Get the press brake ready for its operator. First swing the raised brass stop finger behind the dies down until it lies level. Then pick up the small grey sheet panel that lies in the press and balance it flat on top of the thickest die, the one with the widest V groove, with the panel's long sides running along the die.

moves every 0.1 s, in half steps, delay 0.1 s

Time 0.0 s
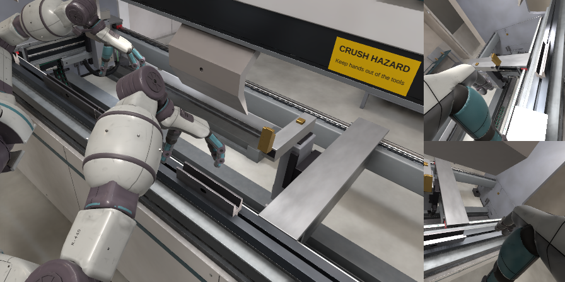C537 R499649427500600500600500507119t521486652i530630654m506630655e455635318 L425649548499600499400499493119t521513652i530370654m506370654e297636577

hold
L501502482505500499500t500497501i500503501m500504500
L502506455514498499500t500493501i500507501m500507500
L516516435522500494500t500490501i500510501m500510500
L534530428527506485500t500489500i500511500m500511500
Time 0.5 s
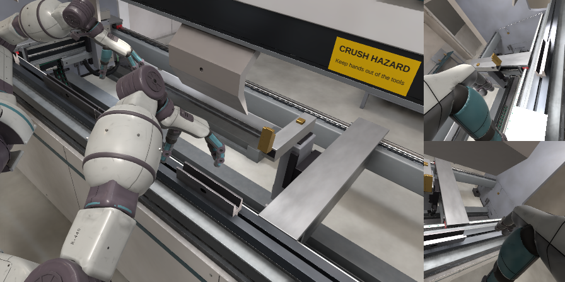C537 R498649427500600500600500507119t521486652i530630654m506630655e455635318 L426650542500600506400501492113t522509653i530376655m506375654e299634577

L553540440527512476500t500490500i500510500m500511500
L564544461523514472500t500490500i500510500m500511500
L571546481518516469500t500491501i500505500m500503500
L576546493516520468500t500498500i500499500m500501500
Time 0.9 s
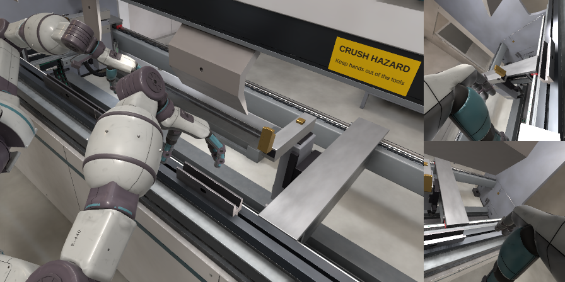C537 R499649427500600500600500507119t521486652i530630654m506630655e455635318 L438658532518595524402518502087t522496653i530389655m506389654e307634580

L581548500514520467500t500499500i500501500m500502500
L588548504515520465500t500495500i500504500
L592550509515520465500t500484500i500511500m500506500
L594552512514520467500t499500500i500500499m500501500
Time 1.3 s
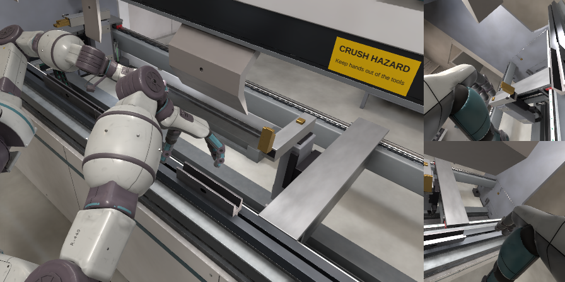C537 R498649427500600500600500507119t521486652i530630654m506630655e455635318 L457668532543585530410539518080t522491654i530392655m506390654e313641583

L596552518513518468500t500505500i500497500
L599552520515516469500i500495500
L601552521516516472500
L602550519514516476500
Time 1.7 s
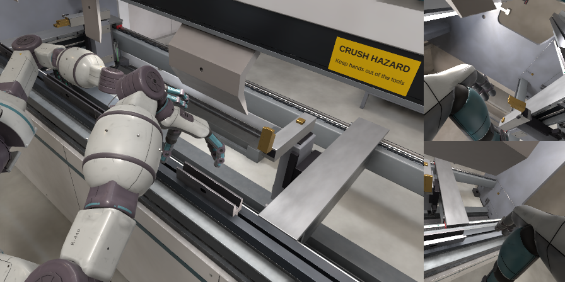C537 R498649427500600500600500507119t521486652i530630654m506630655e455635318 L479678535564570531424555534081t521492654i530391655m506391654e324651587

L602550519515514478500
L604548520515512481500
L605548518516510484500
L606546517516508488500
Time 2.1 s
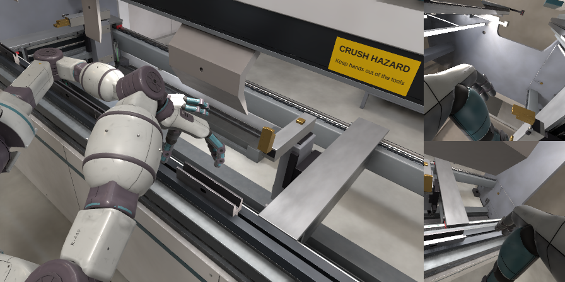C537 R499649427500600500600500507119t521486652i530630654m506630655e455635318 L501687539577557531436561547082t522493654i530391655m506391654e340665590

L608542513516508493500
L610538512518506497500e593558486
L611534508520504502500
L614530503520502509500
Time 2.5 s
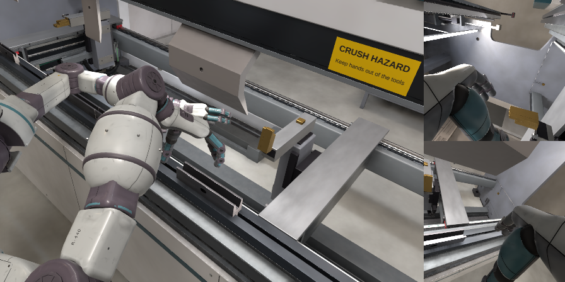C537 R499649427500600500600500507119t521486652i530630654m506630655e455635318 L524696541580550533442557558082t522493654i530391655m506391654e359679588

L609528498520500518500
L604520491523500525500e615500464
L593514486523498529500e613494459
L583514480520496534500
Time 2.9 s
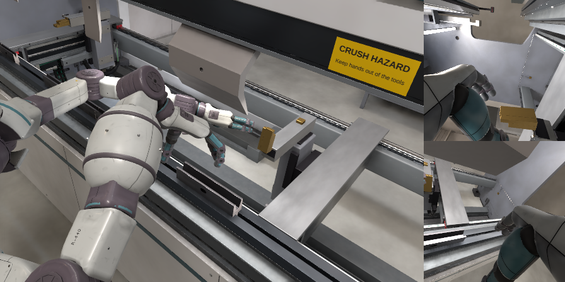C537 R499649427500600500600500507119t521486652i530630654m506630655e455635319 L546701540574555540436538566082t522493654i530391655m506391654e382682582

L571506481519496536500
L561502477518496538500
L548500481513496533500
L534498485511496525500
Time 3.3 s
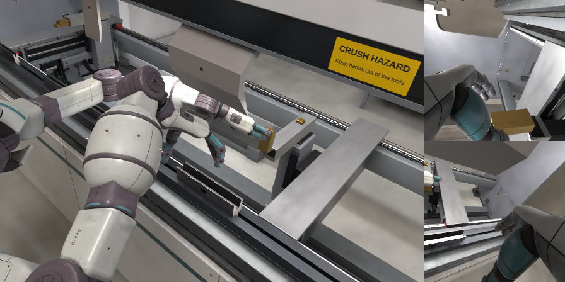C537 R499649427500600500600500507119t521486652i530630654m506630655e455635318 L560703535557566549428512568082t522493654i530391655m506391654e404676572

L518500492507498516500
hold
L500498500
hold
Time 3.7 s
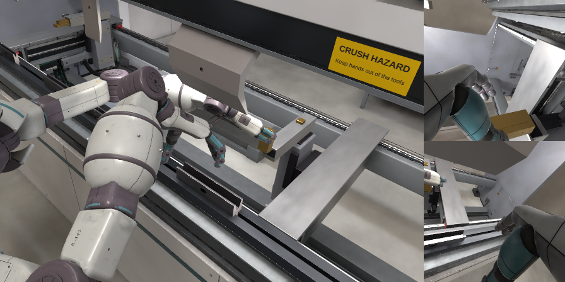C537 R499649427500600500600500507119t521486652i530630654m506630655e455635318 L563704534550569553426502567082t522493654i530391655m506391654e413673566

hold
hold
hold
hold
hold
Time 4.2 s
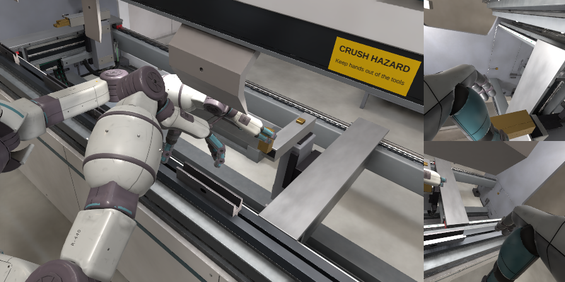C537 R499649427500600500600500507119t521486652i530630654m506630655e455635318 L563703534550569553426502567082t522493654i530391655m506391654e413673566

L510508515497498505500t500498500i500503500m500503500
L523516529492498509500t500497500i500504500m500505500
L534530542487498515500i500504500m500505500
L539540548486498517500t500497500i500504500m500505500
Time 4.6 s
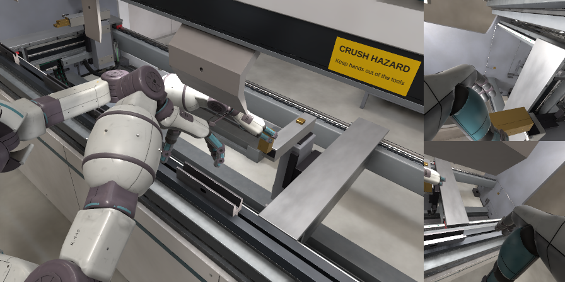C537 R498649427500600500600500507119t521486652i530630654m506630655e455635318 L566706538546573551425501567077t522491654i530394655m506394654e415673564

L536542541490498513500t500497500i500505500m500505500
L527536529494500506500m500505500
L516528521t500497500i500505500m500505500
L508520514500500500500t500497500i500505500m500505500
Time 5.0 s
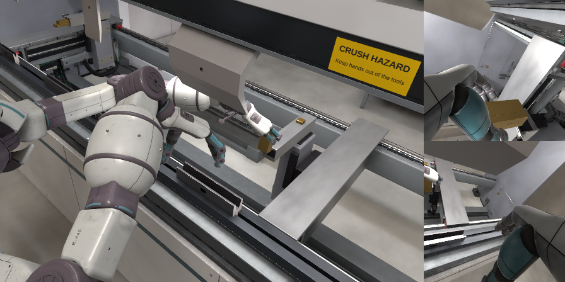C537 R499649427500600500600500507119t521486652i530630654m506630655e455635319 L573714545540580545425499566068t522488654i530399655m506400655e422675559

L503510506t500497500i500505500m500505500
Lt500497500i500505500m500505500
Lt500496500i500505500m500505500
L500500500t500496500i500505500m500499500
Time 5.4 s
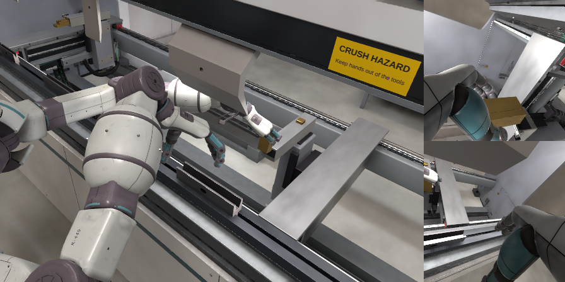C537 R499649427500600500600500507119t521486652i530630654m506630655e455635318 L574716547540580545425499566059t522485654i530405655m506406655e423676558

Lt500495500i500501500m500499500
Lt500495500
Lt499495500
Lt499495500
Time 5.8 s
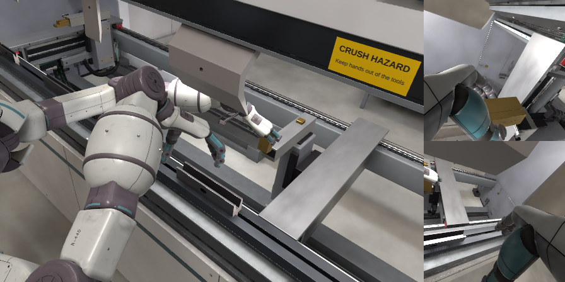C537 R499649427500600500600500507119t521486652i530630654m506630655e455635318 L574716547540580546425499566054t522480654i530406655m506405655e423676558

L494504494t500495500
L487510486499500502500t500495500e491496508
L481522477t500495500
L476530473499500502500t500495500
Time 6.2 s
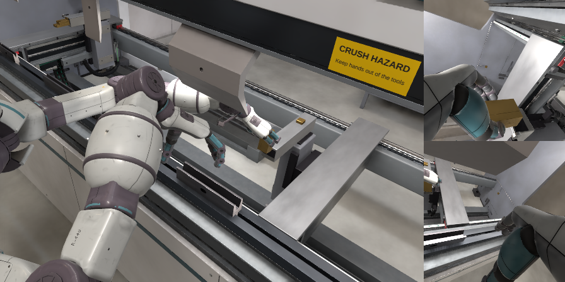C537 R499649427500600500600500507119t521486652i530630654m506630655e455635318 L572718545539580545425499566049t521474654i530405655m506405655e422676558

L476540473496500502500t501495499i500504500m500502500
L481544477496500502500t501486496i500511498m500506498
L486550485498500503500t502475493i500519496m500511497
L492552491498500503500t502474492i500518495m500511497
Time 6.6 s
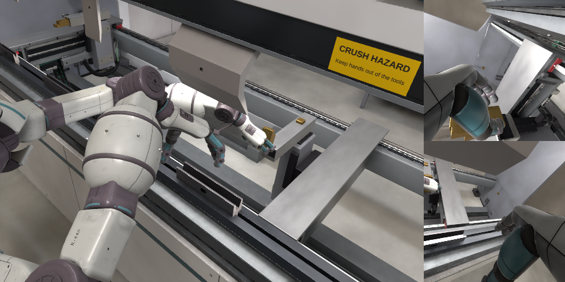C537 R499649427500600500600500507119t521486652i530630654m506630655e455635318 L567727539538581544425499566033t522464652i530413654m506409654e419679561

L498552496496500502500t499509503i500496502m500498502
L500554504t498516505i500493503m500497501e502514497
L504548509t498514505i500495503
L507538508497500501500t499501501i500503500m500498500
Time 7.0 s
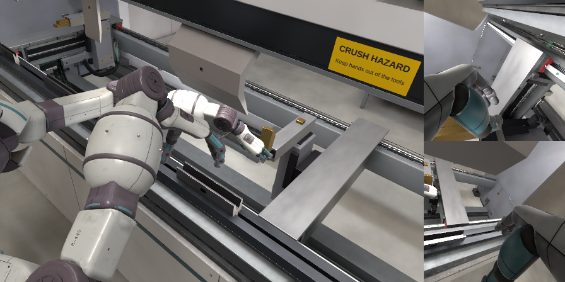C537 R499649427500600500600500507119t521486652i530630654m506630655e455635318 L567738539537583543425499566029t521463652i530416654m506410654e419683560

L508528507i500504500
L506516506499500502500t500496500i500504500
L502508504i500504500
Li500504500
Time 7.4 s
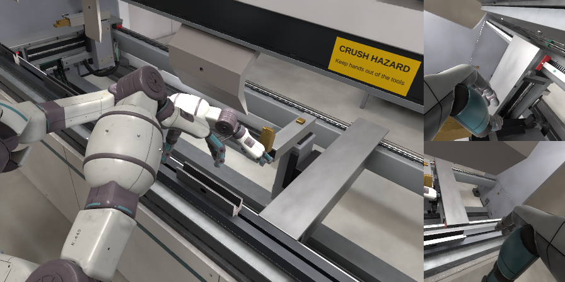C537 R499649427500600500600500507119t521486652i530630654m506630655e455635318 L568743540536584542425499566025t521460653i530421654m506409654e420685559

L500500500t500498500i500504500
Li500504500
Li500504500
Lt500498500i500504500
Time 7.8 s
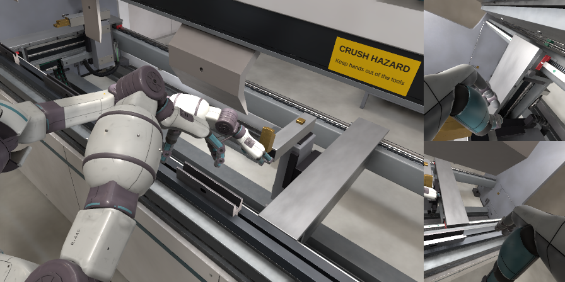C537 R499649427500600500600500507119t521486652i530630654m506630655e455635318 L568743540536584542425499566020t522458653i530426654m506409654e420685559

Li500504500
L501500498i500504500
Lt500498500i500505500
Li500505500
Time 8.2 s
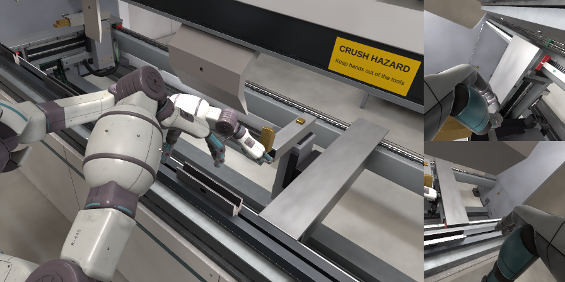C537 R499649427500600500600500507119t521486652i530630654m506630655e455635318 L568743540536584542425499566016t522457653i530431655m506409654e421685558

Lt500498500i500504500
Lt500498500
hold
Lt499509500i500484501m500512500
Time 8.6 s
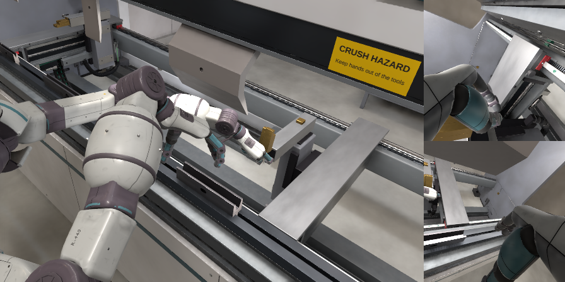C537 R499649427500600500600500507119t521486652i530630654m506630655e455635318 L568743540536584542425499566012t522454653i530435655m506409654e421685558

L500498500t499513500i500488499m500509500
L500496500t500515500i500483500m500503500
L500494500t500513500i500485499m500493500
L500488500t500512500i500484500m500490500
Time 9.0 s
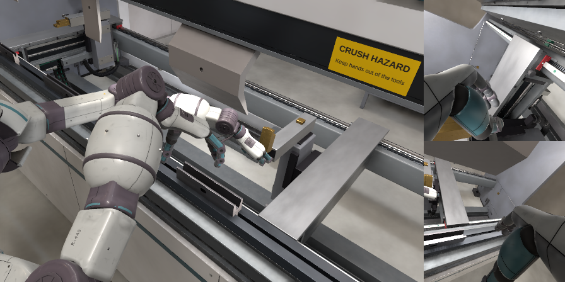C537 R499649427500600500600500507119t521486652i530630654m506630655e455635318 L568743540536584542425499566029t521467653i530420654m506416654e421685558

L499474497t500512500i500486500m500489500
L496456495t500512500i500488500m500489500
L492436491t500512500i500489500m500489500
L482422483t500512500i500489500m500489500e489466515
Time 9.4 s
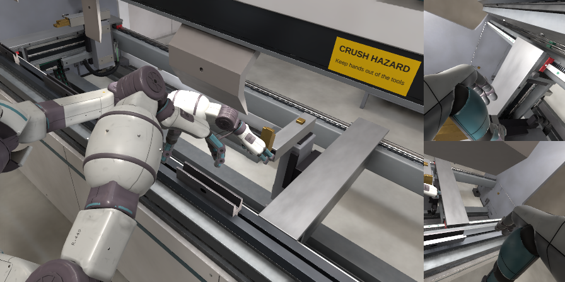C537 R499649427500600500600500507119t521486652i530630654m506630655e455635318 L567736540536583542425499566059t521482653i530402654m506402654e420683559

L469418466t500510500i500490500m500491500e482464520
L460426461m500494500e478468522
L462446462e480476519
L472468472
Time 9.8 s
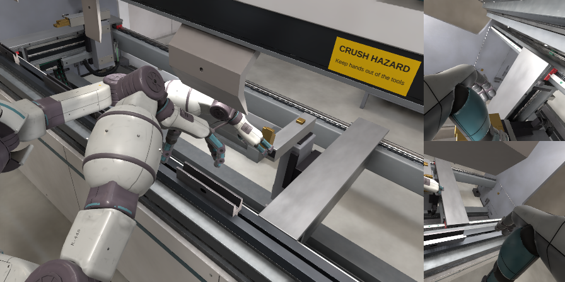C537 R498649427500600500600500507119t521486652i530630654m506630655e455635318 L561719533536583542425499566081t521493653i530391654m506392654e416676563

L487486486
hold
hold
hold
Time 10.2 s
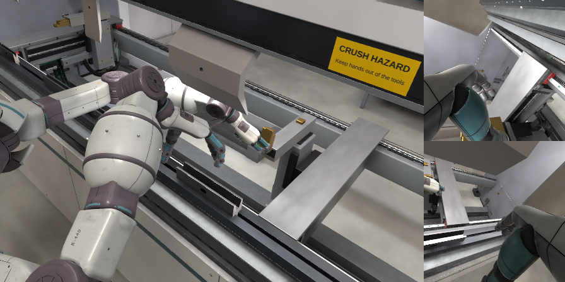C537 R499649427500600500600500507119t521486652i530630654m506630655e456635318 L558717530536583542425499566082t521493653i530391654m506391654e415674565

L514496512506500494500t500494500i500504500m500503500
L528492528511500488500t500493500i500506500m500505500
L542492543517502482500t500493500i500506500m500505500
L550496554521502480500t500494500i500506500m500505500
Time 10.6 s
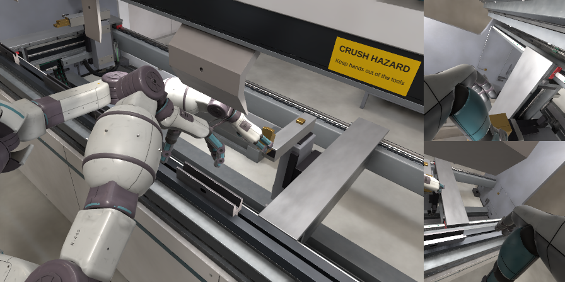C537 R498649427500600500600500507119t521486652i530630654m506630655e455635319 L562715534540579546425500566072t521488653i530395654m506395654e415675564

L550504554518500485500i500505500m500505500
L540512546510500490500t500496500i500505500m500505500
L530512533t500496500i500505500m500505500
L520508525t500496500i500505500m500505500
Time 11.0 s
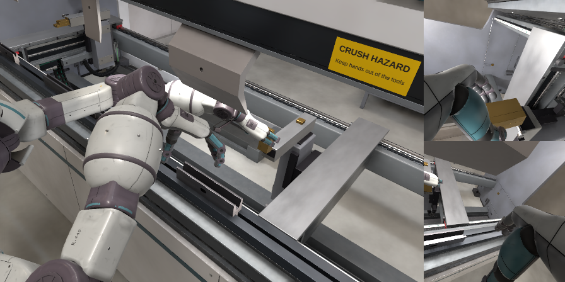C537 R499649427500600500600500507119t521486652i530630654m506630655e456635319 L572716545547570553425500566061t521483653i530401654m506400654e418677562

L511504513i500505500m500505500
Lt500496500i500505500m500505500
Li500504500m500505500
Lt500496500i500499500m500505500
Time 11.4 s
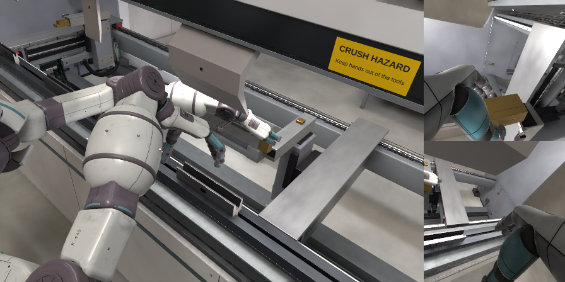C537 R499649427500600500600500507119t521486652i530630654m506630655e455635318 L574717547548570553425500566052t521479653i530407654m506406654e420677560

Lt500497500i500499500m500501500
Lt500496500m500499500
hold
L494504494499500502500t500501500m500501499
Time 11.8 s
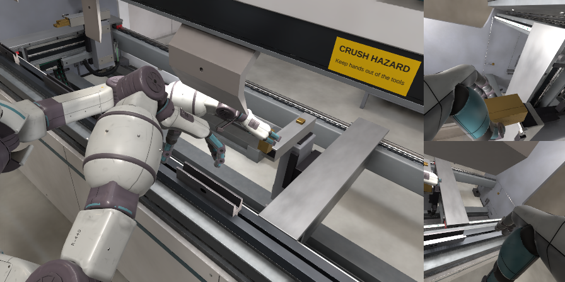C537 R499649427500600500600500507119t521486652i530630654m506630655e456635318 L574717547548569554425500566048t521475653i530406654m506407655e420677560

L487508486498500503500t501492499i500506499m500505499e495494504
L481518477495500504500t502481496i500514498m500509498
L478524474493500505500t503471493i500519496m500511497
L476536473492500507500t503473493
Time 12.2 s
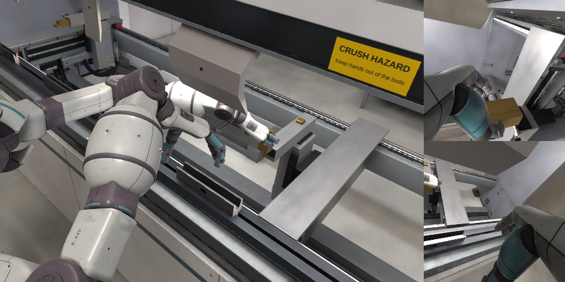C537 R499649427500600500600500507119t521486652i530630654m506630655e455635318 L572719544547572552425500566045t520473653i529408654m505408654e419677561

L477542475492500509500t505472493i500519496m501512497
L486544485491500508500
L492538491492500507500t502473493
L496540495492500507500m500509498
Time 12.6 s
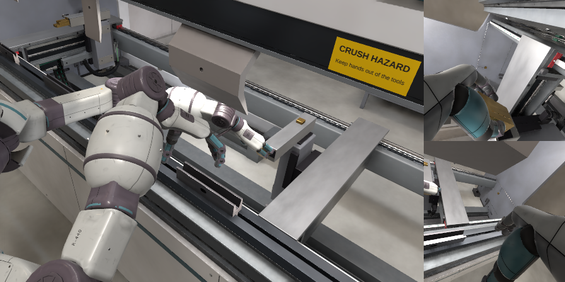C537 R499649427500600500600500507119t521486652i530630654m506630655e455635318 L567730539542577548426499567043t523473653i531408654m506410654e417680562

L500538500492498507500
L502534504493498505500e509508492
L503528506494500503500e508504493
L503516506494500503500
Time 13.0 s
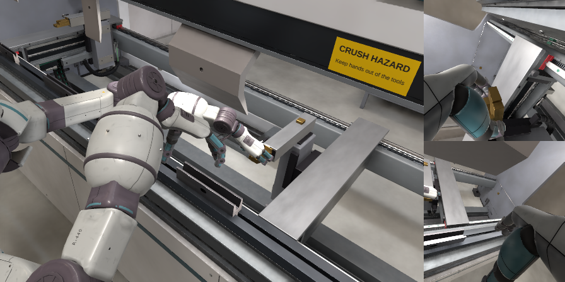C537 R499649427500600500600500507119t521486652i530630654m506630655e455635318 L568740540539581544425499567044t523473653i530409654m506409654e419684560

L502508504
L500500500
hold
Lt501472493m501511498
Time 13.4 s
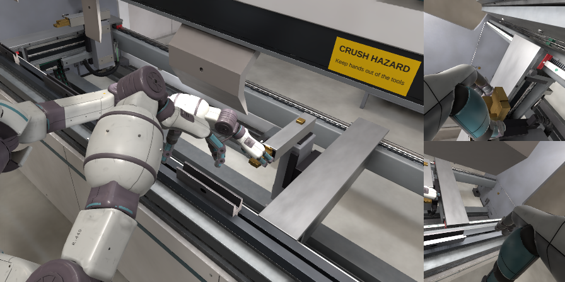C537 R499649427500600500600500507119t521486652i530630654m506630655e455635318 L569743541538582542426500567044t522473653i530409654m506409654e420685559

L497492498
L497494498
L500498500
L501502503
L502504504499500502500
L502504504
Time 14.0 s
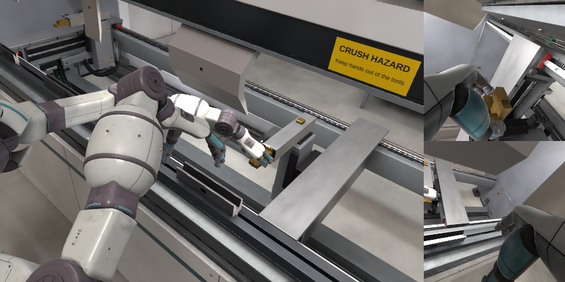C537 R499649427500600500600500507119t521486652i530630654m506630655e455635318 L569744541538582542425500567044t522473653i530408655m506408654e420685559

hold
hold
hold
hold
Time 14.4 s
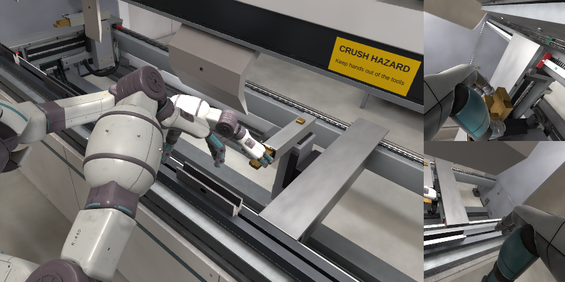C537 R499649427500600500600500507119t521486652i530630654m506630655e455635318 L569744542538582542426500567044t522473653i530409654m506408654e421686558

Rt500497499i500505498m500502499 Lt500472492
Rt499487494i500515492m500510495
Rt498478488i500523486m500517489
Rt500474482i500526480m500525481
Rt499481485m500518485
Rt501490491i500510490m500510491
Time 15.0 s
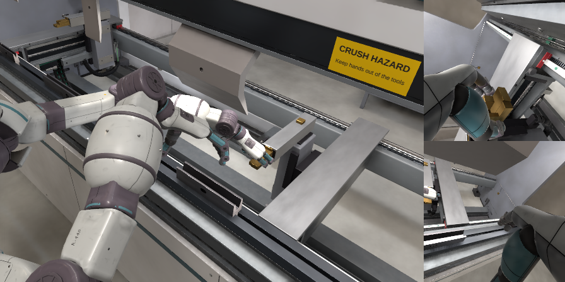C537 R499649427500600500600500507119t520466641i530650642m506647644e455635318 L569744542538582542425500567044t522473653i530409654m506408654e421686558

Rt501496495i500504495m500506494
Rt501498497
hold
Lt500477494i500515497m500509498
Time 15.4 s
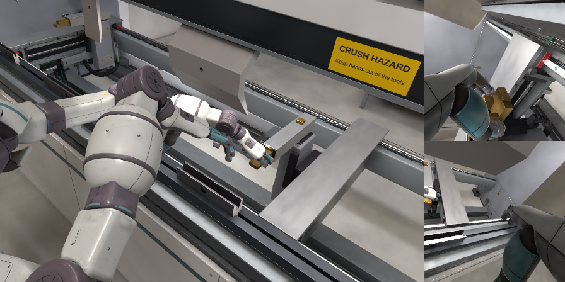C537 R499649427500600500600500507119t521456631i530660631m506659632e455635318 L569744542538582542425500567044t522473653i530409654m506408654e421686558

Lt500491498i500506499m500503499
Lt500501500i500499500m500500501
L498496499m500499500
Li500499500
Lt500501500m500499499
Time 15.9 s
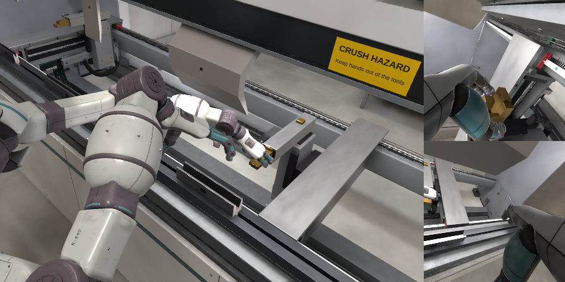C537 R499649427500600500600500507119t521455630i530660631m506660631e455635318 L569744541538583542425500567048t522475653i530407655m506407655e421686558

Lt500502500i500498500m500498500
L500500500t500508500i500494500m500494500
Lt500510500i500489500m500491500
Lt500512500i500489500m500489500
Lt500511500i500489500m500489500
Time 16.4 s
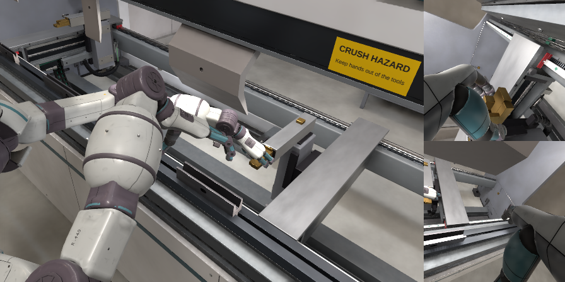C537 R499649427500600500600500507119t521455630i530660631m506660631e455635318 L569744542537583542425500567060t522481653i530401655m506401655e421686558

Lt500511500i500490500m500489500
Lt500511500i500490500m500489500
Li500494500m500494500
Li500498500m500498500
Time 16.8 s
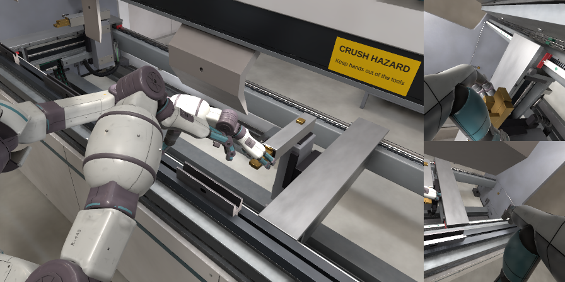C537 R499649427500600500600500507119t521455630i530660631m506660631e455635318 L569744542537583542425500567087t522495653i530387655m506387655e421686558

hold
hold
L500498500
L500496500
L498484499
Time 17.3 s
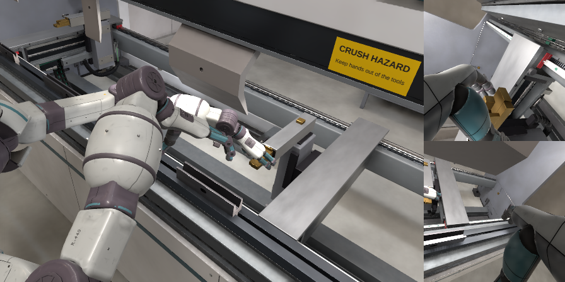C537 R499649427500600500600500507119t521455630i530660631m506660631e455635318 L569744541537583542425500567094t522499653i530385655m506385655e421686558

L497470498
L496448495
L494432494
L481414494499500497500e481462521
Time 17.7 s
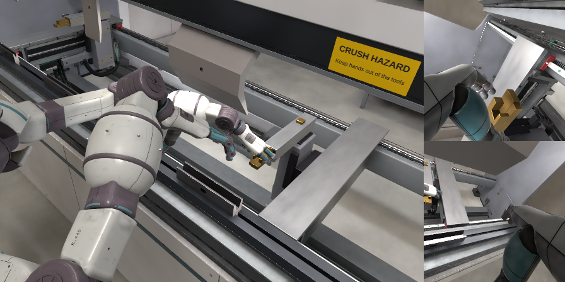C537 R499649427500600500600500507119t521455630i530660631m506660631e455635318 L569736541538583542425500567094t522499653i530385655m506385655e420683559

L460410498500500496500
L433418505500502491500
L409442510501504489500
L395460518500504488500
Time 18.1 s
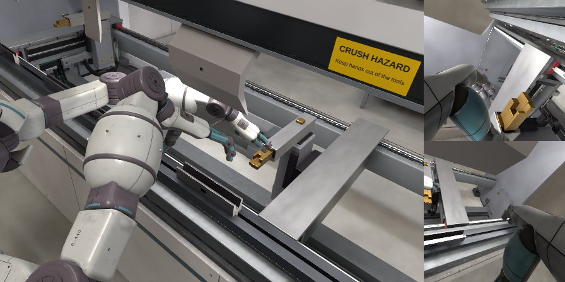C537 R499649427500600500600500507119t521455630i530660631m506660631e455635318 L558718541542580542426503567094t522499653i530385655m506385655e412677567

L390472520499504490500e385488564
L387480521499504490500e382486557
L388482519499504490500e379486551
L388482519500504491500e385484540
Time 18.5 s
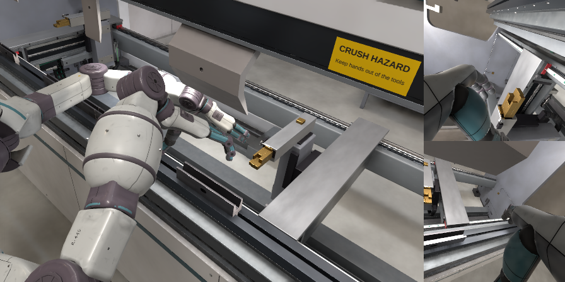C537 R499649427500600500600500507119t521455630i530660631m506660631e455635318 L535712545550576541429510569094t522499653i530385655m506385655e388674580

L388480519500502491500
L390478520499502490500
R499502502 L387482521500504493500
R487508518500496500500e495480504 L390478520500504493500
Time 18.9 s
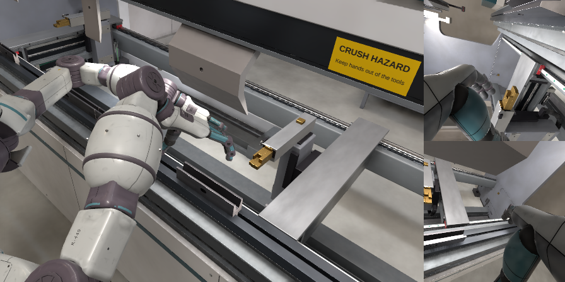C537 R499649427500600500600500507119t521455630i530660631m506660631e455635318 L512707549557572541431515571094t522499653i530385655m506385655e362671588

R473516540500492500500e495468513 L390478520500504493500
R457524563498490499500e506480529 L387480521499504495500
R445530579498486499500e518496549 L386478522499504495500
R442534589500484500500e522502559 L390476523499502495500
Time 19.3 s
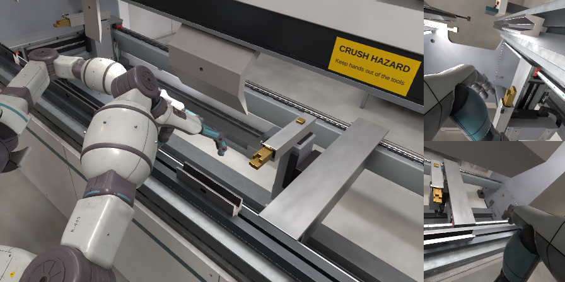C537 R492652437500600500599500513119t521455630i530660631m506660631e456631322 L488701553562568539434519572094t522499653i530385655m506385655e335665589

R443542587500484500500 L391482521499502495500e371474475
R445534588500484500500 L392476519499502495500e372472466
R443540587502484501500 L390478520499502495500e371464456
R443538587502484501500 L389474522499504495500e372458445
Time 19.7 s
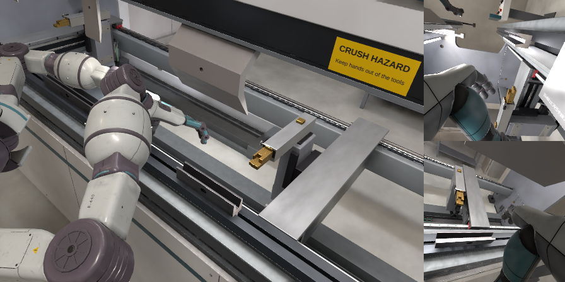C537 R480660456500600499597500524119t521455630i530660631m506660631e460631335 L465697557566565538436522573094t522499653i530385655m506385655e307659584

R443538587502484501500 L390474523498504496500e373470439
R445538588502484501500 L392474524498502496500e380508436
R447540589502484501500 L392474524e379552433
R447540589502484501500 L390474523497502498500e387582428
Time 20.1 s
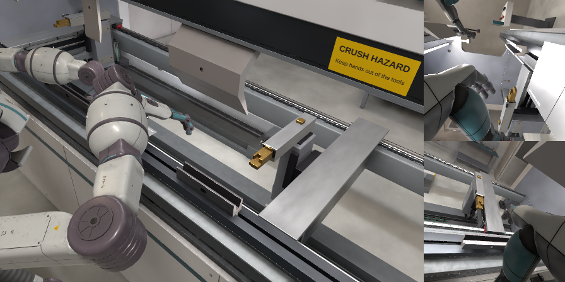C537 R468669475500600500593500536119t521455630i530660631m506660631e464634351 L442691561569563536438525574094t522499653i530385655m506385655e280654572

R447540589502484501500 L389476522497502498500
R448540588502484501500 L391474521497502498500
R448542588502484501500 L391472521497502498500
R450542587503484502500 L391472521496502500500
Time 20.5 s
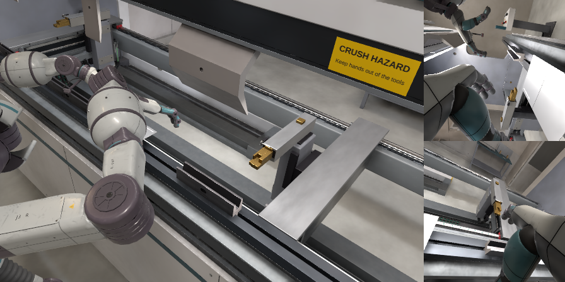C537 R456677494499600500588501547119t521455630i530660631m506660631e465637369 L419685565571562534440528575094t522499653i530385655m506385655e258672555

R451540585503484502500 L394474520
R462532566503486499500e492506558 L418480518497502501500
R474522545503490499500e490482533 L446486513
R484514532e489468519 L461488508
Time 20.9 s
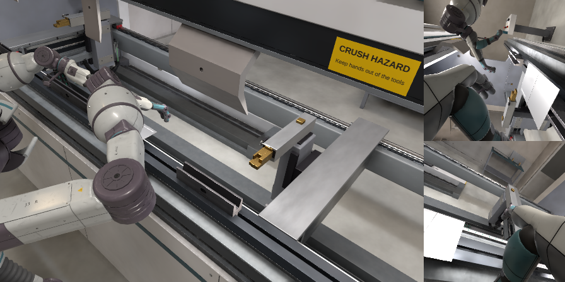C537 R447685510499600501583501556119t521455630i530660631m506660631e464640385 L399680569572562532441530575094t522499653i530385655m506385655e246685540

R486516529503496502500e489472519 L464490507e502554485
R486510529502494501500e488472521 L463488509497500501500e529600498
R482518531502494501500e491478525 L459490511e548628504
R480518539502494501500e490490529 L455488514497500501500e561628507
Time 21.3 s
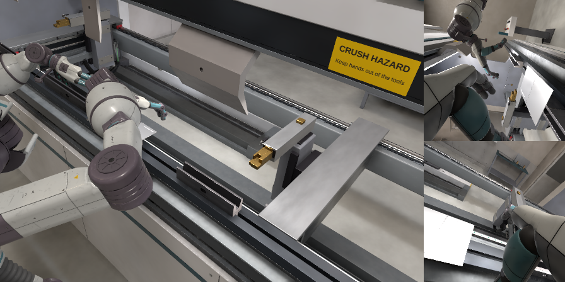C537 R443688517498600501581501559119t521455630i530660631m506660631e461634390 L391678570572562531441530575094t522499653i530385655m506385655e247698536

R478522543502492501500 L452488512496500502500e562612508
R478522543502492501500 L448486510e556584507
R476522546502492501500 L443482511e548566504
R464532563503488502500 L423478514496500502500e541548505
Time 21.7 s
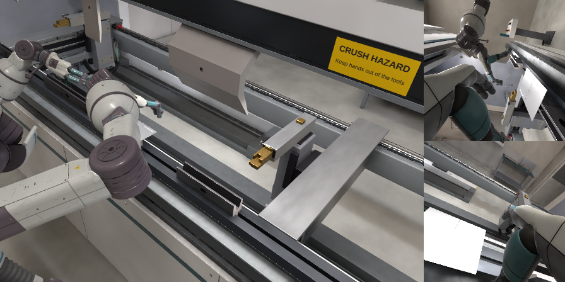C537 R439693526497600502577501564119t521455630i530660631m506660631e459633398 L380675572572563530441531575094t522499653i530385655m506385655e259722537

R456542581503484502500 L402472518495500504500e528532504
R451546590503484502500 L392470524495500504500e511510501
R455542587504484500500 L399470523494500506500e495492501
R464534567504488500500 L420476514e488484500
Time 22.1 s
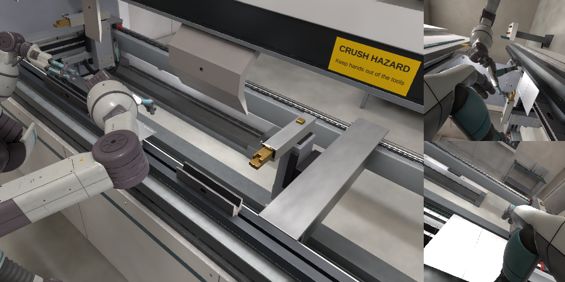C537 R430701543495600503570501572119t521455630i530660631m506660631e456640412 L360669576571564528441532574094t522499653i530385655m506385655e265730537

R475522543504492500500 L447482509496500502500e488486500
R491508520 L475490504e493490500
L493496500499500502500
R500500500502500501500
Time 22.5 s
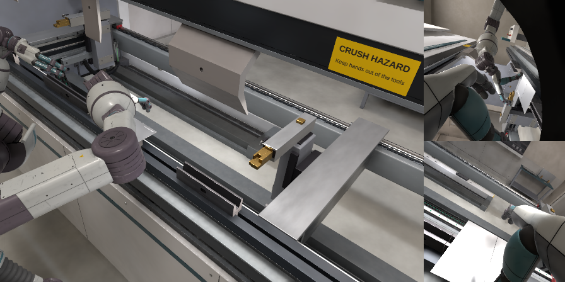C537 R426705551495600504566500575119t521455630i530660631m506660631e452644421 L350666577570566527441533573094t522499653i530385655m506385655e264728537

hold
hold
R500504500t500501500i500499501
R501518503502500501500t500504503i500495504m500496504
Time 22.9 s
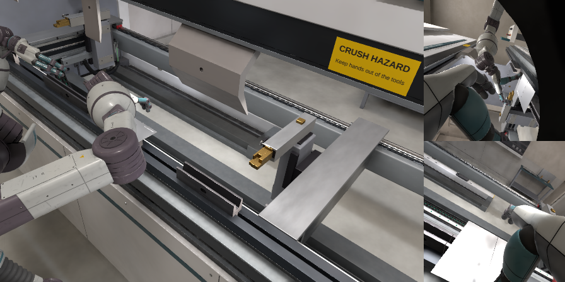C537 R425705551495600505566500575119t521455630i530660631m506660631e453644421 L350666577570566527440533573094t522499653i530385655m506385655e263728537

R499536506t500507507i500492507m500493507
R499550506501500503500t500510510i500490510m500490510
R498556503i500498503m500498502
R500546500t500506502i500495502m500497501e505534499
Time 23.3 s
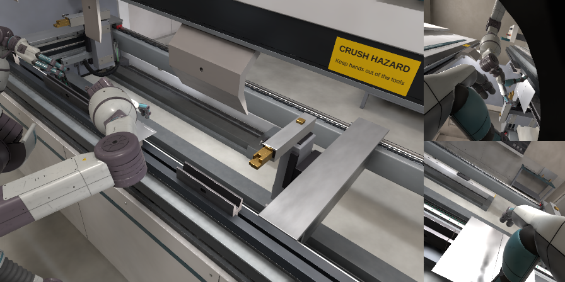C537 R425714552493600505566500575119t521463638i530652639m506653640e453648421 L350666577570566527440533573094t522499653i530385655m506385655e263728537

R501532498t500498498i500497502m500498501e505536499
R501516498t500501500i500496503m500495504e504522498
Ri500498503m500496504e502512501
Rt500505503i500497501m500498500
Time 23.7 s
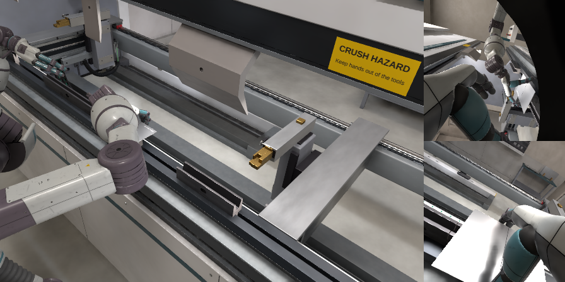C537 R425719552493600505566501575119t522465639i530648641m506649641e454654422 L350666577570566527440533573094t522499653i530385655m506385655e263728536

Rt500513508i500491504m500495501
Rt500520510i500486505m500493502
Rt500515507i500491504m500495502
Rt500506502i500497501m500499500
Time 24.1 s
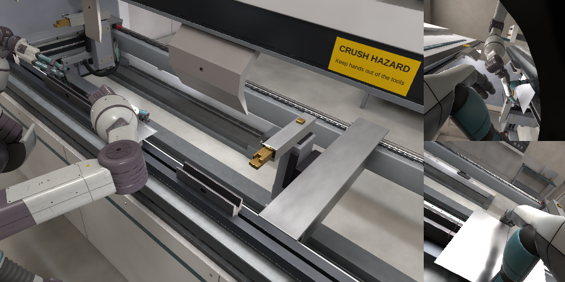C537 R425719552493600505566501575119t522476646i530639645m506643643e454655422 L350666577570566527440533573094t522499653i530385655m506385655e263728537

Rt499504501i500496502m500500501
R502500501t499506502i499493504m500498502
R500490500t500508502i499491504m500496503
R500476500t501509502i500490504m500495503
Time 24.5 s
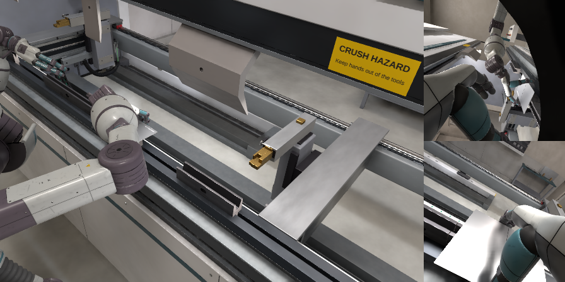C537 R425719552493600505566500575119t521481647i530638646m506642645e454655422 L350666578570566527440533573094t522499653i530385655m506385655e263728537

R505458496t501511503i500489504m500495503
R511446488t501511503i500489504m500495502
R533452470t500511503i500494503m500496502
R556462451t500510502i500495502m500496502
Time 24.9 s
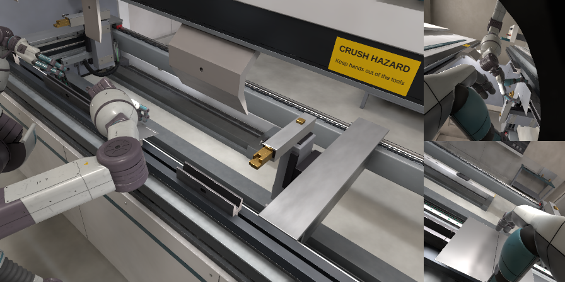C537 R427710550494600505566500575119t522492650i530627651m506635648e454651420 L350666578570566527440533573094t522499653i530385655m506385655e263728537

R573478436500502500500t500517505i500488506m500489506
R569492440t500483497i500494503m500506500
R540500466t500482497i500492501m500505500
Rt500485498i500499499m500504501
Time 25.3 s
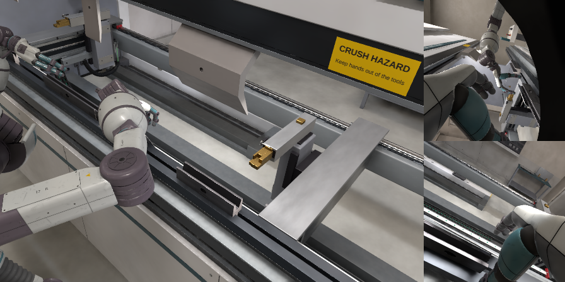C537 R441706538494600506567500575111t522494653i529618656m506633651e460648406 L350666577570566527440533573094t522499653i530385655m506385655e263728537

Rt500501502i500498500m500494504
Rt500509503i500499500m500490504 L498502503
Rt500511502m500489502
Rt500511501m500489500
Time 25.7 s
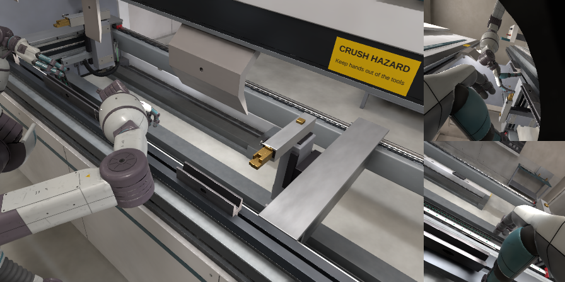C537 R441707539494600505567500575112t522489653i529615655m506629655e461648404 L350666578570566527440533573094t522499653i530385655m506385655e263728537

Rt500511501m500489500
Rt500502501i500497500m500499500
Rt500511501i500489500m500497500
Rt500496499i501500500m500498500
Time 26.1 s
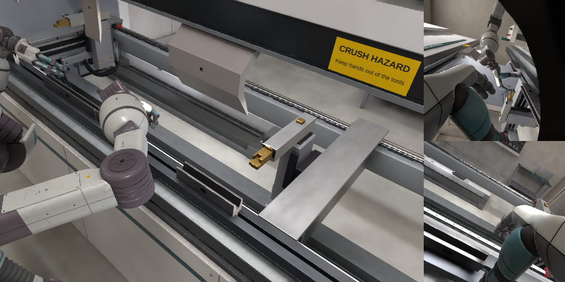C537 R441706538494600505567500575097t522499655i529613655m506619655e461648404 L350666578570566527440533573094t522499653i530385655m506385655e263728537

Rt500499498m500495500
Rt500493498i500507500m500496500
Rt500499499
Ri500499500m500499500
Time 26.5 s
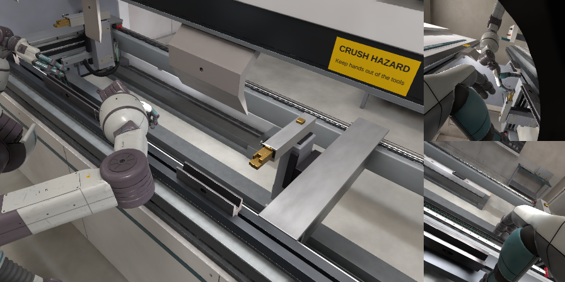C537 R441706538494600506567500575095t522499654i530614655m506615655e461648405 L350666577570566527440533573094t522499653i530385655m506385655e263728537

R505496487501500503500t500511501i500492500m500497500
R515492462502500508500t500501500i500500499m499500500
R527484433504500514500t500503500i500499500m500499500
R535478407505500519500t500497499i500505500m500501500 L502498497
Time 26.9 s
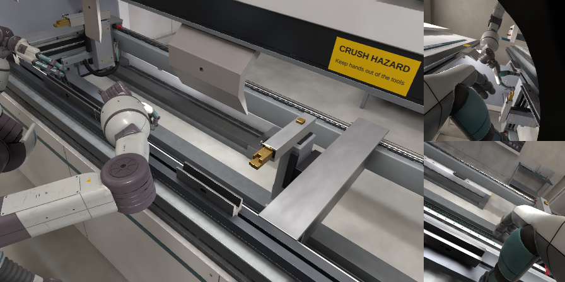C537 R442705533490599507567502575088t522504654i530611654m506613655e462649400 L350666578570566527441533573094t522499653i530385655m506385655e263728537

R540476394506500522500
R539476391507498525500m500501500
R538476393505498524500
R538476393505500524500
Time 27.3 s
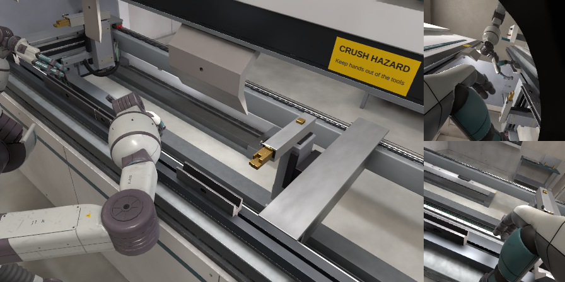C537 R450700511475596512565508575092t522502653i530614655m506614655e468654375 L350666577570566527441533573094t522499653i530385655m506385655e263728537

R538476393505500524500
R536478392505498524500
R536476392505498524500
R536478392505498524500
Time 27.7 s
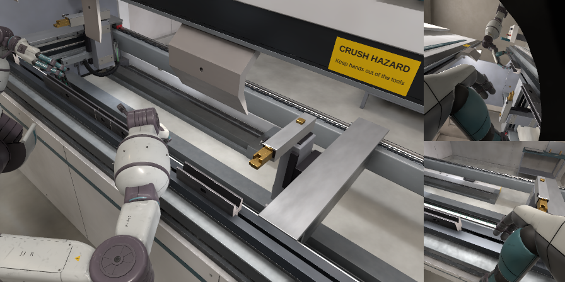C537 R457695489460590516563514576092t522502653i530614655m506614655e468661349 L350666577570566527441533573094t522499653i530385655m506385655e263728537

R535478391505498524500e475528394
R535478391505498524500e471526401
R535476391505500524500e468526406
R533480390505500524500e466528414
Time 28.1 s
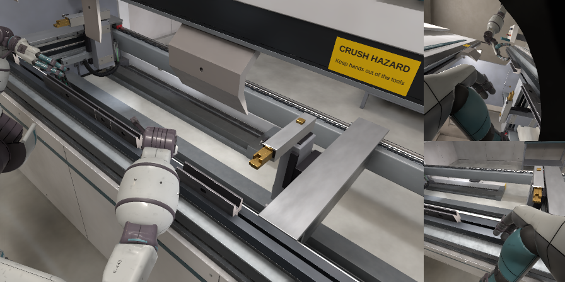C537 R464690466447582520560521577092t522502653i530614655m506614655e463668326 L350666578570566527441533573094t522499653i530385655m506385655e263728537

R533478390505498524500e463528419
R532478392506498522500e462524425
R532480392506498522500e460522429
R530480391505498524500e461520436
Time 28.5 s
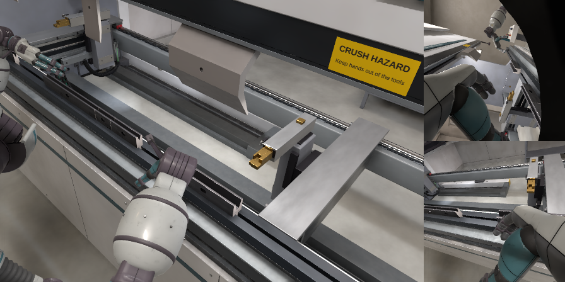C537 R470685442435572523557526578092t522502653i530614655m506614655e455673308 L350666578570566527441533573094t522499653i530385655m506385655e263728537

R530476391505498524500e462516441
R530482391503498523500e464514447
R530482391504498521500e463512451
R528478390506498522500e464508454
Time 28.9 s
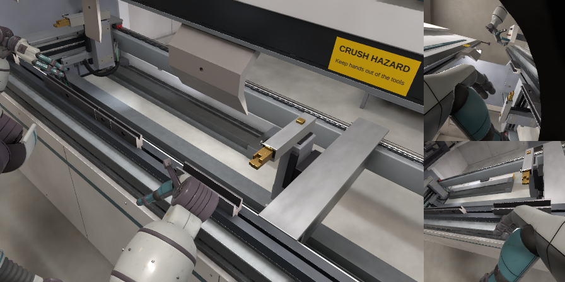C537 R475680419424560526552531579092t522502653i530614655m506614655e446677294 L350666577570566527441533573094t522499653i530385655m506385655e263728537

R527480389505498524500e467508461
R528482390505498524500e470506464
R524482405505498519500e475502472
R517490429504498514500e486504485
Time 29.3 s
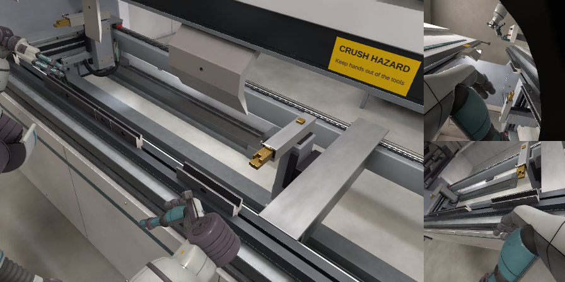C537 R481675396416546528547535581092t522502653i530614655m506614655e438679285 L350666577570566527440533573094t522499653i530385655m506385655e263728537

R510492458501498510500e494502494
R505496482500498504500e500500500
Re502498501
hold
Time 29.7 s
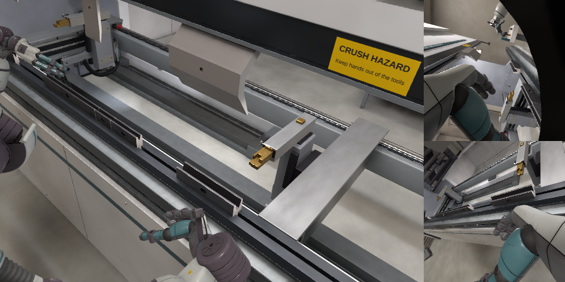C537 R482674388413541528544537582092t522502653i530614655m506614655e436680282 L350666577570566527440533573094t522499653i530385655m506385655e263728537

R500500500
L511500501499496502500t500497500i500503500m500503500
L531498506498488503500t500493500i500506500m500507500
L556500511497478505500t500490500i500509500m500510500
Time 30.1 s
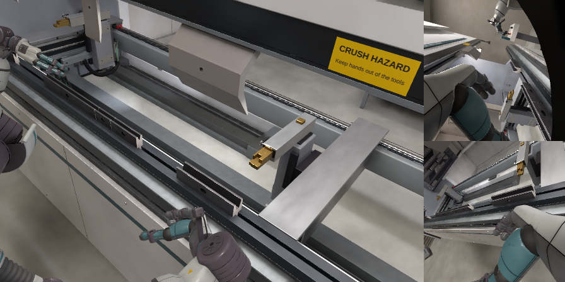C537 R482674388413541528544537582092t522502653i530614655m506614655e436679282 L352666578568567528439533572091t522498653i530386655m506386655e263728537

L577502514495468504500t499489500i500510500m500511500
L588506516495462504500t499490500i500510500m500505500e494476510
L592510516497462505500t500497500i500504500m500505500e495470518
L593514514500462504500t500498500i500504500m500504500e494464519
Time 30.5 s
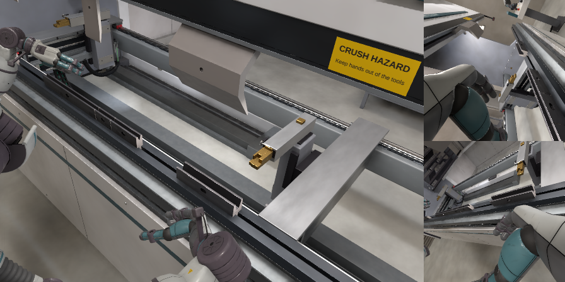C537 R482674388413541528544537582092t522502653i530614655m506614655e436679282 L368667582557572540422531554067t521486653i530398655m506397655e261722539

L592520513499462502500m500501500e495464520
L591524510499462502500t500491499i500507499m500503499e500460528
L591530510502462501500t500499500i500501500m500501500e511456536
L592532509502462501500t500497500i500502500m500503500e520456546
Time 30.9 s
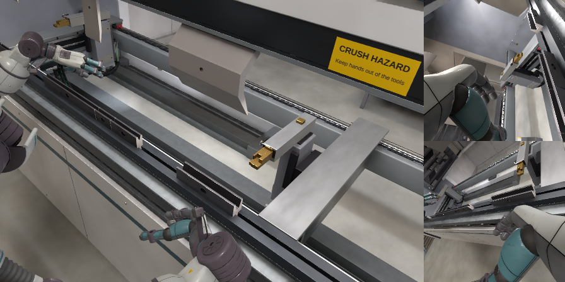C537 R482674388413541528544537582092t522502653i530614655m506614655e436679282 L386672585540575553409528529059t521482653i530403654m506400654e260713545

L592536509503462499500t500503500i500497500m500500501e535458555
L591540506503462499500e551460564
L589544505503462499500m500499500e566462570
L589546505503462499500e575460575
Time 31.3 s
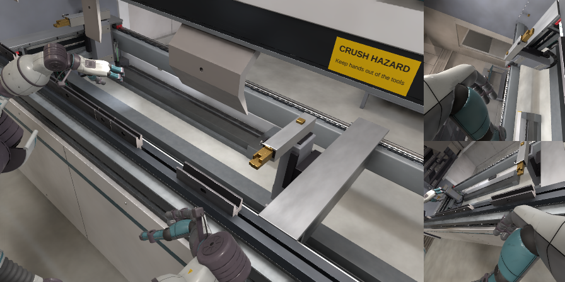C537 R482674388413541528544537582092t522502653i530614655m506614655e436679282 L405681588522575562404527502062t521483653i530401654m506401655e268703557

L588550504504462498500e591456575
L588552504504462498500e604446576
L586554503503462499500e619440575
L584556502503462499500e626434570
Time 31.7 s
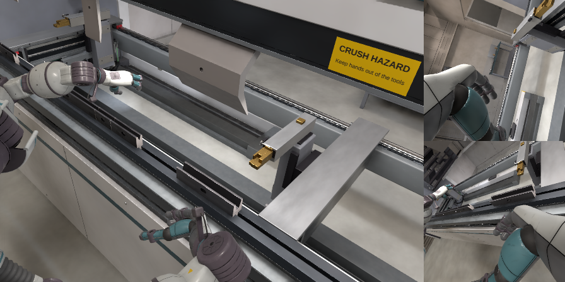C537 R482674388413541528544537582092t522502653i530614655m506614655e436679282 L422692590504574567407528475062t521484653i530401654m506401655e286693573

L584558502504462498500e635432561
L582562501504460498500e649428553
L582564498503460499500
L580566497503462499500
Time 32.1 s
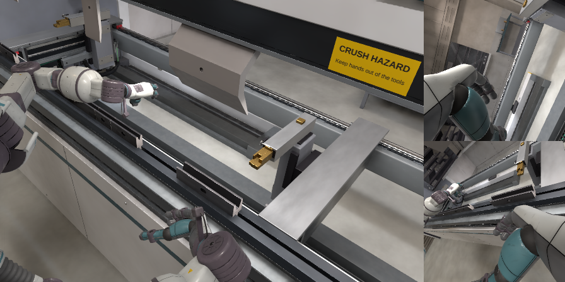C537 R482674388413541528544537582092t522502653i530614655m506614655e436679282 L438705590486573566418529450062t521484653i530401654m506401655e314679586

L580564497503462499500
L576568495503462499500e667444501
L576568493501462498500e665450489
L576570493502462497500
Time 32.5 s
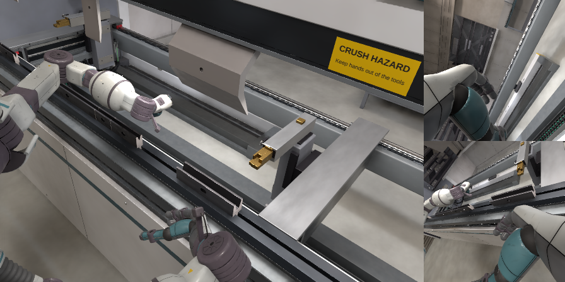C537 R482673388413541528544537582092t522502653i530614655m506614655e436679282 L454719590468573561436531430062t521484653i530401654m506401655e348667589

L574572492501460498500
L573574489501460498500
L571574488501462498500e642502450
L569576484501462498500e638504440
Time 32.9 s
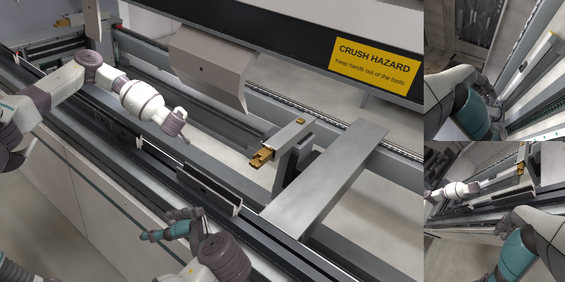C537 R482674388413541528544537582092t522502653i530614655m506614655e436679282 L468734587452573550459532415062t521484653i530400654m506401655e381662583

L566574480503462499500e631508432
L564576477502464501500e630520422
L562578473500464500500e621532417
L558576464500464500500e613540410
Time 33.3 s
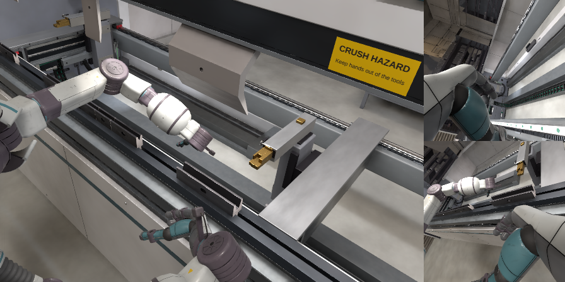C537 R482674388413541528544537582092t522502653i530614655m506614655e436679282 L481750583440571535485533407062t521484653i530400654m506401655e410664568

L552574454502464501500e607544402
L539558439503464502500e596528396
L519538426503466502500e583508402
L504510429503472502500e562484420
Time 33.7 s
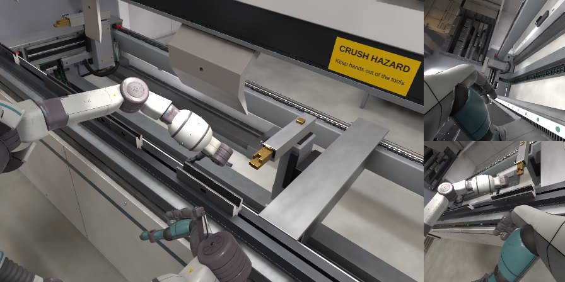C537 R482674388413541528544537582092t522502653i530614655m506614655e436679282 L490765571431570518510535407062t521484653i530400654m506401655e433673548

L492494445502478501500e540472447
L492486470500486500500e520474472
L494492490499494502500e506486490
hold
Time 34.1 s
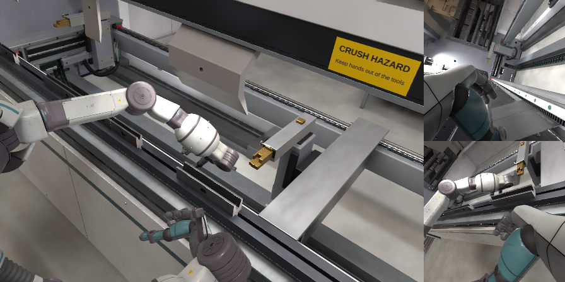C537 R482674388413541528544537582092t522502653i530614655m506614655e436679282 L490764560428569509523536410063t521484653i530400654m506401655e443669535

hold
hold
hold
hold
L497500501
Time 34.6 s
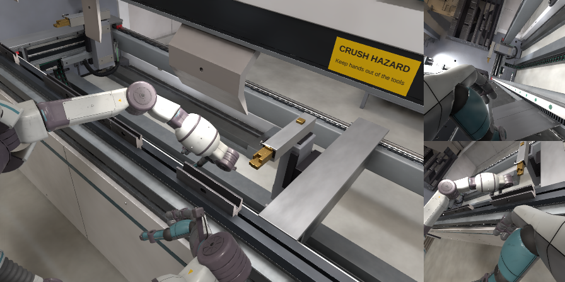C537 R482674388413541528544537582092t522502653i530614655m506614655e436679282 L489764561428569509523536410063t521484653i530400654m506401655e443669535

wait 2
L500500500
hold
L500502500
L502518497496502500500
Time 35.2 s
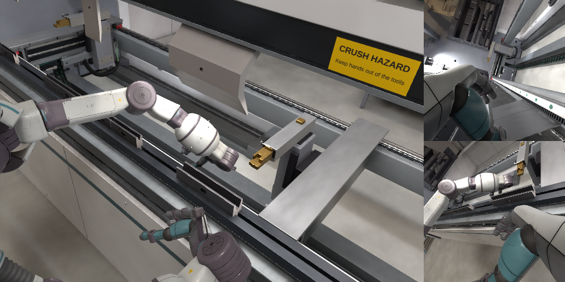C537 R482674388413541528544537582092t522502653i530614655m506614655e436679282 L489764561428569509523536410063t521484653i530400654m506401655e443668535

L504536493491502500500
L501552494489502499500
L500560496488504498500
L494562499488504498500
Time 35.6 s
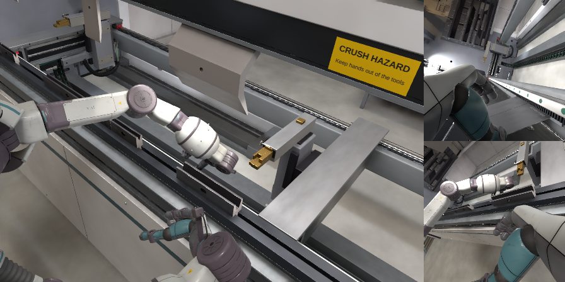C537 R482674388413541528544537582092t522502653i530614655m506614655e436679282 L490771559428569506522531408063t521484653i530400654m506401655e443673534

L487558502488504498500e486536517
L479548509488502498500
L476536514490502497500
L480522514492502498500
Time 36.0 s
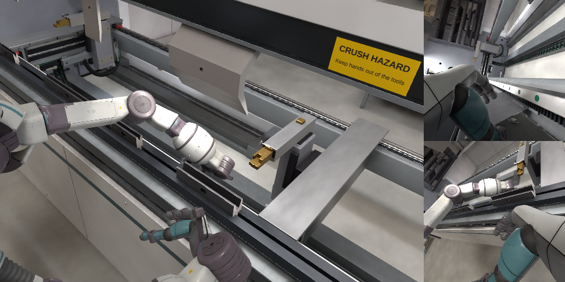C537 R482674388413541528544537582092t522502653i530614655m506614655e436679282 L487783560429570501520522405063t521484653i530400654m506401655e440680537

L487514511
L495502509501500498500
L503492511505502496500
L507486511507502495500
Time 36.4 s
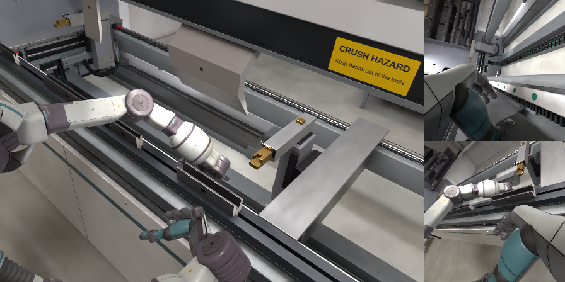C537 R482674388413541528544537582092t522502653i530614655m506614655e436679282 L484786562430571500519519404063t521484653i530400654m506401655e438681540

L507486511509502496500t500499500
L507488511509502496500
L506488513508502498500
L506488510508500498500t500498500
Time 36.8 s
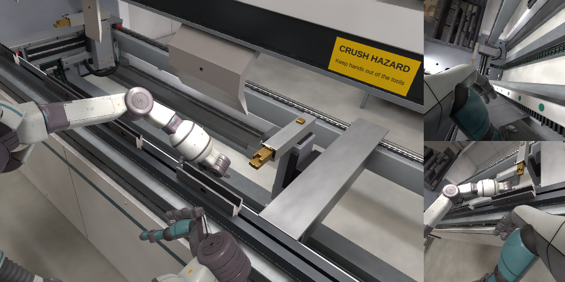C537 R482674388413541528544537582092t522502653i530614655m506614655e436679282 L486784565432573506518524405064t521485653i530400654m506401655e438679541

L505488507507500495500
Lt500497500
L499496502
hold
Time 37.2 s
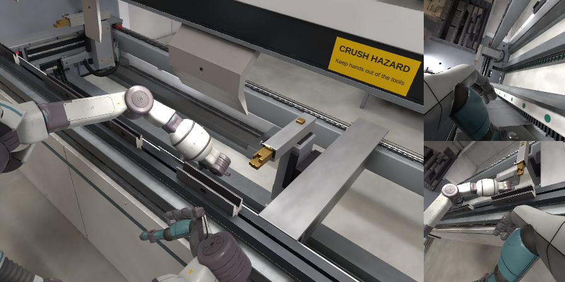C537 R482674388413541528544537582092t522502653i530614655m506614655e436679282 L487782567434574509519528406063t521484653i530400654m506401655e438677541

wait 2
L500500500t500498501
hold
L503500499
hold
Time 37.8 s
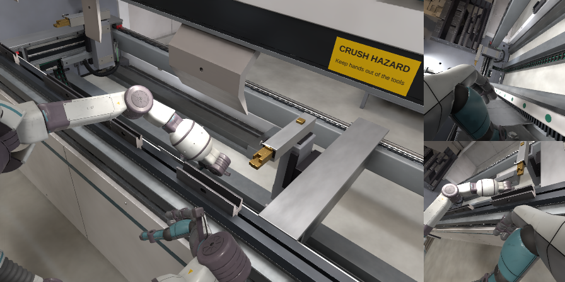C537 R482674388413541528544537582092t522502653i530614655m506614655e436679282 L487782567434574509519528406062t521483654i530400654m506401655e438677541

hold
Lt500500499
hold
L502496501499506502500i500503500m500504500
L504490500495514501500i500507500m500507500
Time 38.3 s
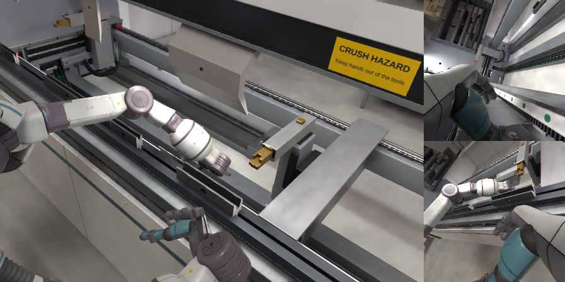C537 R482674388413541528544537582092t522502653i530614655m506614655e436679282 L487782567434574510518528406061t521482653i530401654m506401655e438677541

L505482499488522500500i500510500m500510500e479476529
L503476499486528501500i500511500m500511500e470472540
L498472499485532503500i500503500m500502500
L497472498483532502500t501492499i500500499m500499499
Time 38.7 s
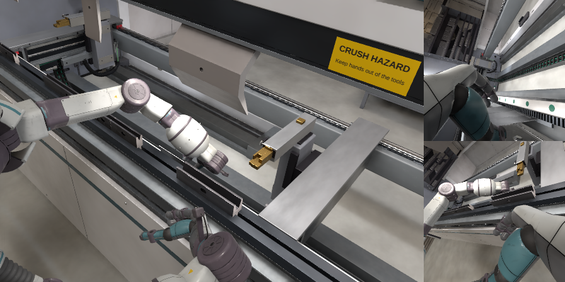C537 R482674388413541528544537582092t522502653i530614655m506614655e436679282 L488777567435574515501521402050t521483653i530412654m506412655e434673546

L493472500482528503500t501482498i500505499m500500499
L487478502482524508500t502472495i499513497m500506498e456482544
L483484506480522511500t501476495i499513497m500507498e455492543
L479490513480522511500t501479495i500515497m500511498
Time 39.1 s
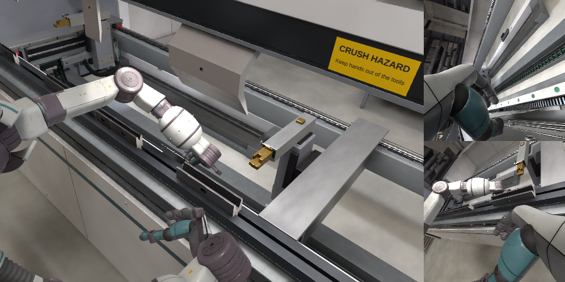C537 R482674388413541528544537582092t522502653i530614655m506614655e436679282 L486772567435574519480507402025t523462650i530420652m506414653e427666555

L478492518482524511500t501487497i500511498m500510499
L476498521488524509500m500508499e455504539
L476498526489526507500t498519506i500487504m500495502e451510541
L476498530489526507500t497523507i500484505m500491503e447506541
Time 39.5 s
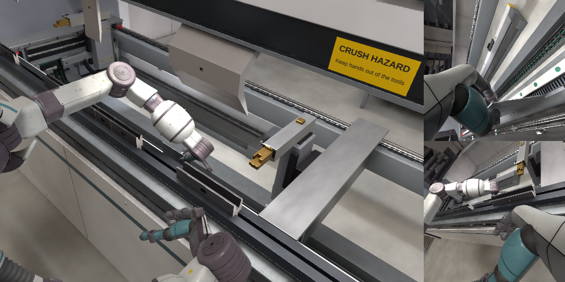C537 R482674388413541528544537582092t522502653i530614655m506614655e436679282 L481771571433571523462494408002t523449648i530430651m506424652e418665563

L480498528492524507500t498522506i500484504m500492503e450506536
L481500521493520505500t499507501i500496501m500498501e458508529
L489500512496514502500t500498499i500502499e470506520
hold
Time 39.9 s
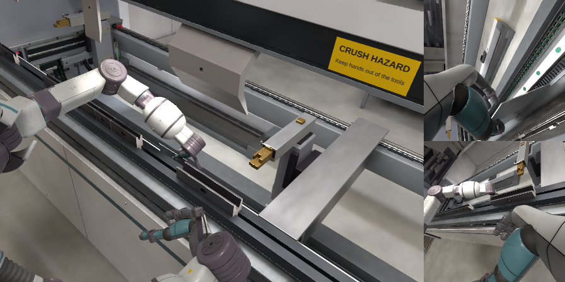C537 R482674388413541528544537582092t522502653i530614655m506614655e436679282 L477771576434570529448486416035t521471654i530414655m506416655e408666570

hold
hold
hold
L493504505t500497500i500502500m500504500
L486508508t500495500i500504500m500505500
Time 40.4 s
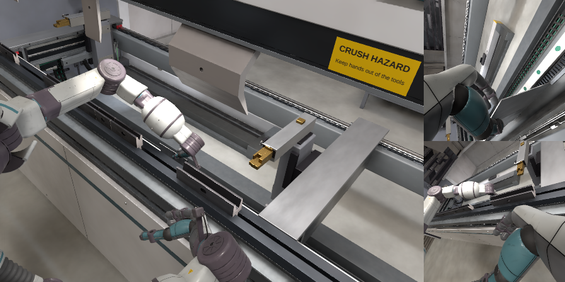C537 R482674388413541528544537582092t522502653i530614655m506614655e436679282 L477770577435570530447486417031t521468653i530417654m506417655e406667571

L487506506m500505500
Lt500496500i500504500m500505500
L500500500t500496500i500504500m500505500
Lt500496500i500504500m500505500
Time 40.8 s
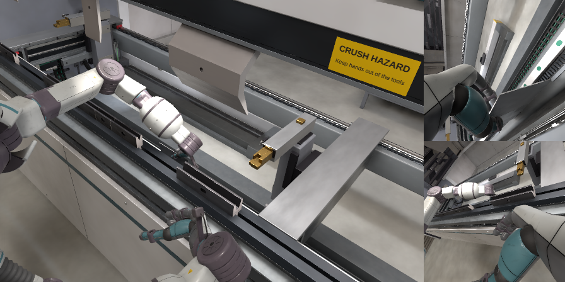C537 R482674388413541528544537582092t522502653i530614655m506614655e436679282 L475771578435570530447486417021t521463653i530421654m506422655e404667572

Lt500496500i500504500m500505500
Lt500495500i500504500m500505500
Lt500495500i500504500m500505500
Lt500495500i500504500m500505500
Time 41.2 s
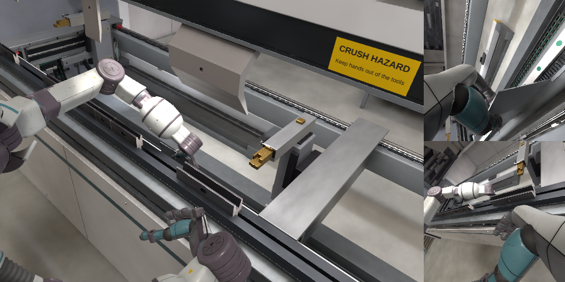C537 R482674388413541528544537582092t522502653i530614655m506614655e436679282 L475772578435570530447486416011t521459653i529426654m506429655e404667572

Lt500495500i500505500m500505500
Lt500495500i500505500m500504500
Lt500495500i500505500
Lt500499499
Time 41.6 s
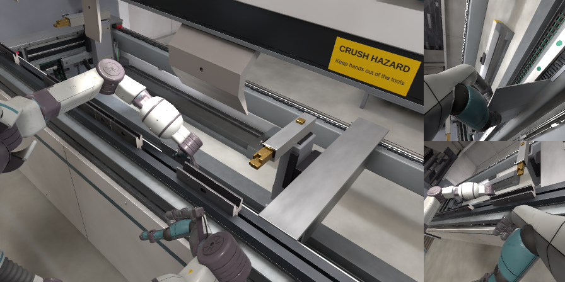C537 R482674388413541528544537582092t522502653i530614655m506614655e436679282 L475772578435569530447486416001t521454654i529431655m506434655e404667572

Lt501488496i500506497m500505497
Lt502478491i500512494m500509495
Lt504470487i499516492m501511494
Lt503472488i499515493m501510495
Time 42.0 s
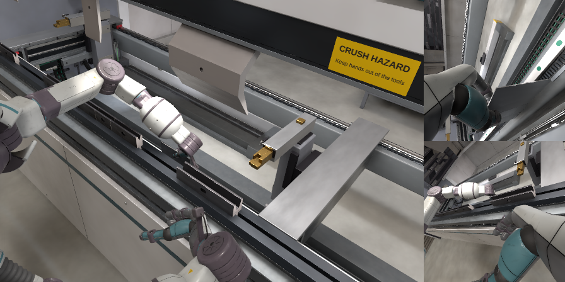C537 R482674388413541528544537582092t522502653i530614655m506614655e436679282 L475772578435569530447486417000t521452653i530434654m506435655e404667572

hold
hold
L502490501
L502482504
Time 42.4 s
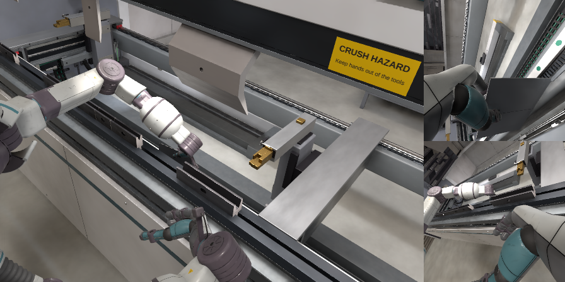C537 R482674388413541528544537582092t522502653i530614655m506614655e436679282 L475772578435569530447486417000t521450652i528434653m506435655e404667572

L504470505
L506462506
L508448507
L508442507e491472504
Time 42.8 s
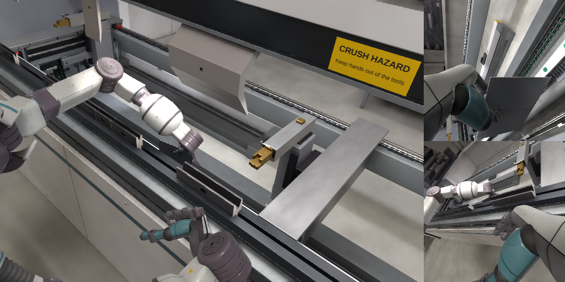C537 R482674388413541528544537582092t522502653i530614655m506614655e436679282 L476766579435570530447486417000t521450652i528434654m506435655e403665573

L509434508
L509434508
L507444508
L505458507
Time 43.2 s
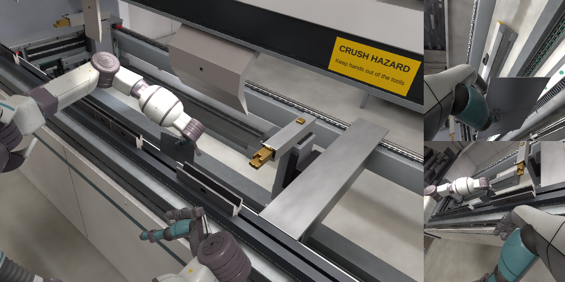C537 R482674388413541528544537582092t522502653i530614655m506614655e436679282 L478753580435570530447486417000t521450652i528434654m506435655e400660574

L504476505
hold
hold
hold
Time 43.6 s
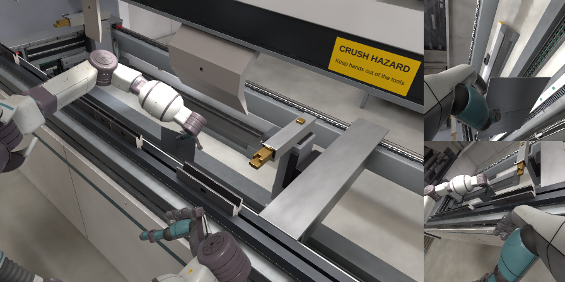C537 R482674388413541528544537582092t522502653i530614655m506614655e436679282 L478748582435570530447486417000t521450652i528434654m506435655e399659575

L501498510502508497500t502475489i501516493m501511494
L502498520502518492500
L502496529502526488500
L504492532504532484500e434514531
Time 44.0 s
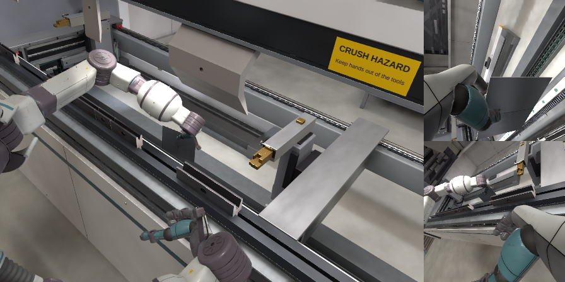C537 R482674388413541528544537582092t522502653i530614655m506614655e436679282 L479748584439571535441488420000t522450652i531434654m507435655e396659576

L510488531506536481500
L512486528505536480500
L516482521502536480500
L516478516500536479500
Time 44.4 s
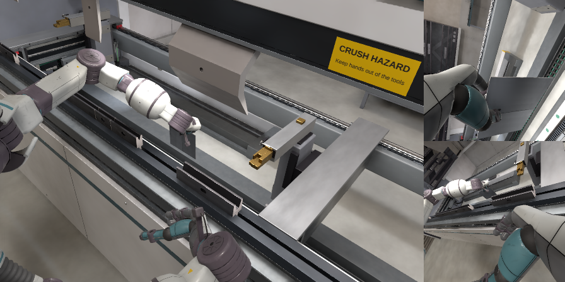C537 R482674388413541528544537582092t522502653i530614655m506614655e436679282 L482746591458576550423499436000t522450652i532434654m507435655e382661582

L519474511501534478500
L519470506501534478500
L523468499499536478500
L525466496499536478500
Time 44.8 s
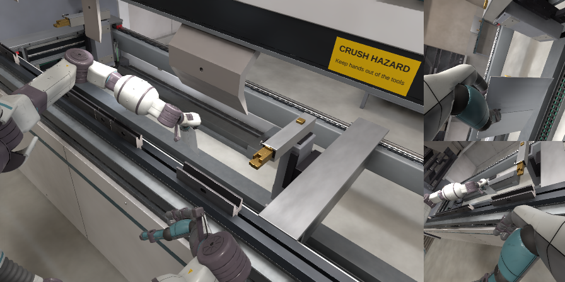C537 R482674388413541528544537582092t522502653i530614655m506614655e436679282 L487742594483580558410512457000t522450652i532434654m507435655e368663587

L526462494497536477500
L528460491496536479500
L530458485494536478500
L530458480494534478500
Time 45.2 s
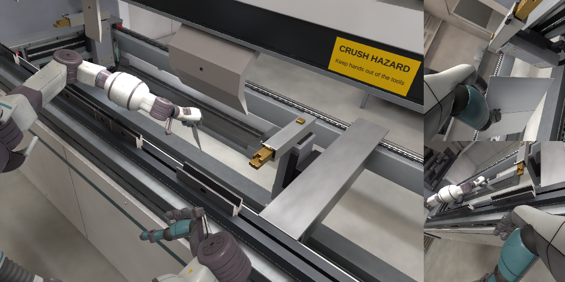C537 R482674388413541528544537582092t522502653i530614655m506614655e436679282 L494735592510582557405525481000t522450652i532434654m507435655e356666589

L529456477492534477500
L532454472491536479500
L531454469491536479500
L532452468491536479500
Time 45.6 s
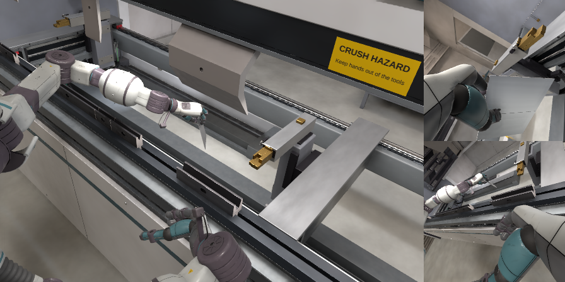C537 R482674388413541528544537582092t522502653i530614655m506614655e436679282 L502726587535581547408538503000t522450652i532434654m507435655e349667589

L531452465489536480500
L532452461488536481500
L532452456488534481500
L532450452486534480500
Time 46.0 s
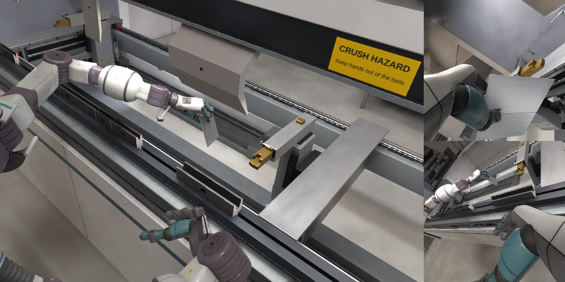C537 R482674388413541528544537582092t522502653i530614655m506614655e436679282 L510717579556578530417551522000t522450652i532434654m507435655e347667590

L530452451486536480500
L531452449485536482500
L531452446485536482500
L530452443486536485500t502475489m500512493e542486494
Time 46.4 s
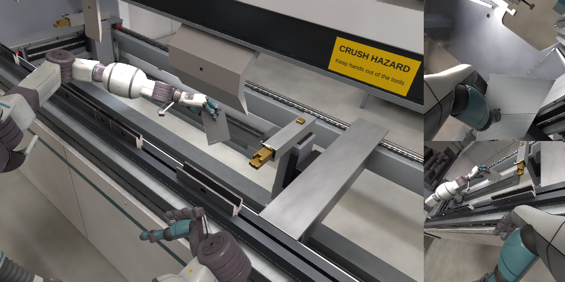C537 R482674388413541528544537582092t522502653i530614655m506614655e436679282 L517707567570571507432564536000t522450652i532434654m507435655e351665589

L528460440485536487500
L526462439483534486500
L525458436483534486500
L522464434485536487500
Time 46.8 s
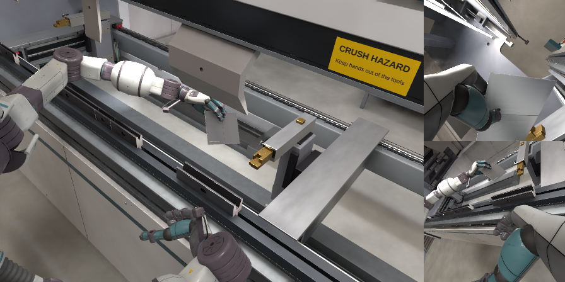C537 R482674388413541528544537582092t522502653i530614655m506614655e436680282 L523698554576562481450575544000t522450652i532434654m507434655e360663588

L520466433484536488500
L519470430481534489500
L517472429481534489500
L515476430483536490500
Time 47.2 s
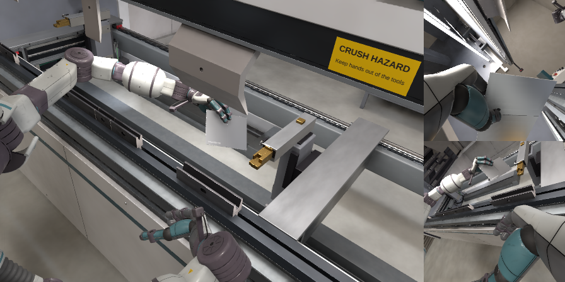C537 R482674388413541528544537582092t522502653i530614655m506614655e436680282 L528690538572552455468583545000t522450652i532434654m507434655e373661585

L511480428483536490500e578496473
L508486426482536492500
L503490426482536495500
L499496426482536495500
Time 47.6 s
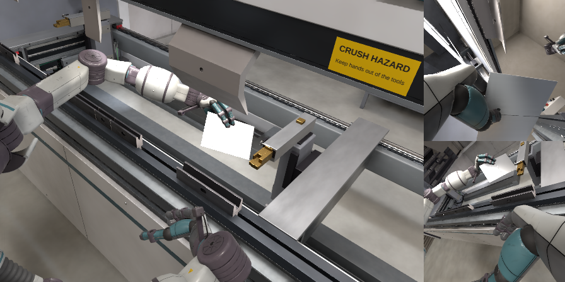C537 R482674388413541528544537582092t522502653i530614655m506614655e436679282 L530686522560540431485590540000t522450652i532434654m507434655e389661580

L496500426482536495500t503475490m499514493
L492506426482536495500e568516461
L486512428484536496500
L479518428483536497500
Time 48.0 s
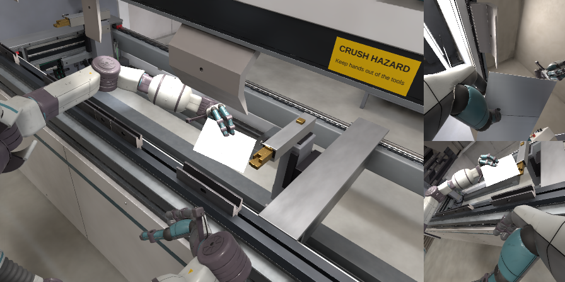C537 R482674388413541528544537582092t522502653i530614655m506614655e436679282 L528685506541529413499595531000t522451652i532435654m504435655e403665573

L472530431482536499500
L470534435485536498500
L472534447487530499500e547528462
L477526464491522500500
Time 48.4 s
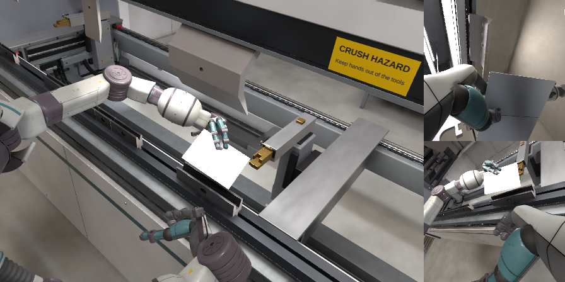C537 R482674388413541528544537582092t522502653i530614655m506614655e436679282 L521690491517518403507598519000t522451653i532435654m504435655e415671564

L485514482496514500500
L493504492497506501500
hold
hold
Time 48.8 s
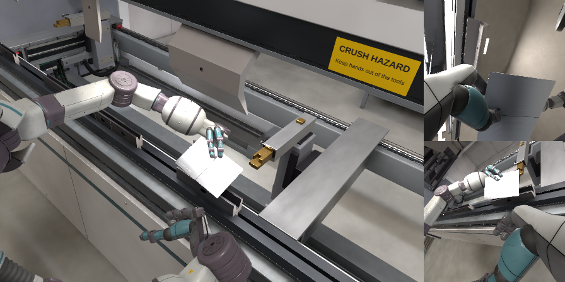C537 R482674388413541528544537582092t522502653i530614655m506614655e436679282 L518694485506514401509599514000t522451653i532435654m504435655e420674560

L501514503498500503500m503513492
L501530503497498505500
L502540501496498507500
L502540501494498506500
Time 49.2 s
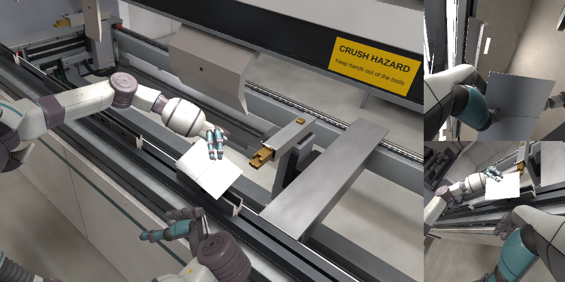C537 R482674388413541528544537582092t522502653i530614655m506614655e436679282 L518697486506513401507599513000t522451653i532435654m504435654e420676560

L500544500494498506500e507522492
L501544498497498505500
L501540498
L501538498
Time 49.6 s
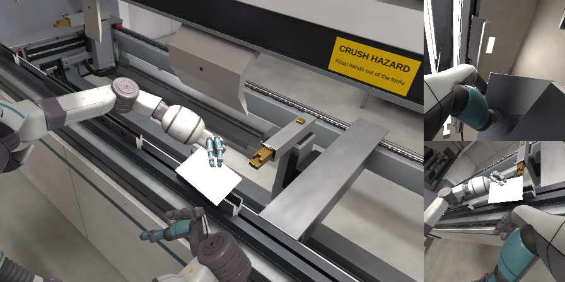C537 R482674388413541528544537582092t522502653i530614655m506614655e436679282 L518706486507510401503599510000t522451653i532435653m504435654e422681558

L501532498
L499526497
L499518497
L499512497
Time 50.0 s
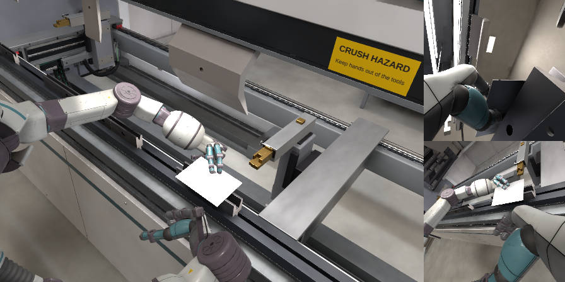C537 R482674388413541528544537582092t522502653i530614655m506614655e436679282 L518714485507510401503599510000t522452653i531436653m504436654e423685557

L500506500
hold
L500500500
hold
Lt502479492i498511495m502510494
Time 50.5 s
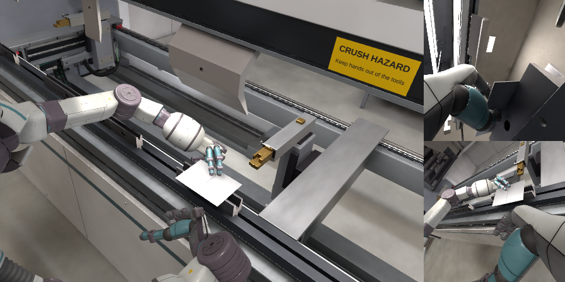C537 R482674388413541528544537582092t522502653i530614655m506614655e436679282 L518715485507510401503599510000t522452653i531436653m504436654e423686556

L500500500t500493498i499504499m501503499
Lt500501500i500499500m500499500
hold
Li501499500m500499500
Lt500500499m500499500
Lt500502500i501497500m500497500
Lt500506500i500492500m500491500
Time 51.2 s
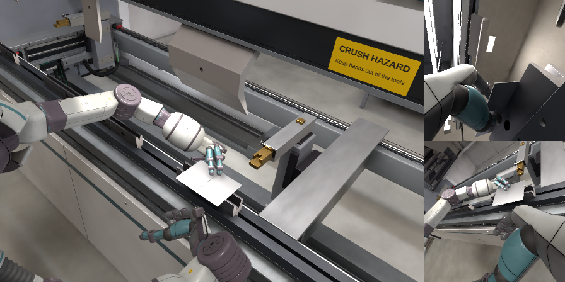C537 R482674388413541528544537582092t522502653i530614655m506614655e436679282 L518715485507510401503599510000t522455653i532434654m504434654e423686556

Lt500511500i499488501m500487501
Lt500512500i498486501m501486501
Lt500511500i498487501m501487500
Lt500509500i499489500m501490500
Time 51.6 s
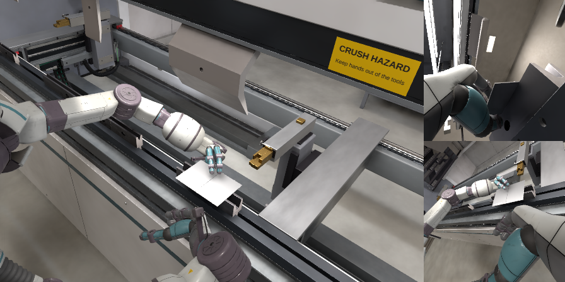C537 R482674388413541528544537582092t522502653i530614655m506614655e436679282 L518715485507510401503599510021t522464653i531422654m504422655e423686556

Lt500505500i500494500
Li500497500
hold
hold
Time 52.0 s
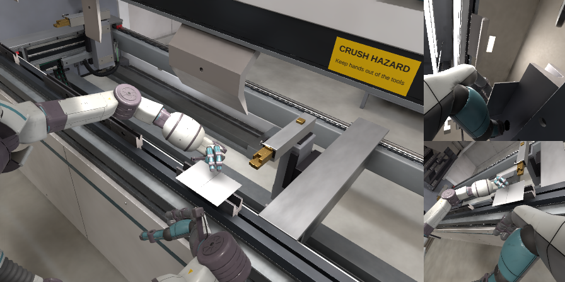C537 R482674388413541528544537582092t522502653i530614655m506614655e436679282 L518715485507510401503599510040t521472653i530412655m505412655e423686556

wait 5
L500498500
hold
hold
L499500502
L502500513
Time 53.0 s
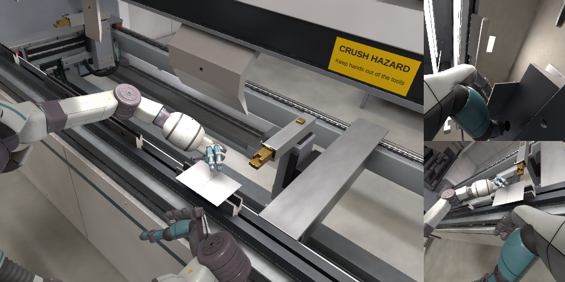C537 R482674388413541528544537582092t522502653i530614655m506614655e436679282 L518715485507510401503599510040t521472653i530412655m505412655e423686556

L505498528
L508496546e505498496
L507494564e501496498
L495490582e490496510
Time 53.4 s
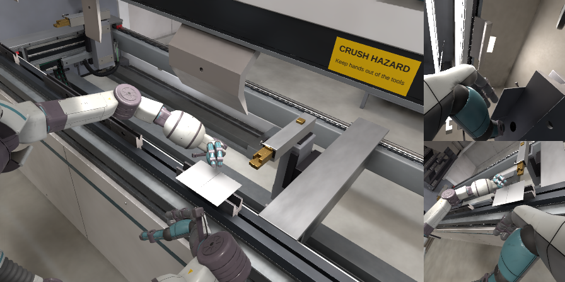C537 R482674388413541528544537582092t522502653i530614655m506614655e436679282 L519714493507510401503599510040t521472653i530412655m505412655e423686556

L478488596502500501500e473494526
L458480598505494503500e445476552
L442476594509490508500e418462571
L429472588512486507500e401454577
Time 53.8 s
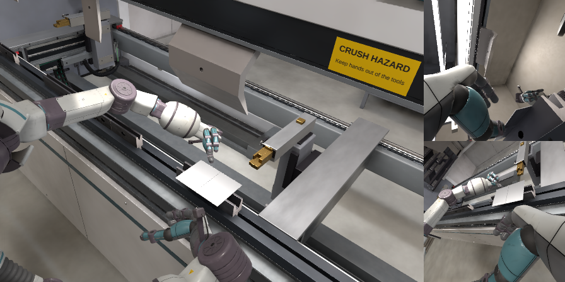C537 R483674388413541528544537582092t522502653i530614655m506614655e436679282 L514712512510513401501599513040t521472653i530412655m505412655e417684562

L422474580512486507500e389454573
L420472576511486504500
L417474572511484504500
L415470571511484504500
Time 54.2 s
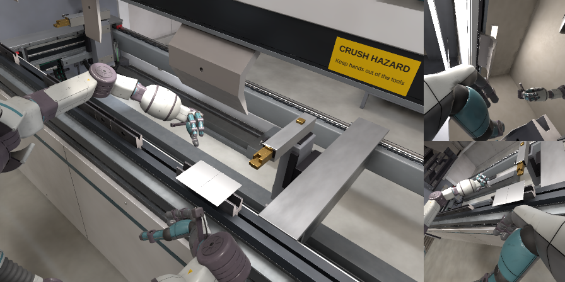C537 R482674388413541528544537582092t522502653i530614655m506614655e436679282 L498706529520522405494597521040t521472653i530412655m505412655e394674577

L411468567511484501500
L406462555511484501500
L403456541509482500500
L399450528510480499500
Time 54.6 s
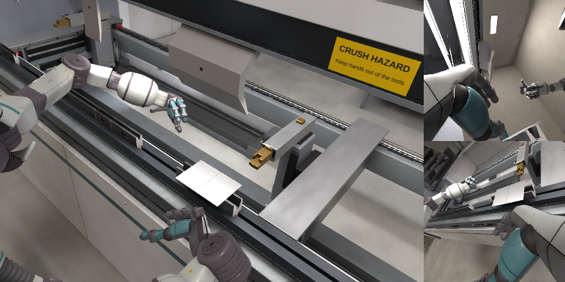C537 R482674388413541528544537582092t522502653i530614655m506614655e436679282 L479699543532530410489595528040t521472653i530412655m505412655e365670587

L400446514508480498500
L400440498507480495500e341514492
L401440485507480495500e342526481
L404438475507480495500e346530472
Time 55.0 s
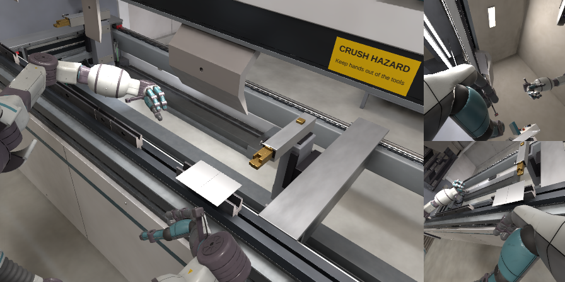C537 R482674388413541528544537582092t522502653i530614655m506614655e436679282 L458688545546535418486594532040t521472653i530412655m505412655e330670589

L405438469506478494500e352528461
L407438465504476493500
L405438464505476491500
L405438464505476491500e366522433
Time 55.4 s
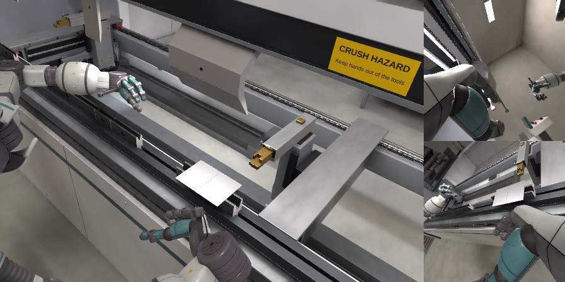C537 R482674388413541528544537582092t522502653i530614655m506614655e436679282 L439675539561537429484593534040t521472653i530412655m505412655e298676581

L405438464503474490500
L408440464501474489500
L410442465500474488500e383528406
L425452471500478488500e406532414
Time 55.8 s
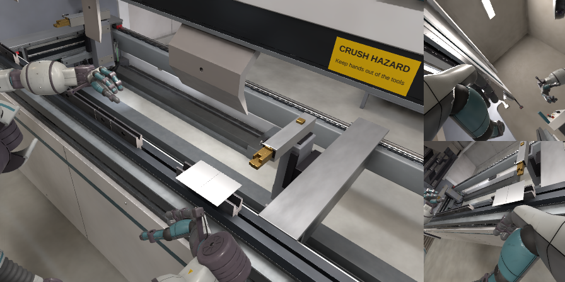C537 R482674388413541528544537582092t522502653i530614655m506614655e436680282 L419662532576534444483593534040t521472653i530412655m505412655e270680565

L442464476500484491500e431524431
L472482489500492496500
L494494499
hold
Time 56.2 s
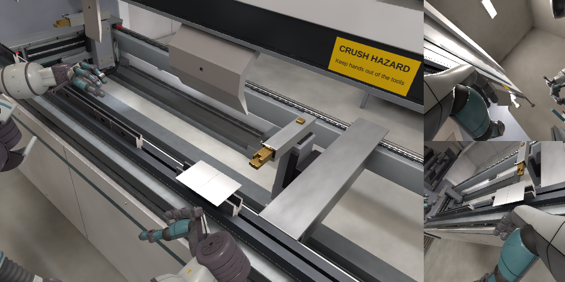C537 R482673388413541528544536582092t522502653i530614655m506614655e436678282 L409655528583530453484593532040t521472653i530412655m505412655e254684550

L502500501
hold
hold
hold
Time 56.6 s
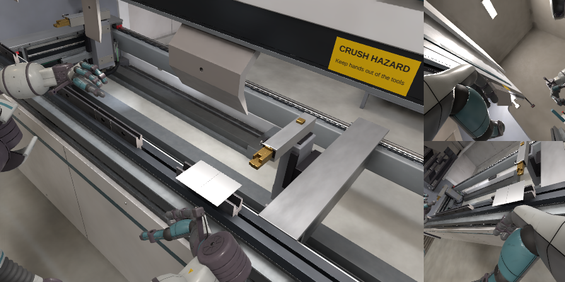C537 R482674388413541528544537582092t522502653i530614655m506614655e436679282 L410655528583530453484593532040t521472653i530412655m505412655e255684550

hold
hold
hold
hold
hold
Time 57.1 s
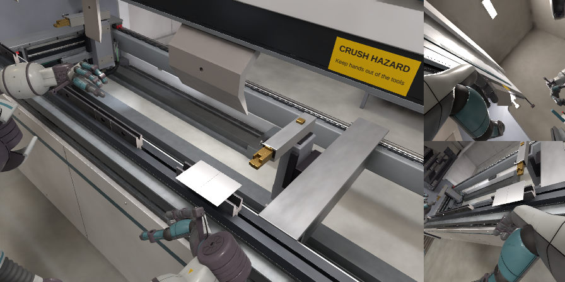C537 R482674388413541528544537582092t522502653i530614655m506614655e436679282 L410655528583530452484593532040t521472653i530412655m505412655e255684550

hold
hold
hold
hold
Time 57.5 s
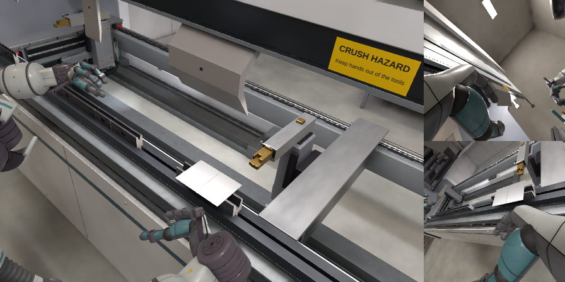C537 R482674388413541528544537582092t522502653i530614655m506614655e436679282 L410655528583530452485593532040t521472653i530412655m505412655e255684550

hold
hold
hold
hold
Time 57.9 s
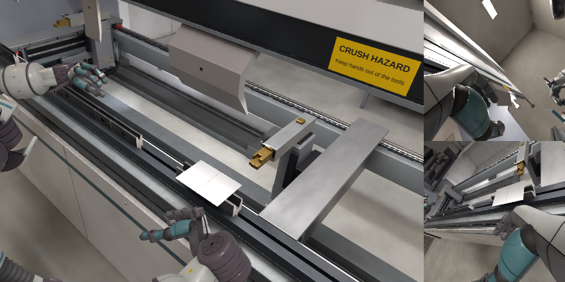C537 R482674388413541528544537582092t522502653i530614655m506614655e436679282 L410655528583530452484593532040t521472653i530412655m505412655e255684550

done
